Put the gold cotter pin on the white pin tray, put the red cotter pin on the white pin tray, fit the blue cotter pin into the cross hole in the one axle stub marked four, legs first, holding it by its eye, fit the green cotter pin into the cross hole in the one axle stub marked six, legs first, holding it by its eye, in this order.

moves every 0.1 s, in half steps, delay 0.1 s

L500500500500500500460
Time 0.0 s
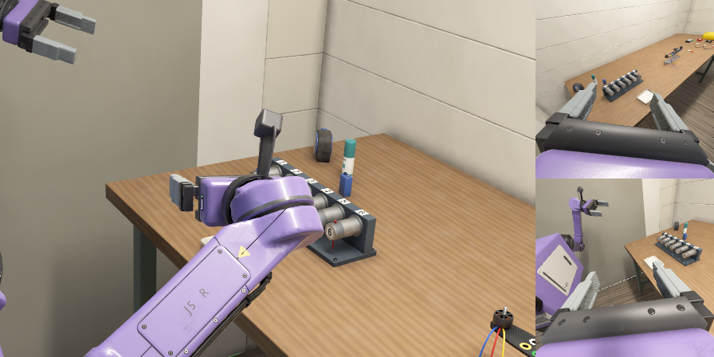C524 R491602473469526591595505531094e452622371 L425593601596525493485529405094e329651599

L506502500499500502460
L516508498499500502460e493488501
L538518496498498506464e484470507
L563532494496496509500e478448512
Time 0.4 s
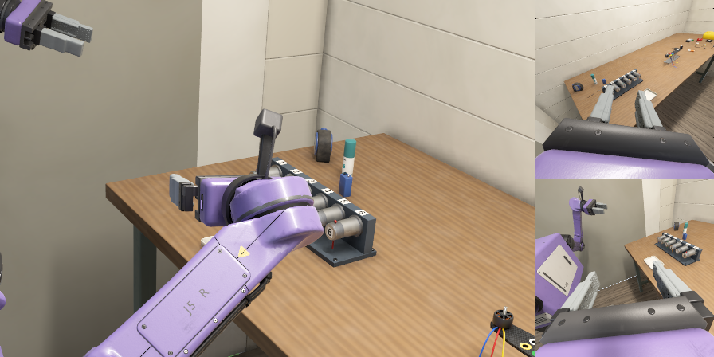C524 R491602474469526591595505531094e452622371 L428594601596526493485528405018e328649599

L590544492494494515500e484426528
L611556488492494518500
L625562487492492520500
L632566485491492522500
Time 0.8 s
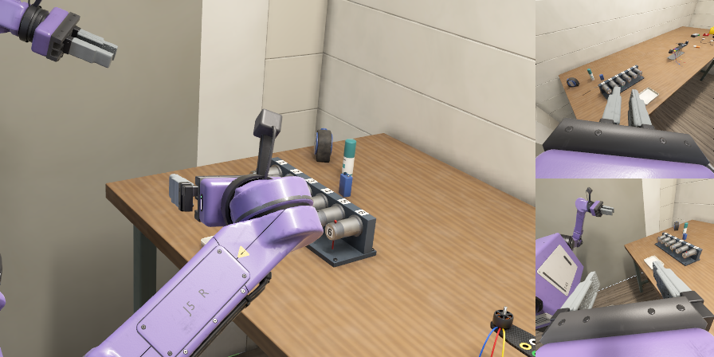C524 R491602473469526591595505531094e452622371 L443602600594535494485523404018e327636605

L633566486493492523500
L633568486493492523500
L633568488493492523500
L633568488491492522500
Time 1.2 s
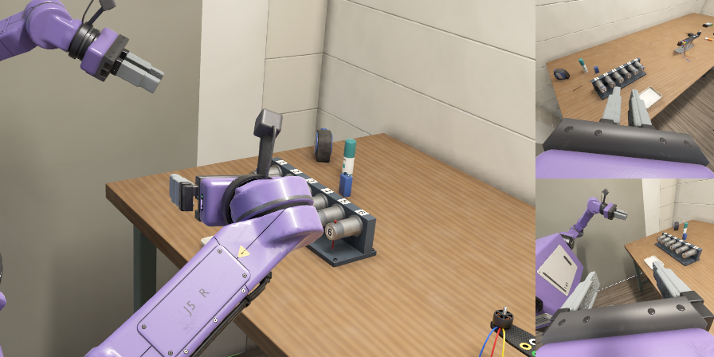C524 R491602474469526591595505531094e453622371 L464612598588546496487517402018e338616614

L633566488492492520500
L633566488492492520500
L633566486492492520500
L633566486491492522500
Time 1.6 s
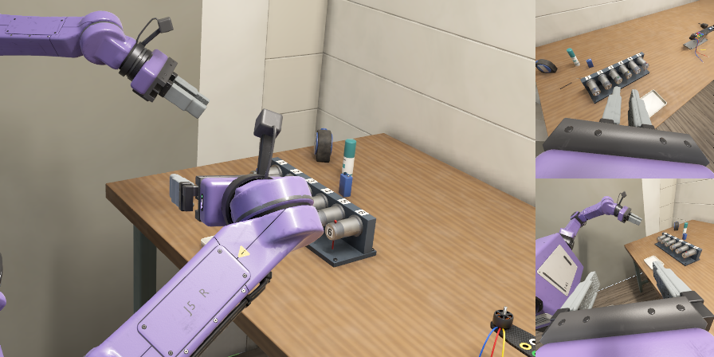C524 R491602474469526591595505531094e453622371 L485623596582557497489511401018e358597616

L633566486491492522500
L632566485492492520500
L629564486492492520500
L625562487492492518500
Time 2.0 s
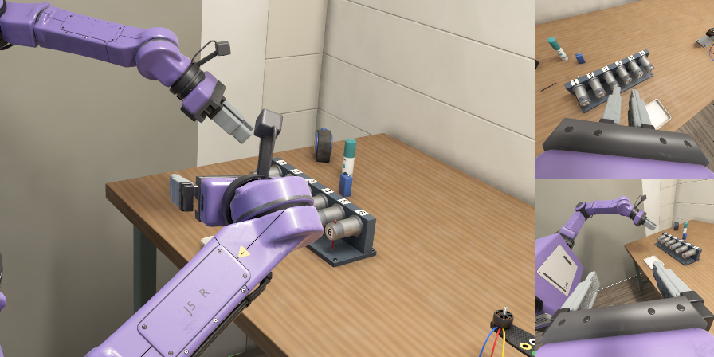C524 R491602473469526591595505531094e453622371 L506633594575566497492505400018e382589612

L613554488492492518500
L598548488494494515500
L575536492495494511500
L552526494497496507500
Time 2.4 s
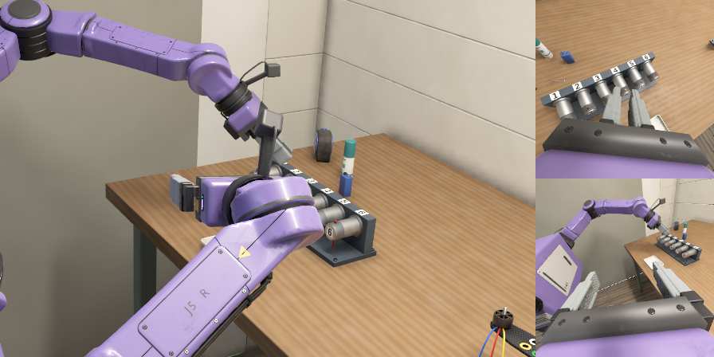C524 R491602473469526591595505531094e453622371 L522642592568573497495501400018e402591605

L531514498
hold
hold
hold
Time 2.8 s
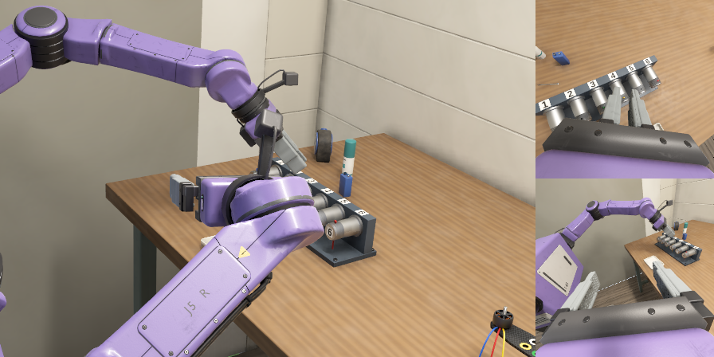C524 R491602473469526591595505531094e453622371 L526643592567574497496500400018e406593602

hold
L503502499500504500500
L504508500500510500500
L508518497500520500500
L509526495500528500500
L511534494500536500500
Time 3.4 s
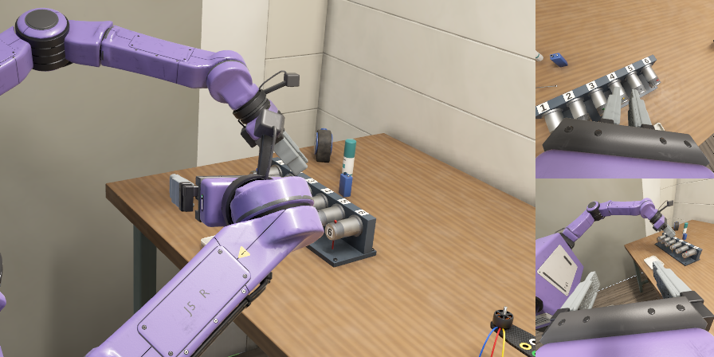C524 R491602473469526591595505531094e453622371 L527645591567574493490500401018e407596603

L511536494500540500500
L509534493500538500500
L507528494500536500500
L506520496501528498500
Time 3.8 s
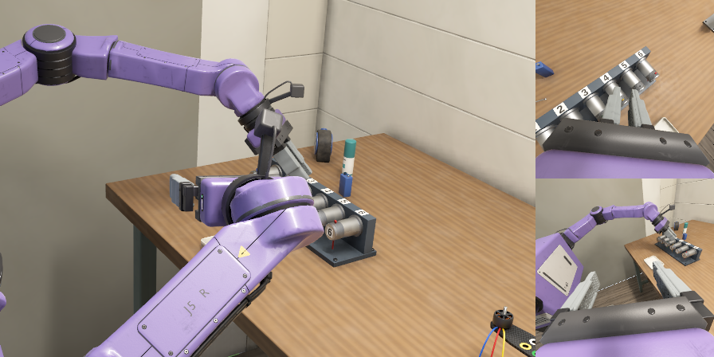C524 R491602474469526591595505531094e453622371 L528650590564575480470500405018e410603603

L504516495501522498500
L506520496500514500500
L505526498500508500500
L505530498
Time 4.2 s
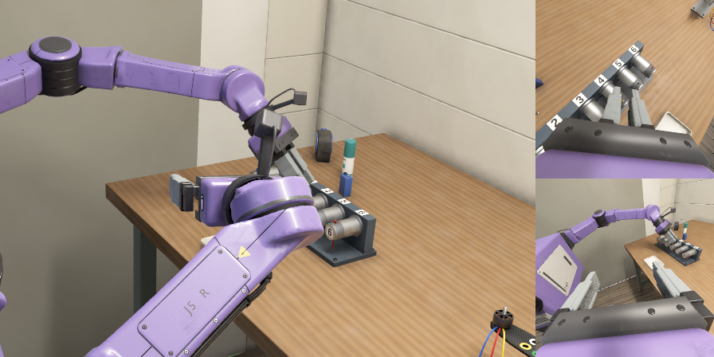C524 R491602473469526591595505531094e453622371 L529653590561574473459500409018e412607602

L502526501
hold
hold
L500502500
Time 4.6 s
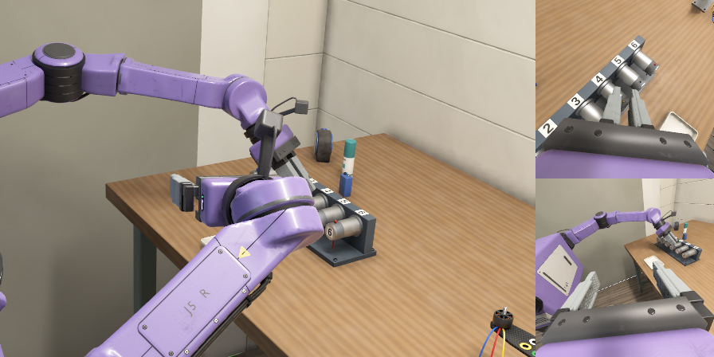C524 R491602474469526591595505531094e453622371 L530657590561574472458500409018e413608602

hold
hold
hold
L498502499500500500497
hold
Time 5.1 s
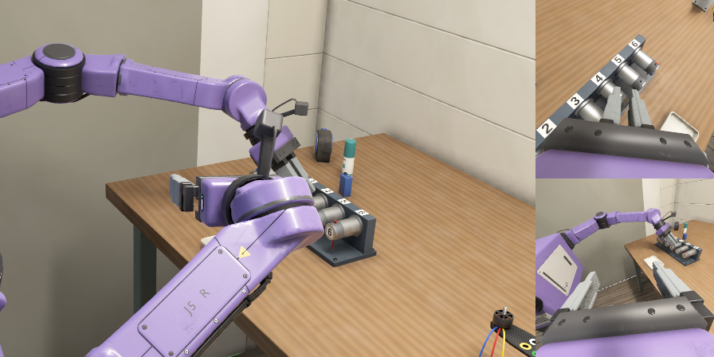C524 R491602473469526591595505531094e453622371 L530657590561574472458500409015e413609602

L498502499500500500497
hold
L500500500500500500497
hold
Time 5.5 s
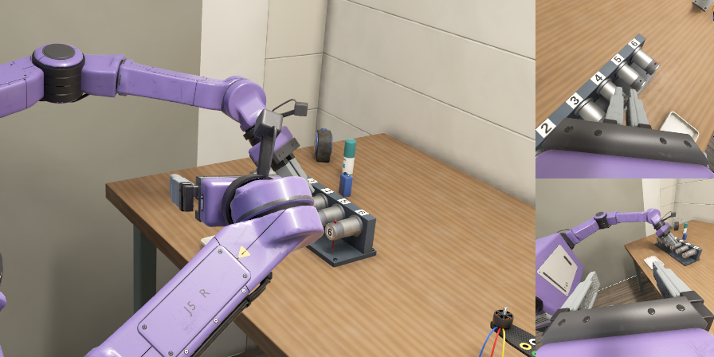C524 R491602473469526591595505531094e453622371 L530658590561574472458500409007e413609602

L500500500500500500497
hold
hold
hold
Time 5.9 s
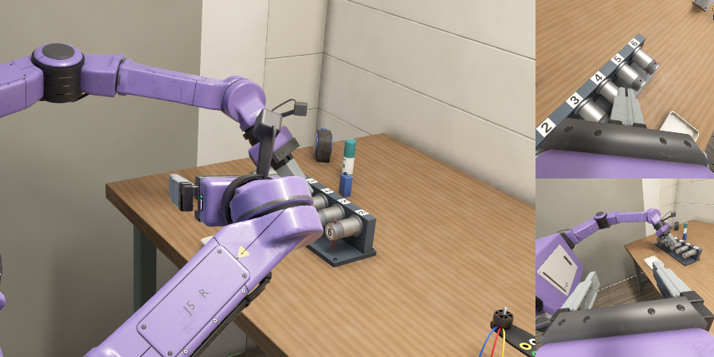C524 R491602473469526591595505531094e453622371 L529658590561574472458500409003e413609602

hold
L500492500
L500480500
L500466500
L500454500
L500444500
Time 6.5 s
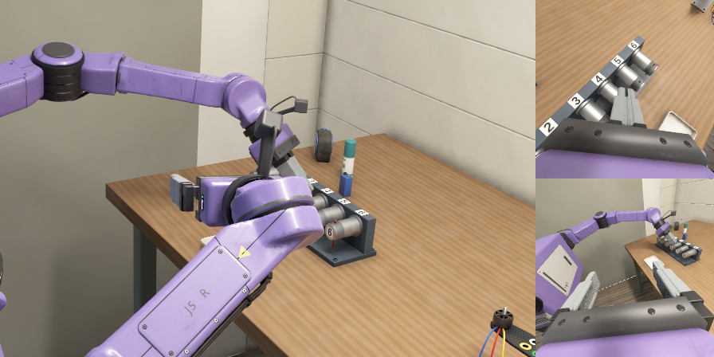C524 R491602474469526591595505531094e453622371 L529655590561574472458500409003e412607602

L500434500
L496428498
L490426494
L470436479499500502500
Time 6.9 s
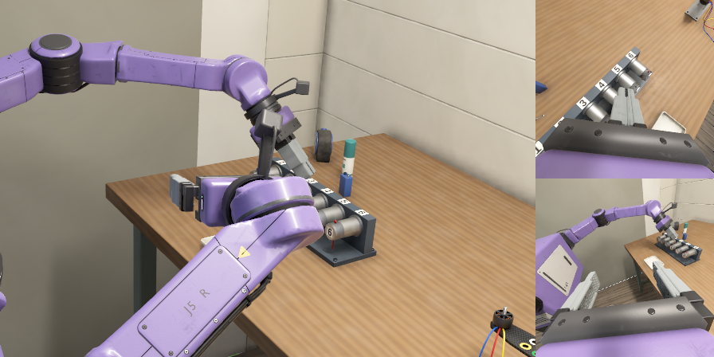C524 R491602474469526591595505531094e453622371 L529644590561574472458500409003e412602601

L448448463500500504500
L420470447503500508500
L401486435505500509500
L388500426504500510500
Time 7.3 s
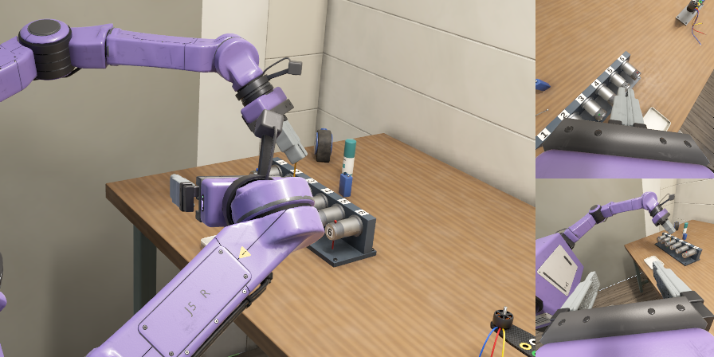C524 R491602473469526591595505531094e453622371 L521637584559576473458500409003e403596606

L382506423504500510500
L386514425504502512500
L395526430504502512500
L413552443
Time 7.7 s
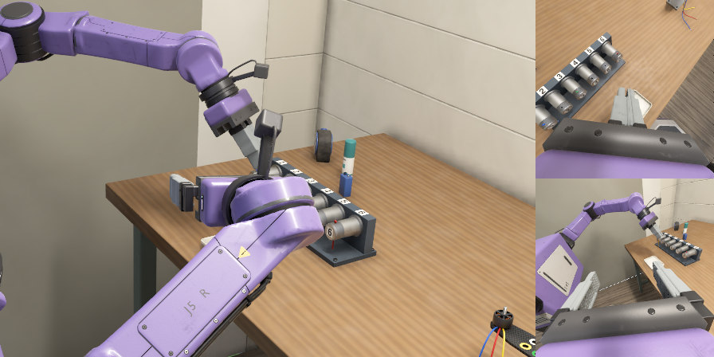C524 R491602473469526591595505531094e453622371 L504637572556579475458501409003e391591610

L436574456503500508500
L459586472501500507500
L478582485
L490564494
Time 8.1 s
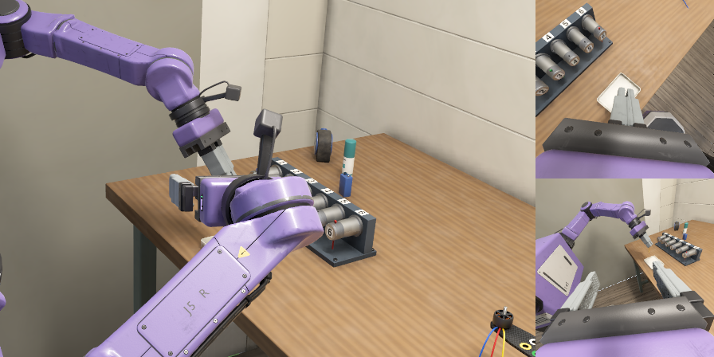C524 R491602473469526591595505531094e453622371 L494648566552582476458500409003e389593612

L496544498
L498524499
hold
hold
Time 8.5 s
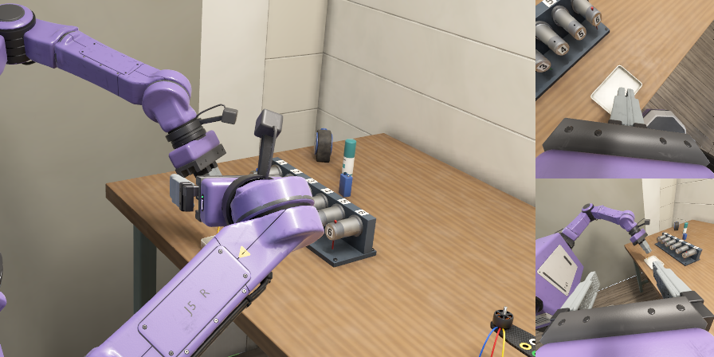C524 R491602474469526591595505531094e453622371 L493655565551582476458500409003e389595612

hold
hold
L502512496502498505500
L503522493505496509500
L506534492507496514500
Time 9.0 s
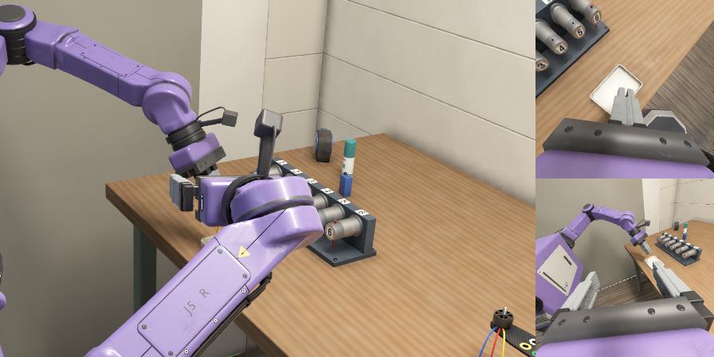C524 R491602474469526591595505531094e453622371 L493657565550584477459500409003e391594611

L507536494509498519500
L509532495510498524500
L510526496512500524500
L516518492508500518500
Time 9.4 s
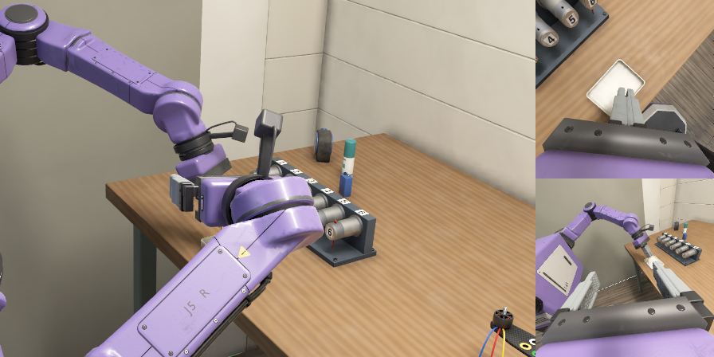C524 R491602474469526591595505531094e453622371 L494662564540590482460500408003e398593608

L522512489
L527514487500500500500
L531516487497500492500
L531522487493500484500
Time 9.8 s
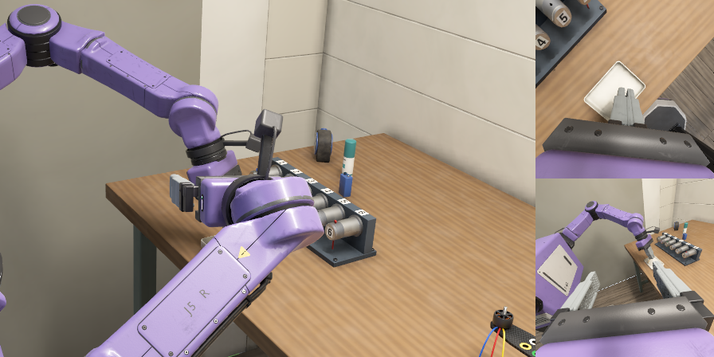C524 R491602473469526591595505531094e453622371 L498664562537591483460500408003e403593605

L531528487492500477500
L526534489489500474500
L521536491488500471500e488534519
L514536493486500471500e483534521
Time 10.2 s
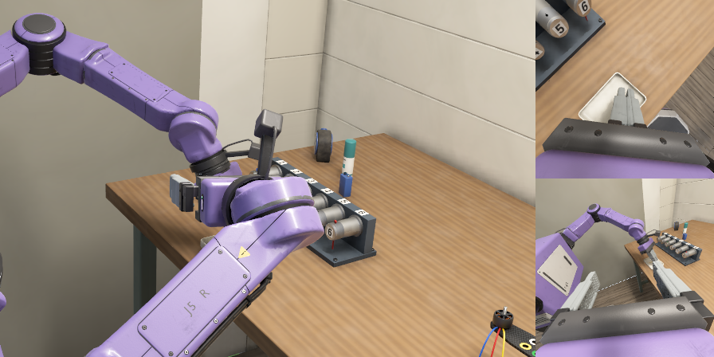C524 R491602473469526591595505531094e453622371 L503669560548585479460500408003e404598606

L510532496487500473500e481530520
L503526497489500478500e485524515
L500518500493500484500
L498510499
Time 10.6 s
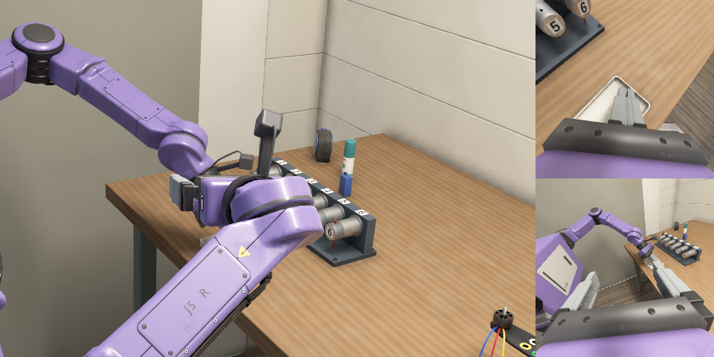C524 R491602474469526591595505531094e452622371 L504674559559577474460500408003e401602609

L500506500
hold
hold
hold
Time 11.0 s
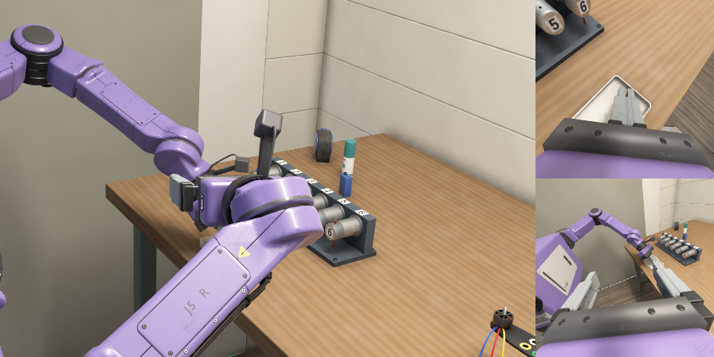C524 R491602473469526591595505531094e452622371 L504674559560576474460500408003e401603609

hold
L500500500500500500510
hold
hold
hold
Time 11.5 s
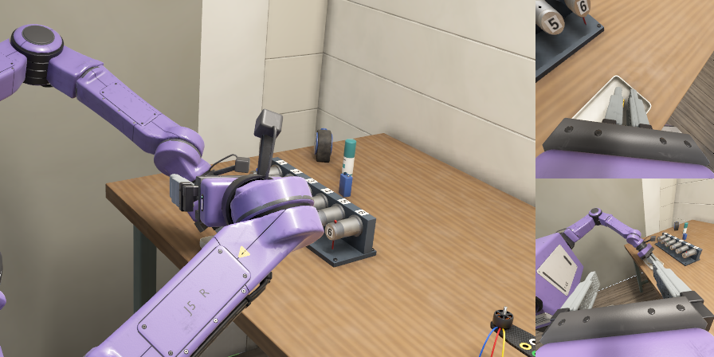C524 R491602473469526591595505531094e452622371 L504674559560576474460500408013e401603609

hold
hold
L500488500
L502474501
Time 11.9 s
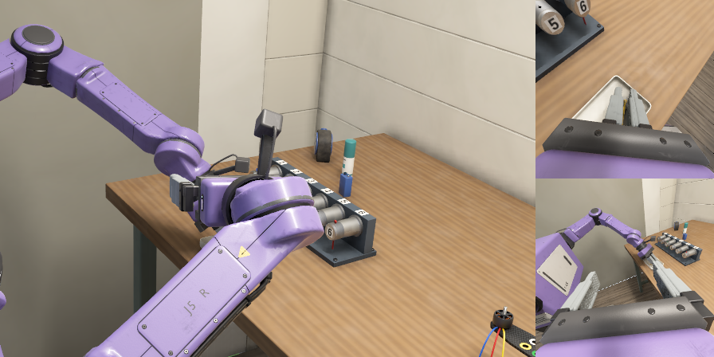C524 R491602473469526591595505531094e452622371 L504674559560576474460500408013e401603609

L504448502
L506424500
L510400502
L514390502500500500505
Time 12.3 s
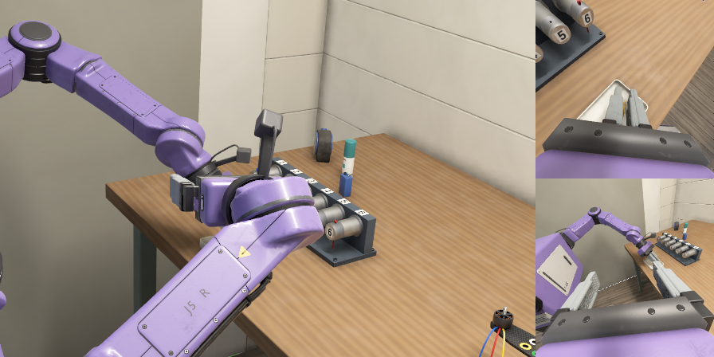C524 R491602474469526591595505531094e452622371 L505666560560575474460500408013e399599609

L530398506
L550414510
L582446517498502499500
L607470523499502497500
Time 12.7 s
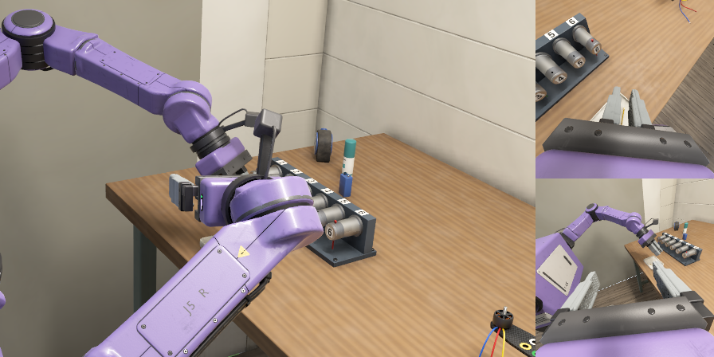C524 R491602473469526591595505531094e452622371 L510651561560576474460500408018e401595606

L624490525497502497500
L626500526498502495500
L616506524
L602510520500502496500
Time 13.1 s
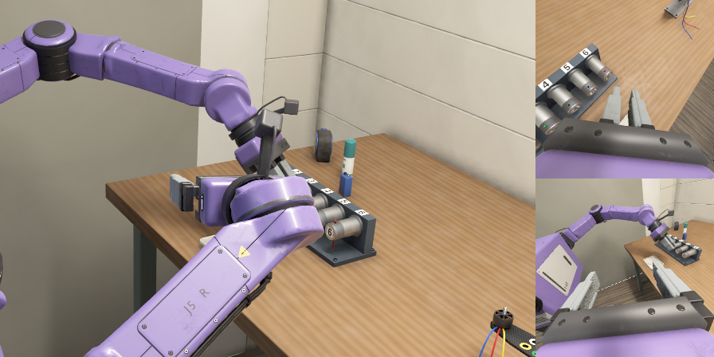C524 R491602474469526591595505531094e452622371 L530649565561574472458499409018e415601598

L584518517
L566528514500500496500
L545538512
L527544509
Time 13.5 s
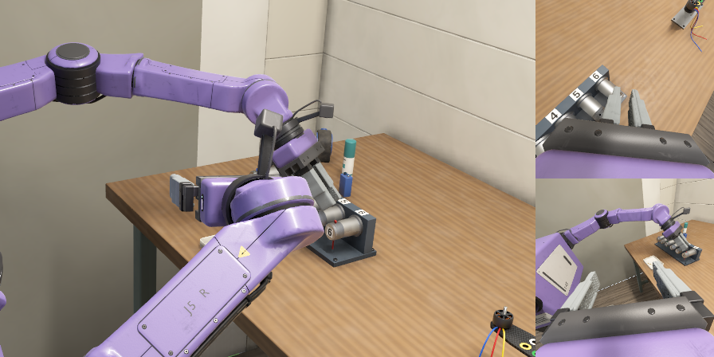C524 R491602473469526591595505531094e452622371 L541651567561574471457500409018e425608589

L513540505
L506530502
L502516501
L500508500
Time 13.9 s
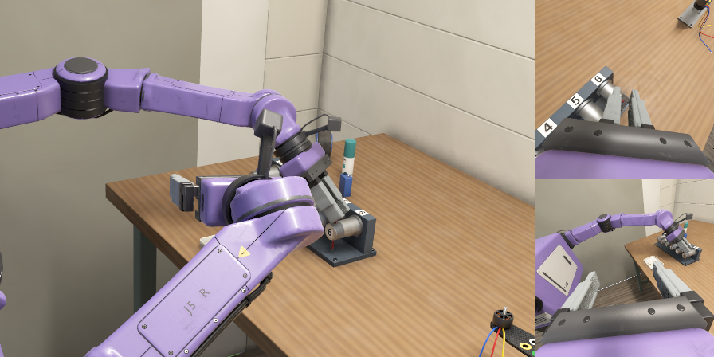C524 R491602474469526591595505531094e452622371 L544657568562573471458500409018e426611587

hold
hold
hold
L499500502500500500497
hold
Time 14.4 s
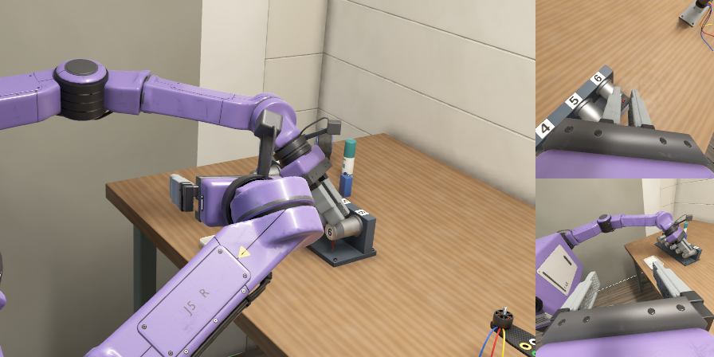C524 R491602473469526591595505531094e452622371 L544658568562573471458500409018e426611588

L498500504500500500497
hold
L498500504500500500497
hold
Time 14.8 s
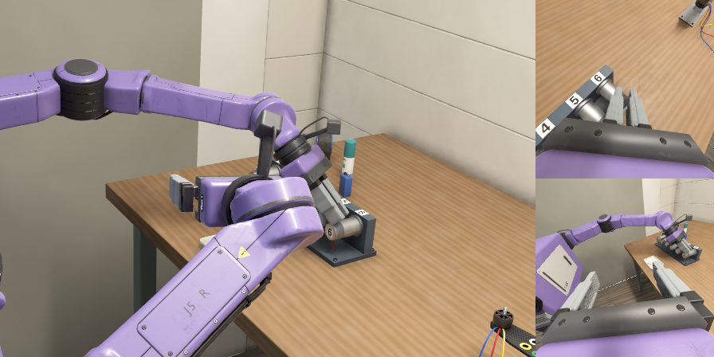C524 R491602473469526591595505531094e452622371 L544658568562573471458500409008e426611588

L500500500502500501497
hold
hold
L500502500500500500500
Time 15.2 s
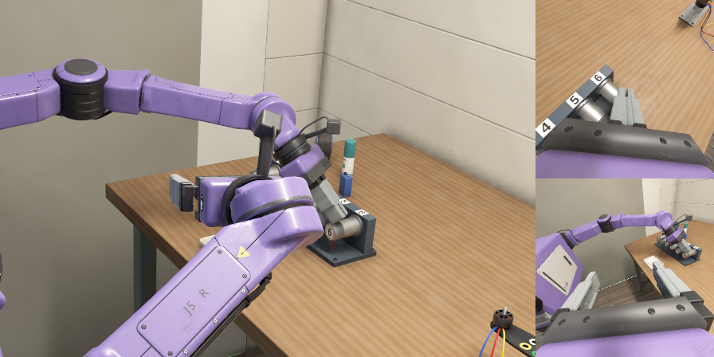C524 R491602473469526591595505531094e452622371 L544657568562573472458500409003e426611588

hold
hold
hold
L500490500
L500480500
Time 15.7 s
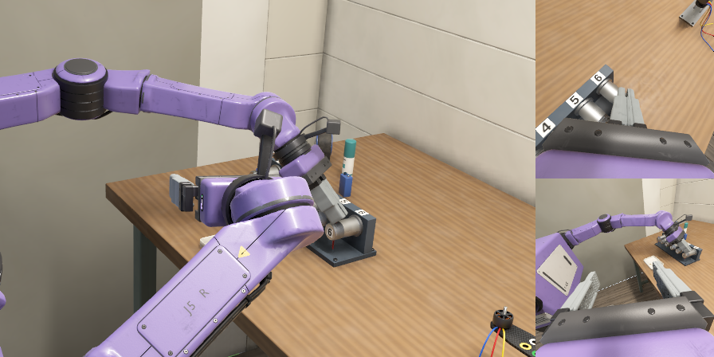C524 R491602473469526591595505531094e452622371 L544657568562573471458500409003e426611588

L500464500
L498452499
L498438499
L497426501
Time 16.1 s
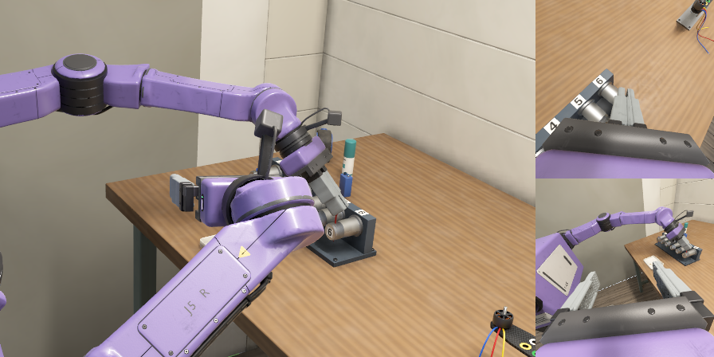C524 R491602473469526591595505531094e452622371 L543651568562573471458500409003e426608588

L490420502
L478420502
L445438503501500503500
L413458507501500507500
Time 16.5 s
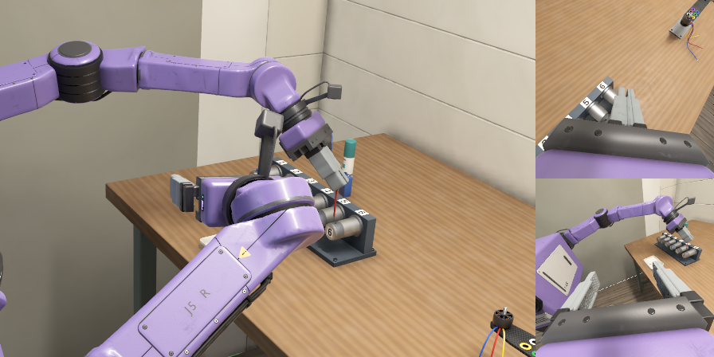C524 R491602473469526591595505531094e452622371 L539638568562573472458500409003e423601590

L381480509503500508500
L364494511502500510500
L353504511502500510500e384462577
L351506510504502510500
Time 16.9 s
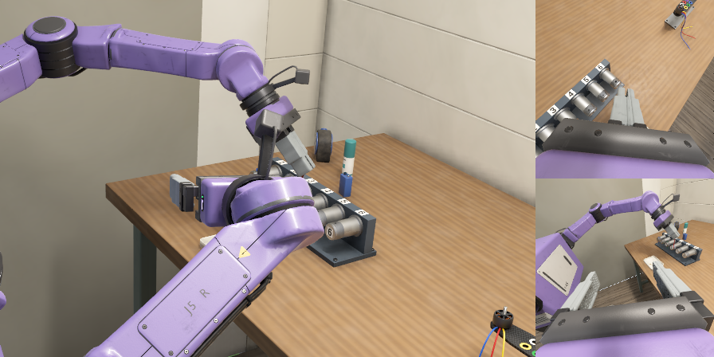C524 R491602474469526591595505531094e452622371 L522636570559576473459501409003e407595603

L354512509504502512500
L362522508504502512500
L384546508504500512500
L411570506
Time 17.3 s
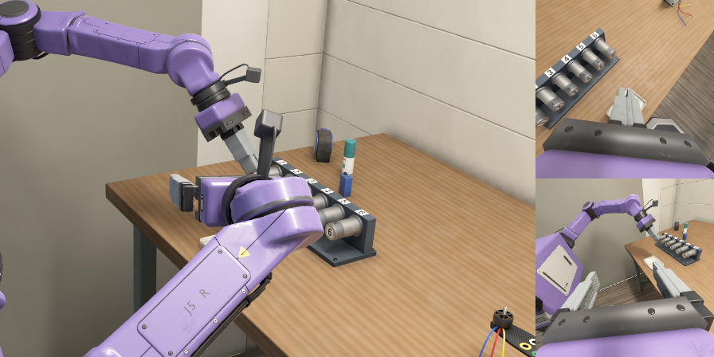C524 R491602473469526591595505531094e452622371 L500639571555579475458500409003e390592611

L445586503
L470588500500502504500
L487570501500502504500
L494550500
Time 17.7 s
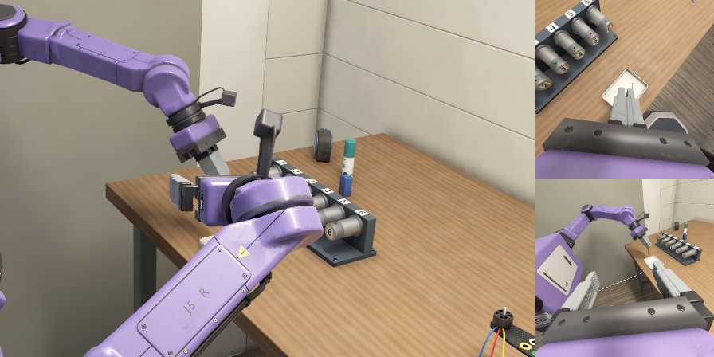C524 R491602474469526591595505531094e452622371 L493652572553581475458500409003e385596614

L498528499
hold
hold
hold
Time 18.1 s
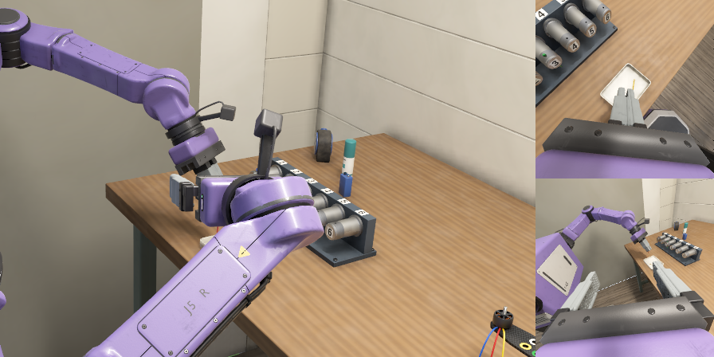C524 R491602473469526591595505531094e452622371 L493656571552582475458500409003e386597614

hold
L497510501503500503500
L497520501505500509500
L499532502507500514500
L504536500509500519500
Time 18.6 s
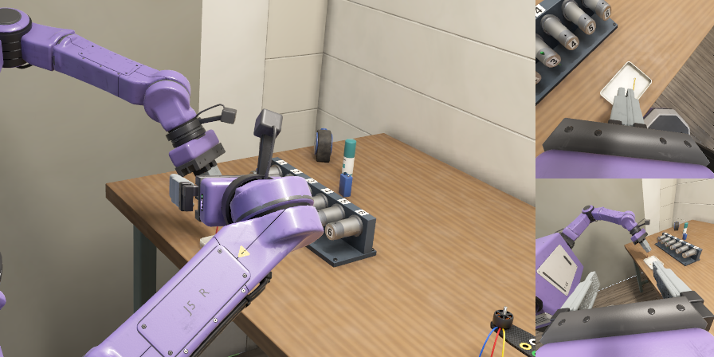C524 R491602474469526591595505531094e452622371 L492658572549584477458500409003e388597613

L508532497511500522500
L511526494512500524500
L516518492509500519500
L522512489
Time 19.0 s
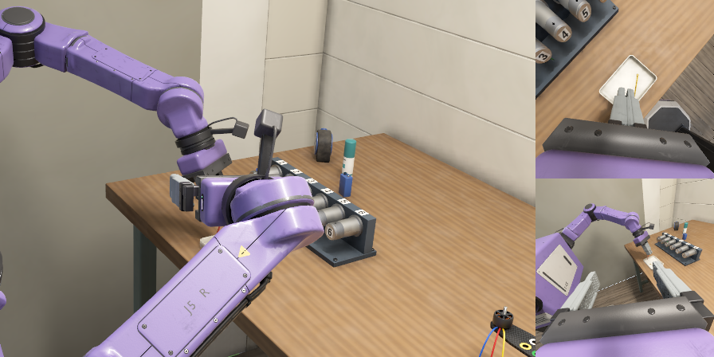C524 R491602474469526591595505531094e452622371 L494662571539590482457500409003e396595609

L527514487500500500500
L529518486497500492500
L529522486492500484496
L529528486489500478500
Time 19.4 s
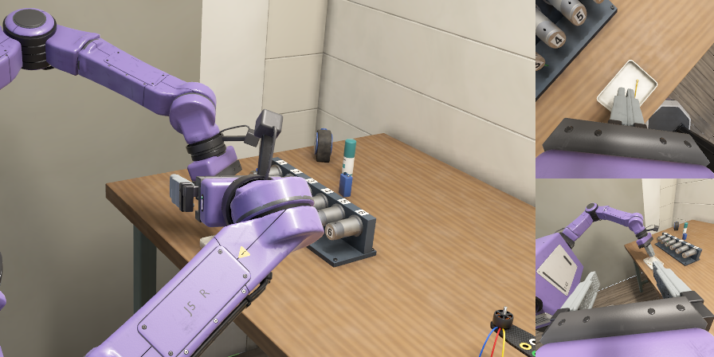C524 R491602473469526591595505531094e452622371 L498665569540590481457500410003e400596608

L526532489487500473500
L522536489486500471508
L514536493486500471500
L509534495487500473500
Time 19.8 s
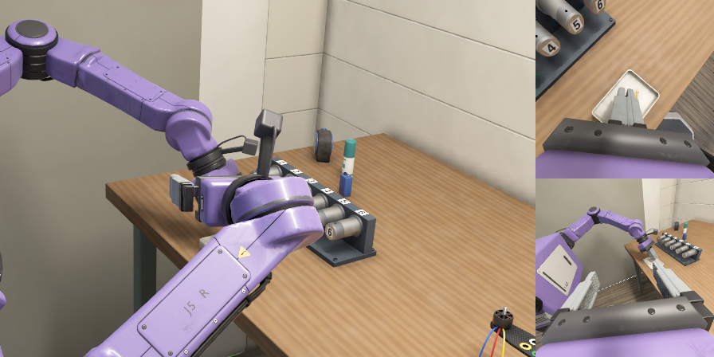C524 R491602473469526591595505531094e452622371 L502670567553581475457500410003e398602610

L503526497489500478500
L501520498493500486500
hold
hold
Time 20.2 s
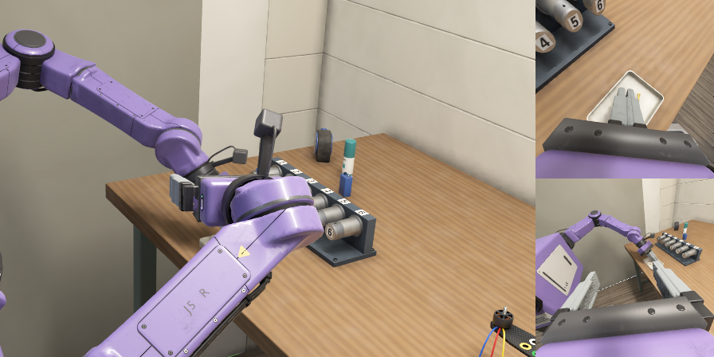C524 R491602474469526591595505531094e452622371 L503674567560575472457500410003e396606612

hold
hold
L499500502500500500510
hold
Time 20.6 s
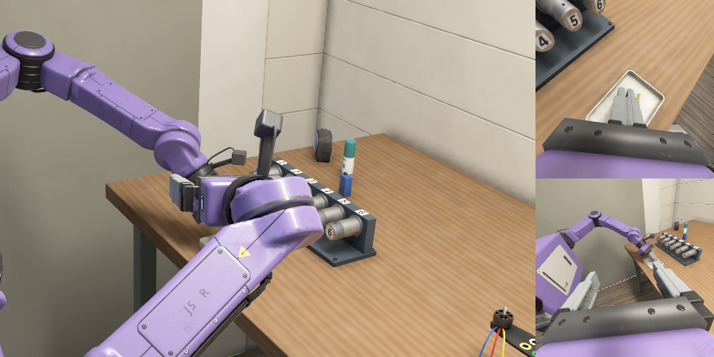C524 R491602473469526591595505531094e452622371 L503674567560575472457500410013e396607612

hold
L500500500
hold
hold
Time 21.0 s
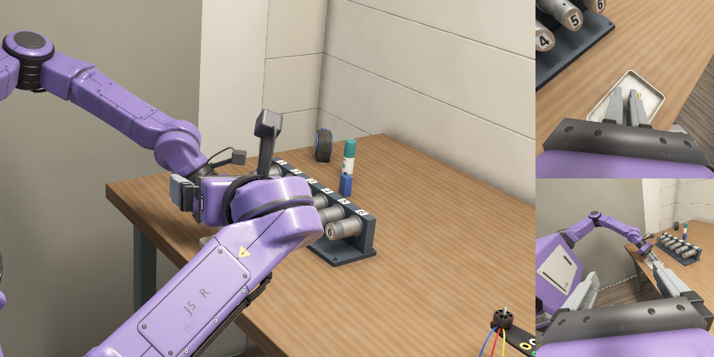C524 R491602473469526591595505531094e452622371 L503674567560575472457500410013e396607612

L500488500
L499474502
L500444504
L501420509
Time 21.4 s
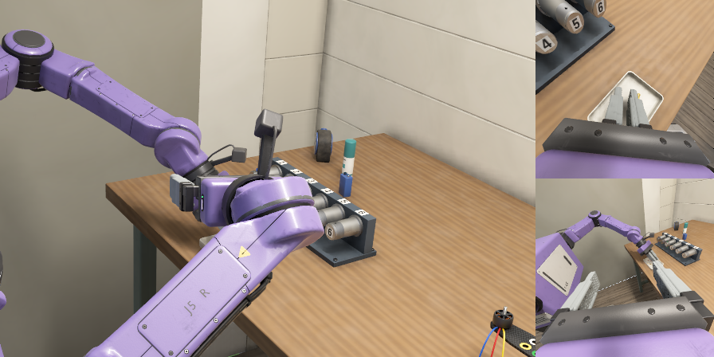C524 R491602474469526591595505531094e452622371 L502671567560575472457500410013e395605613

L502396512
L502388516500500500505
L503398534
L507416557
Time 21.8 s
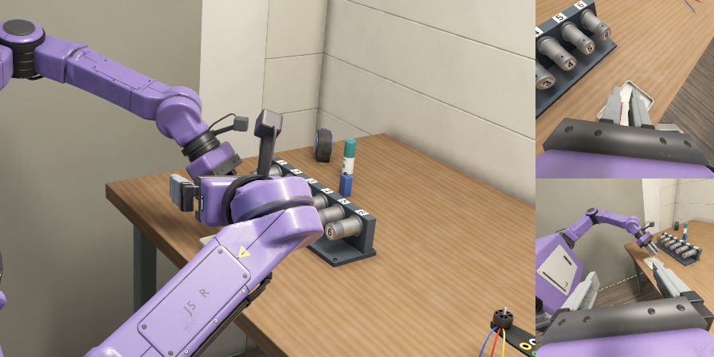C524 R491602473469526591595505531094e452622371 L503655570560574472458500409018e391600613

L508448590
L512472618
L514492638
L516500645
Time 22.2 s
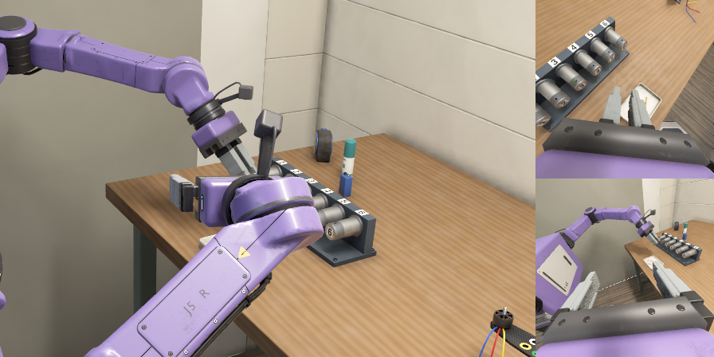C524 R491602473469526591595505531094e452622371 L504648585560575472457500410018e389601614

L514504644
L514504640
L513506626502498501500
L510510612
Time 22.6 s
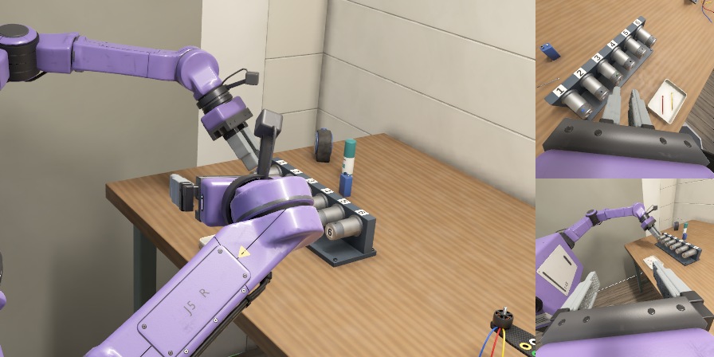C524 R491602473469526591595505531094e452622371 L507649608560575471457500410018e390605614

L508516590
L507526572
L505536550
L503542529
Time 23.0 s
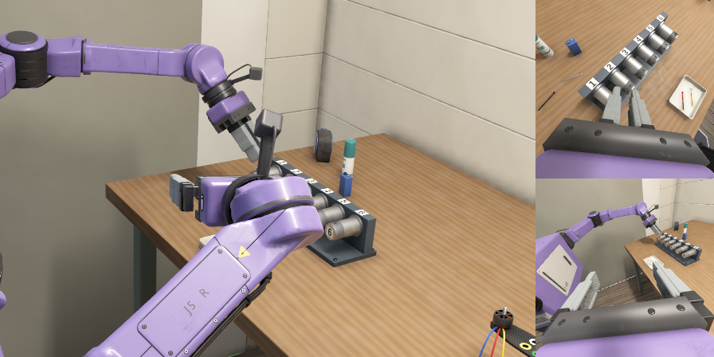C524 R491602473469526591595505531094e452622371 L508652620560575472458500409018e394607613

L500538515
L500528504
L499516502
L500508500
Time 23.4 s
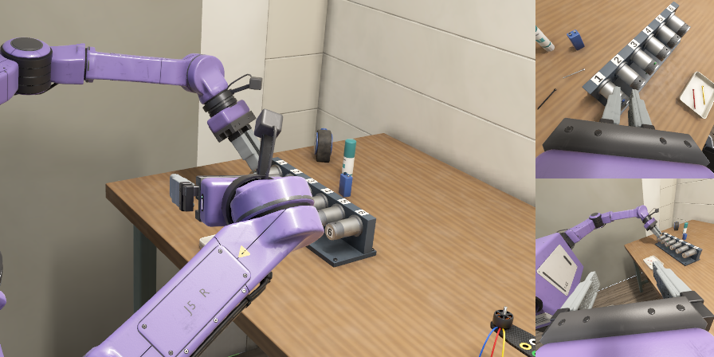C524 R491602474469526591595505531094e452622371 L508657622560575472458500409018e395610613

hold
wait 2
L500500500500500500497
L503500499500500500496
L503502499500500500497
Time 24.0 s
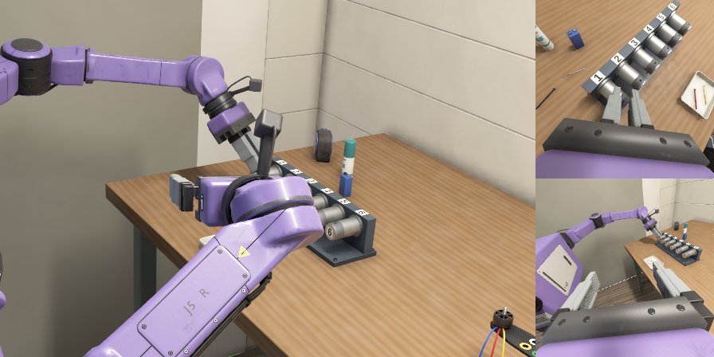C524 R491602473469526591595505531094e452622371 L508658622560575472458500409014e395610613

hold
L500502500500500500497
hold
L500502500500500500497
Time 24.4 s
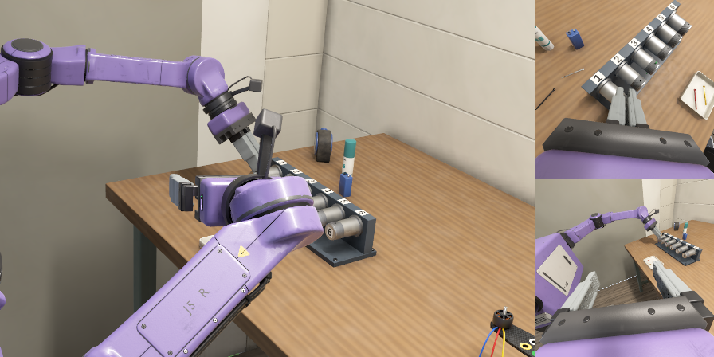C524 R491602473469526591595505531094e452622371 L508658622560575472458500409008e395610613

hold
hold
hold
L500492500
L500482500500500500496
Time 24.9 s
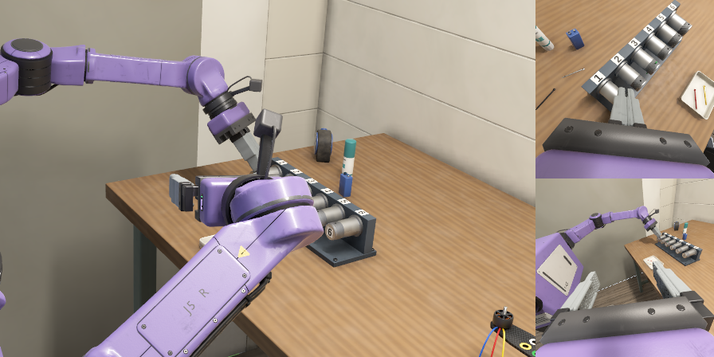C524 R491602473469526591595505531094e452622371 L508658622560575472458500409003e395610613

L500468500
L500458500
L500452500500500500508
L500448500
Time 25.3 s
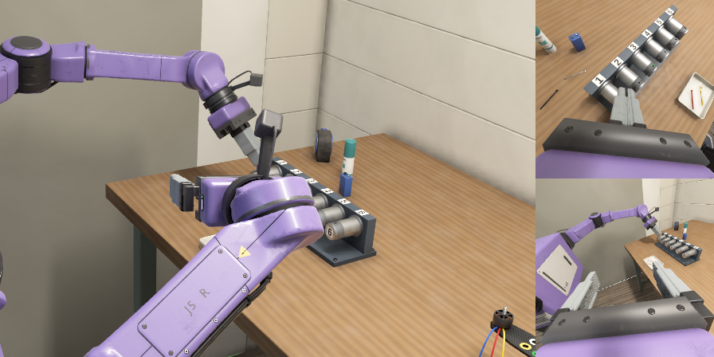C524 R491602473469526591595505531094e452622371 L508653622560575472458500409003e395608613

L500452500
L500458500
L500470500
L500480500
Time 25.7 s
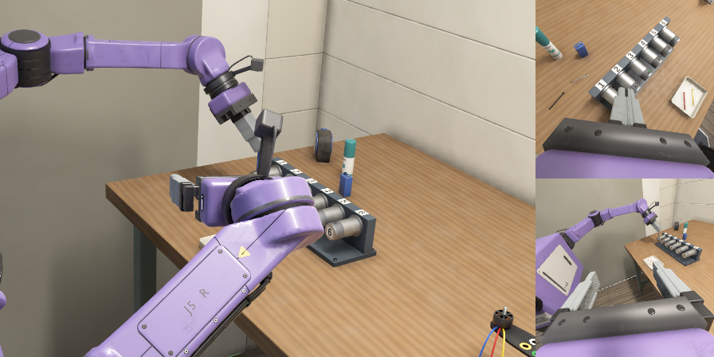C524 R491602473469526591595505531094e452622371 L508646622560575472458500409003e395605612

hold
L500494500
hold
hold
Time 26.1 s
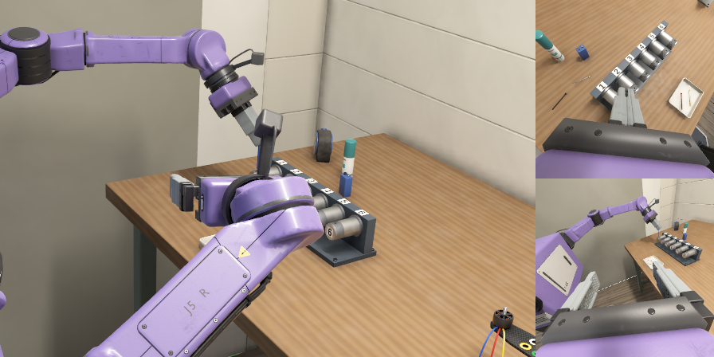C524 R491602474469526591595505531094e452622371 L508644622560575472458500409003e395604612

hold
L502490496
L506480492
L518472473
L531472450
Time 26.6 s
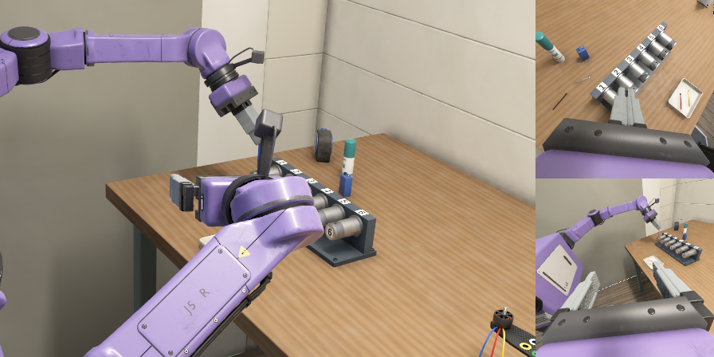C524 R491602474469526591595505531094e452622371 L509642622560575472458500409003e396603612

L550480421
L565488399
L571496391
L570500393
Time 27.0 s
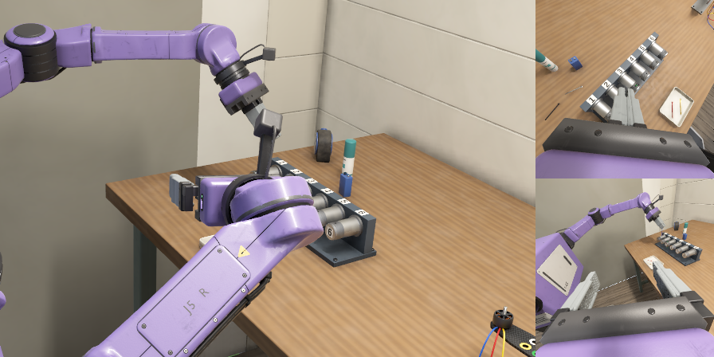C524 R491602474469526591595505531094e452622371 L516639610560575472458500409003e402601608

L564502403
L554504416
L543512433
L531520452
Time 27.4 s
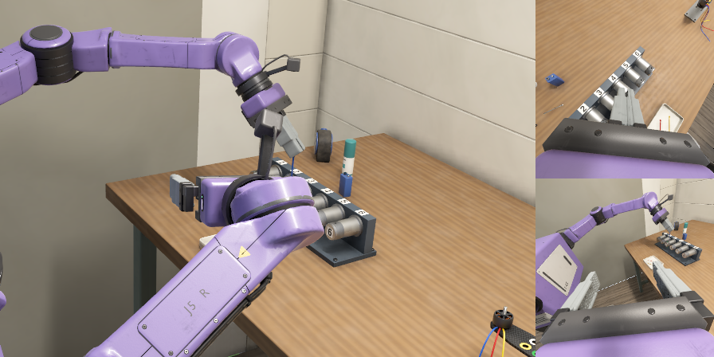C524 R491602473469526591595505531094e452622371 L526639595560575472458500409003e411601602

L519524471
L511522485
hold
hold
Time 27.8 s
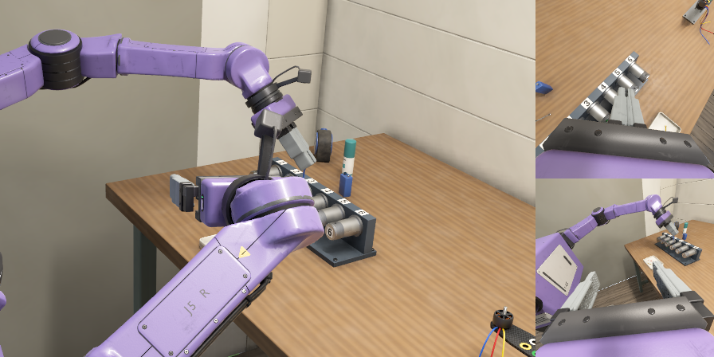C524 R491602473469526591595505531094e452622371 L530643590560575472458500409003e413602601

hold
hold
L497502501
L497504501
L497506501
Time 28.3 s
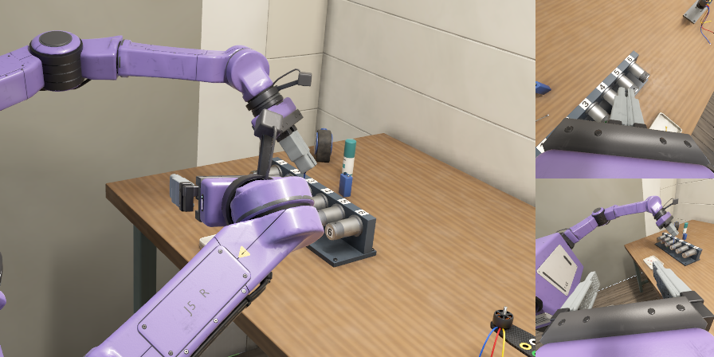C524 R491602473469526591595505531094e452622371 L530644590560575472458500409003e413603601

L497508501
L500508500
L500510500
L500508500
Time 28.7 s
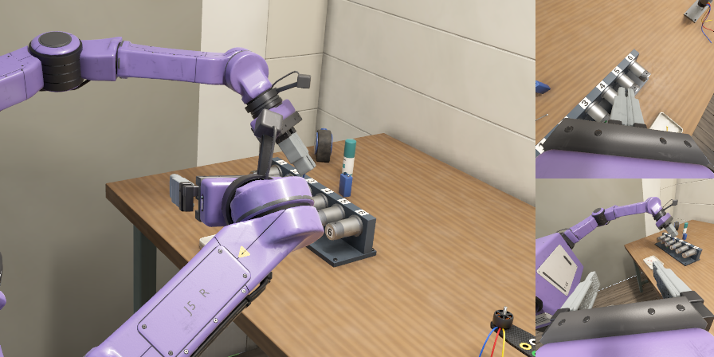C524 R491602473469526591595505531094e452622371 L529645590560575472458500409003e413603601

hold
hold
hold
L500508500
L500516500
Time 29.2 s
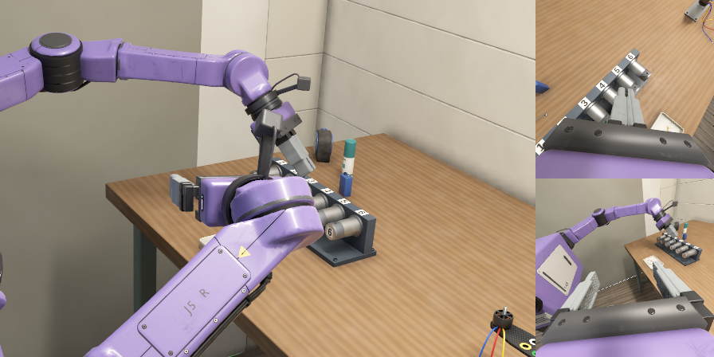C524 R491602473469526591595505531094e452622371 L529646590560575472458500409003e413603601

L498528499
L498532499
L500536500
L500538500
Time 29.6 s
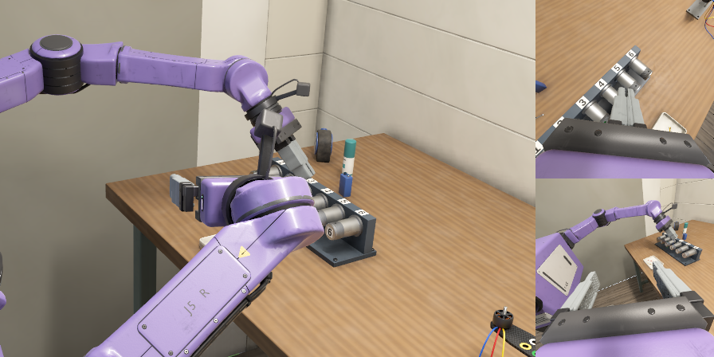C524 R491602473469526591595505531094e452622371 L529650590560575473458500409003e412605602

L501540498
L500536500
L498530499
L498522499
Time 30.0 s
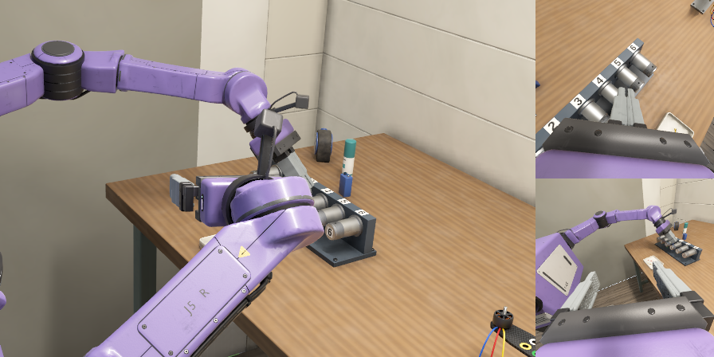C524 R491602473469526591595505531094e452622371 L529656590560575472458500409003e413608602

L500512500
hold
L500502500
hold
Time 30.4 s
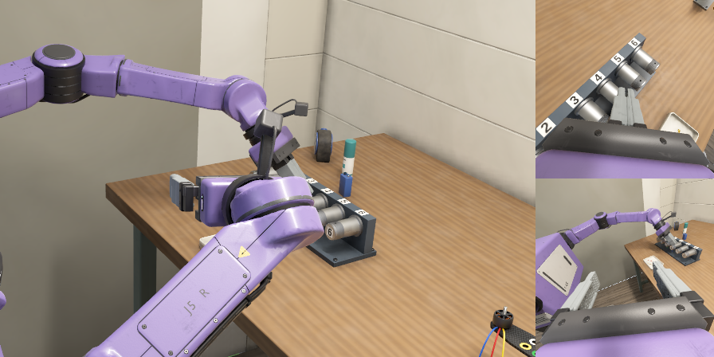C524 R491602473469526591595505531094e452622371 L529658590560575472458500409003e413609602

hold
L500502500500500500515
hold
hold
hold
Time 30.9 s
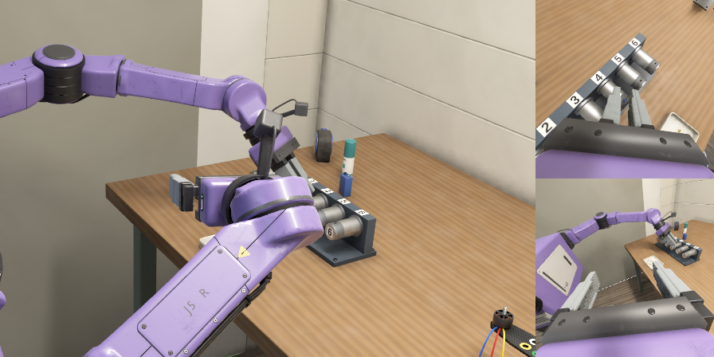C524 R491602474469526591595505531094e452622371 L529658590560575473458500409018e413609602

hold
hold
L498492499
L498478499
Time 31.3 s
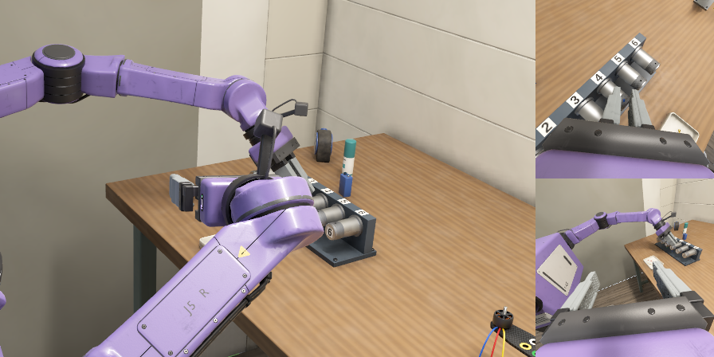C524 R491602473469526591595505531094e452622371 L529658590560575473458500409018e413609602

L495458507
L489442517
L477450536
L467472549499500497500
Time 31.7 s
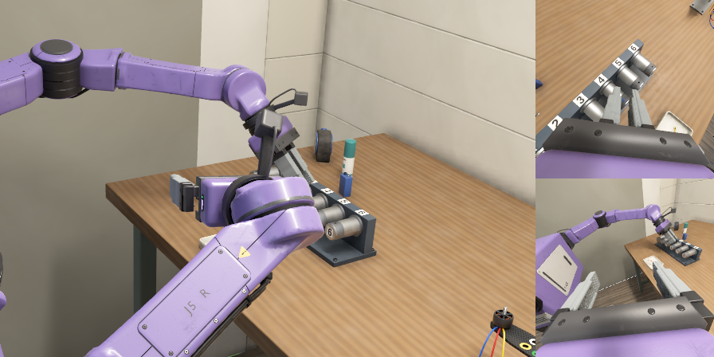C524 R491602473469526591595505531094e452622371 L528651591560575473458500409018e411606603

L464500555
L469524550
L479538535
L488544519
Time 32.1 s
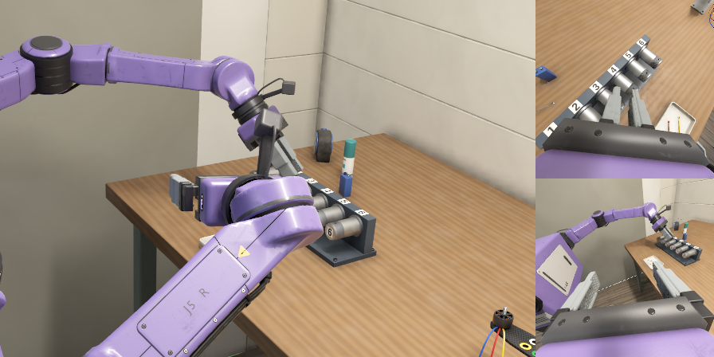C524 R491602474469526591595505531094e452622371 L523652599561574472458500409018e406607607

L494538508
L497530501
L499516502
hold
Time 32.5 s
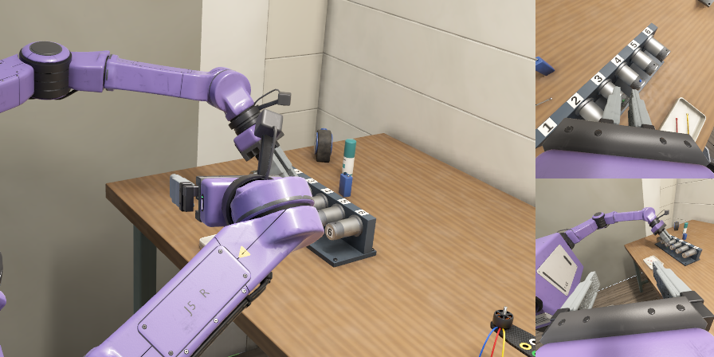C524 R491602474469526591595505531094e452622371 L522657600561574472458500409018e405610607

hold
hold
L500500500500500500497
L501500498500500500496
L501500498500500500497
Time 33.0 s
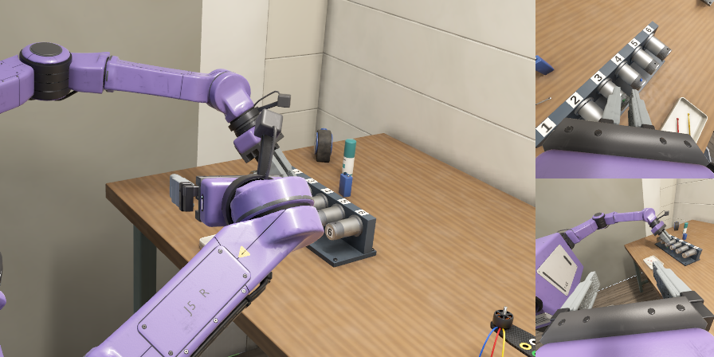C524 R491602473469526591595505531094e452622371 L522658600561574472458500409014e405610607

hold
L500500500500500500497
hold
L500500500500500500497
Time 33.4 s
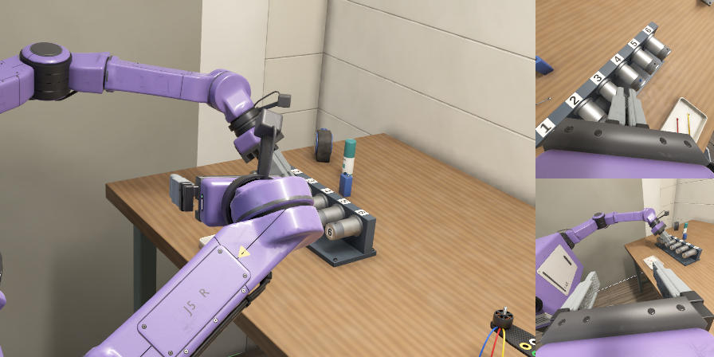C524 R491602473469526591595505531094e452622371 L522658600561574472458500409008e406610607

hold
hold
hold
L500492500
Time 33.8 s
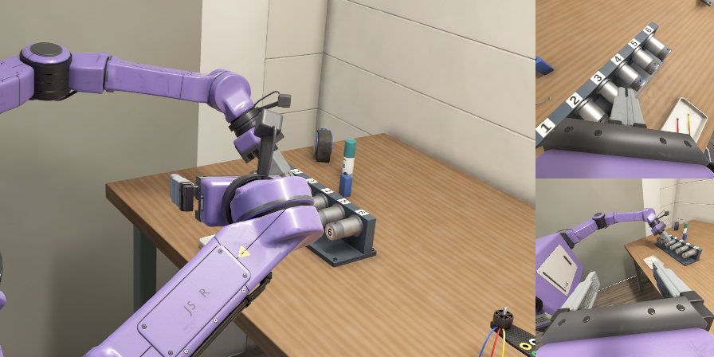C524 R491602474469526591595505531094e452622371 L522658600561574472458500409003e406610607

L500482500
L500468500
L500458500
L500450500e500472496
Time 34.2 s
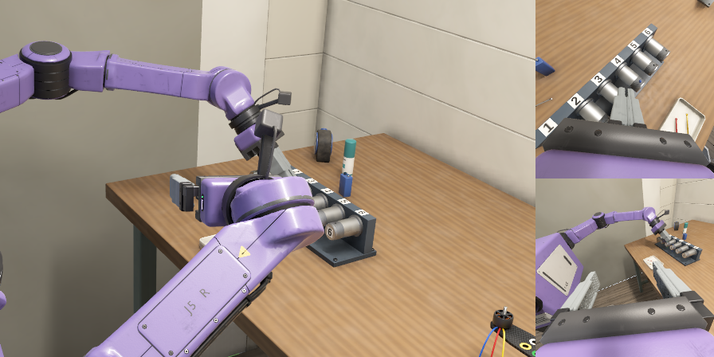C524 R491602474469526591595505531094e452622371 L522655600561574472458500409003e405608607

L500448500
L498452499
L500460500
L499470502
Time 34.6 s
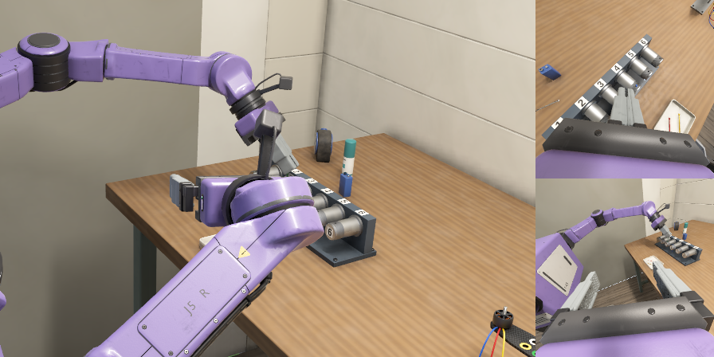C524 R491602473469526591595505531094e452622371 L522647600561574472458500409003e405604607

L499480502
hold
hold
hold
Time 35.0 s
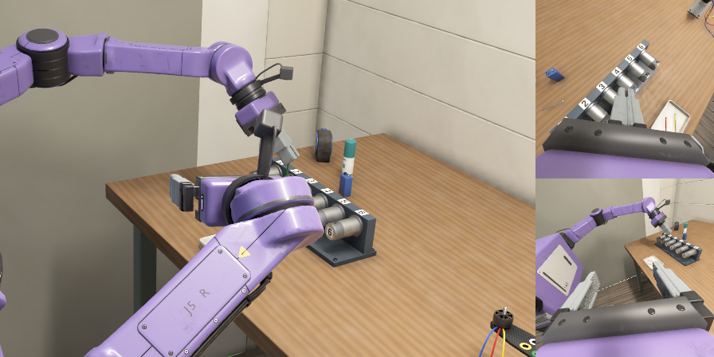C524 R491602474469526591595505531094e452622371 L522644600561574472458500409003e405603606

hold
L502490496
L506480492
L518472473
L531472450
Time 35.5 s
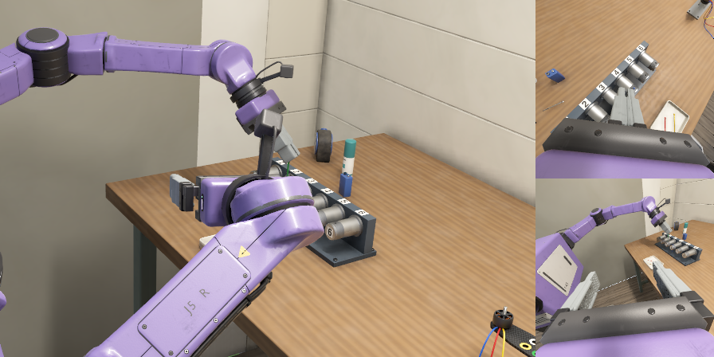C524 R491602474469526591595505531094e452622371 L523642600561574472458500409003e406602606

L551480419
L565488399
L572496389
L570500393
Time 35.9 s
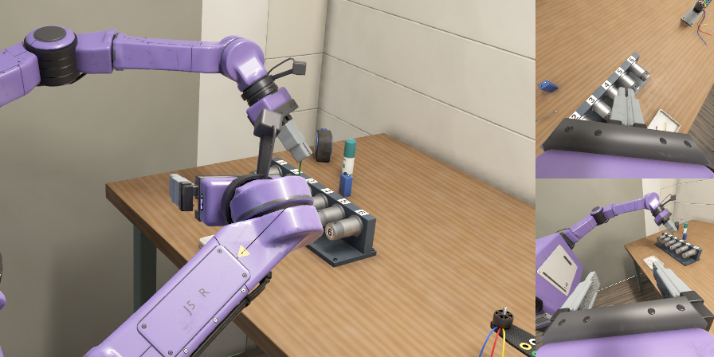C524 R491602474469526591595505531094e452622371 L530639588561574472458500409003e415601598

L562502402
L554504416
L542512435
L531520452
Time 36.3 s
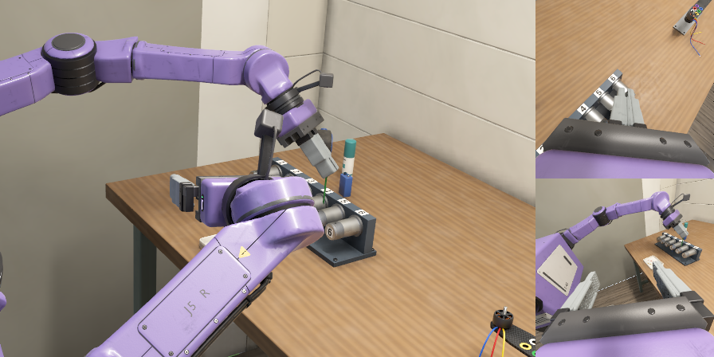C524 R491602473469526591595505531094e452622371 L540639573561574472458500409003e424602588

L519524471
L509522484
hold
hold
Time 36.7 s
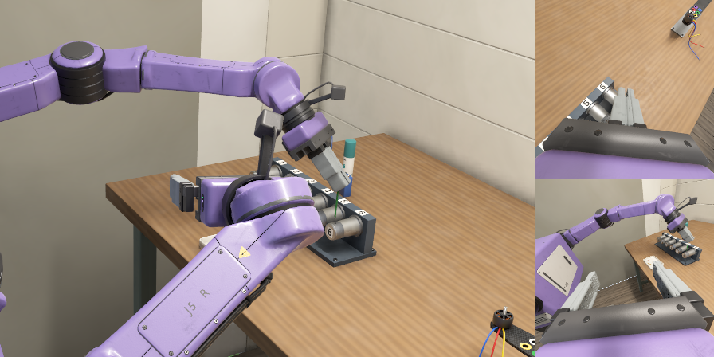C524 R491602473469526591595505531094e452622371 L544643568561574472458500409003e426603586

hold
hold
L499502502
hold
L499506502
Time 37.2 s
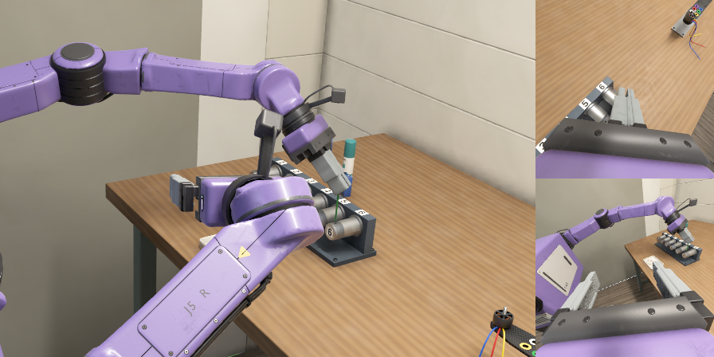C524 R491602473469526591595505531094e452622371 L544643568561574472458500409003e426604586

L500506500
L500510500
L500510500
L500510500
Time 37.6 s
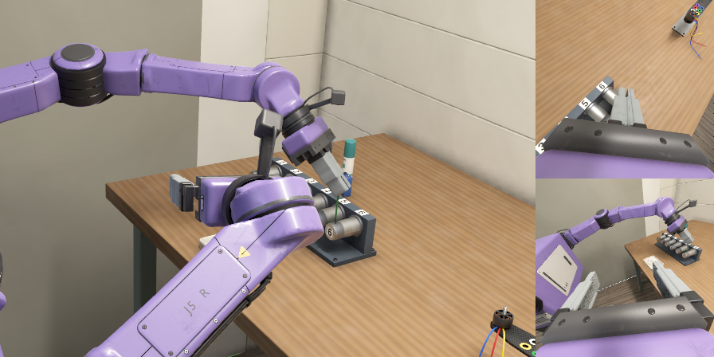C524 R491602473469526591595505531094e452622371 L544645568561574472458500409003e426604586

hold
hold
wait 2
L500508500
L500516500
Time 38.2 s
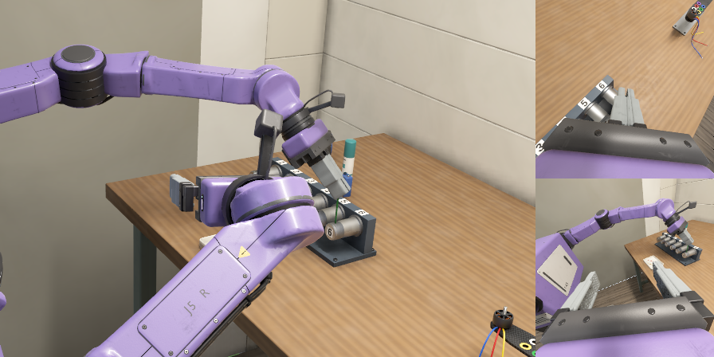C524 R491602473469526591595505531094e452622371 L544646568561574472458500409003e426605586

L500526500
L500532500
L500536500
L500538500
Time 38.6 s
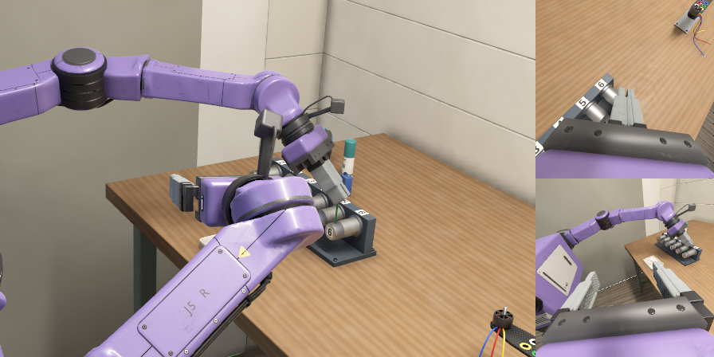C524 R491602473469526591595505531094e452622371 L544649568561574472458500409003e426607586

L500538500
L500536500
L500530500
L500524500
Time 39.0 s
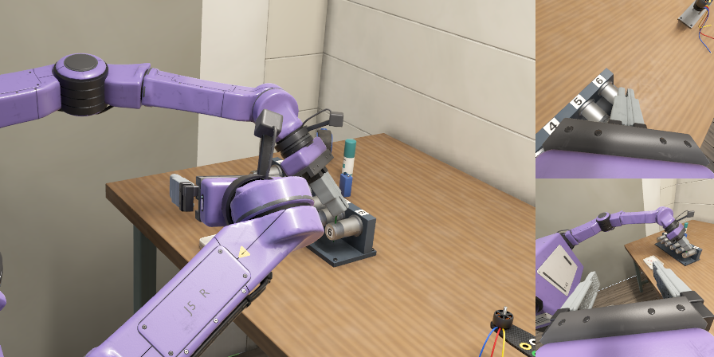C524 R491602473469526591595505531094e452622371 L544655568561574472458500409003e426609587

hold
hold
hold
L500502500500500500515
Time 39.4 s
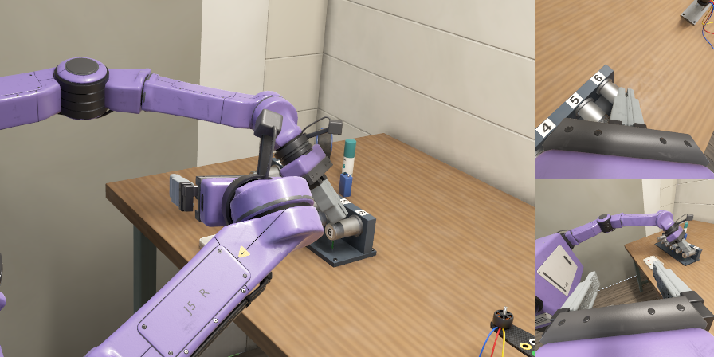C524 R491602473469526591595505531094e452622371 L544658568561574472458500409003e427610587

hold
hold
hold
hold
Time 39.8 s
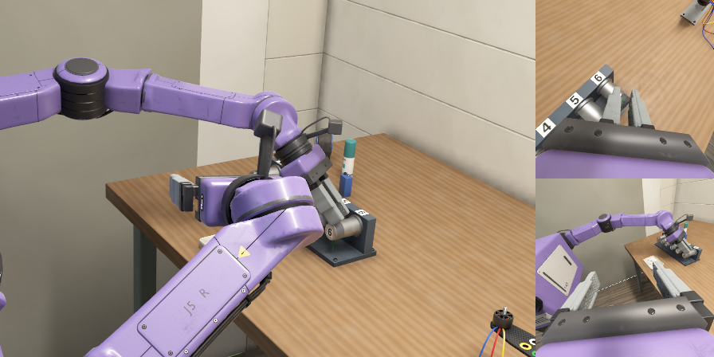C524 R491602473469526591595505531094e452622371 L544658568561574472458500409018e426610587

hold
hold
L500492500
L500480500
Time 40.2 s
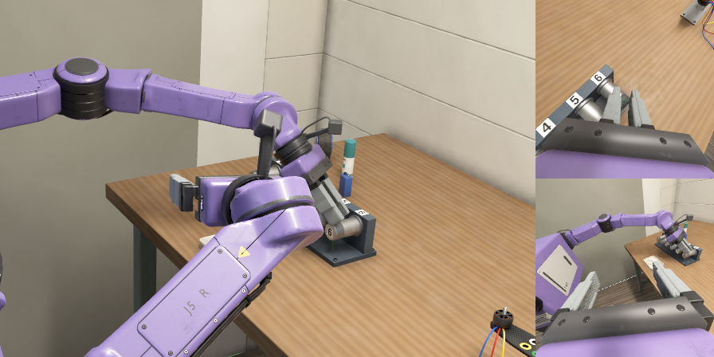C524 R491602473469526591595505531094e452622371 L544658568561574472458500409018e426610587

L495456502
L490432504500500500540
L473408513500500500540
L457396519500500500534
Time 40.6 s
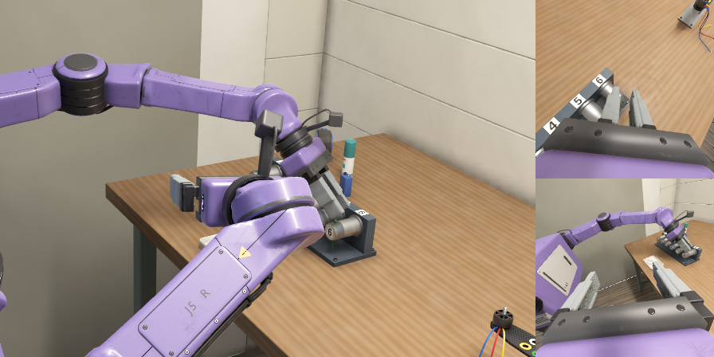C524 R491602473469526591595505531094e452622371 L543651568561574472458500409051e425606588

L444398526e446434547
L436408530e439440548
L438424529e441450543
L446438525
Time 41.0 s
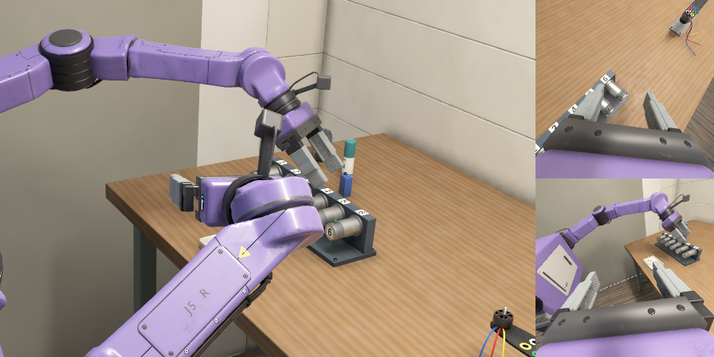C524 R491602473469526591595505531094e452622371 L535635572562574473458501409070e416596595

L460456518
L473472513
L484486507
hold
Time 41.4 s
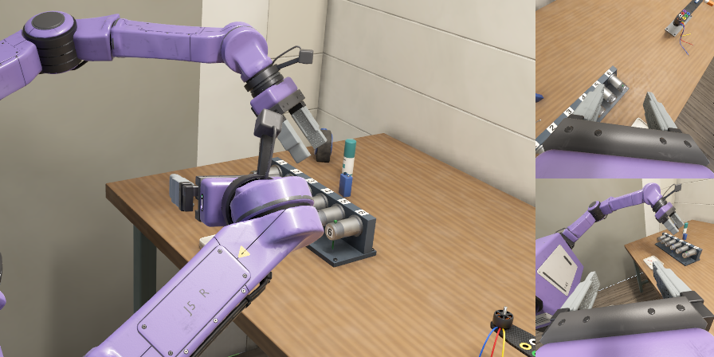C524 R491602473469526591595505531094e452622371 L528628575561574472458501409070e411593599

hold
hold
hold
hold
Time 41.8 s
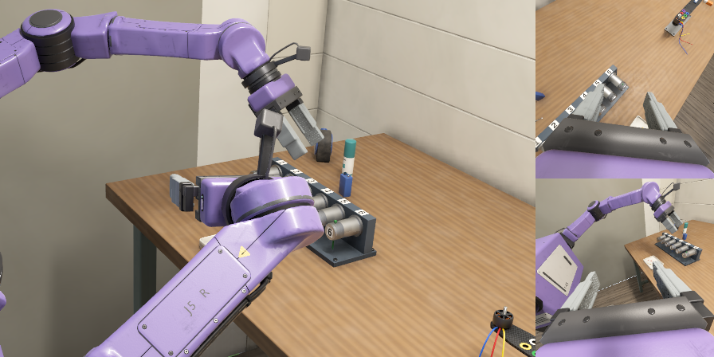C524 R491602473469526591595505531094e452622371 L528628575561574472458500409070e411593599

hold
hold
hold
hold
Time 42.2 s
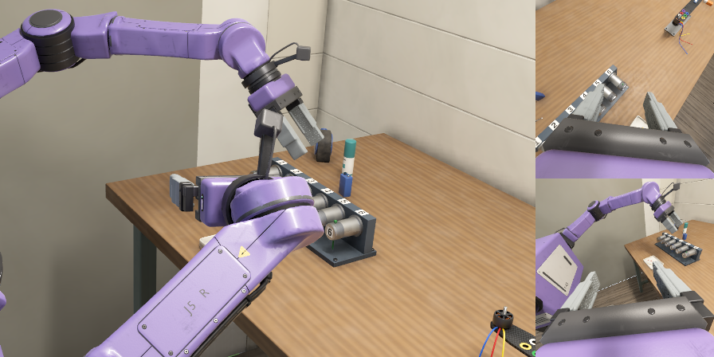C524 R491602473469526591595505531094e452622371 L528628575561574472458500409070e411593599

hold
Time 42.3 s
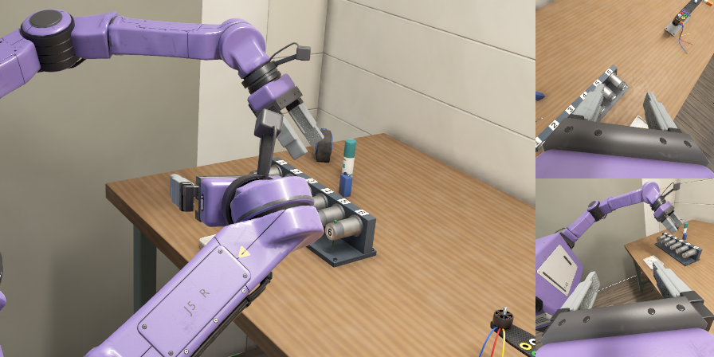C524 R491602473469526591595505531094e452622371 L528628575561574472458500409070e411593599

hold
L500498500
done
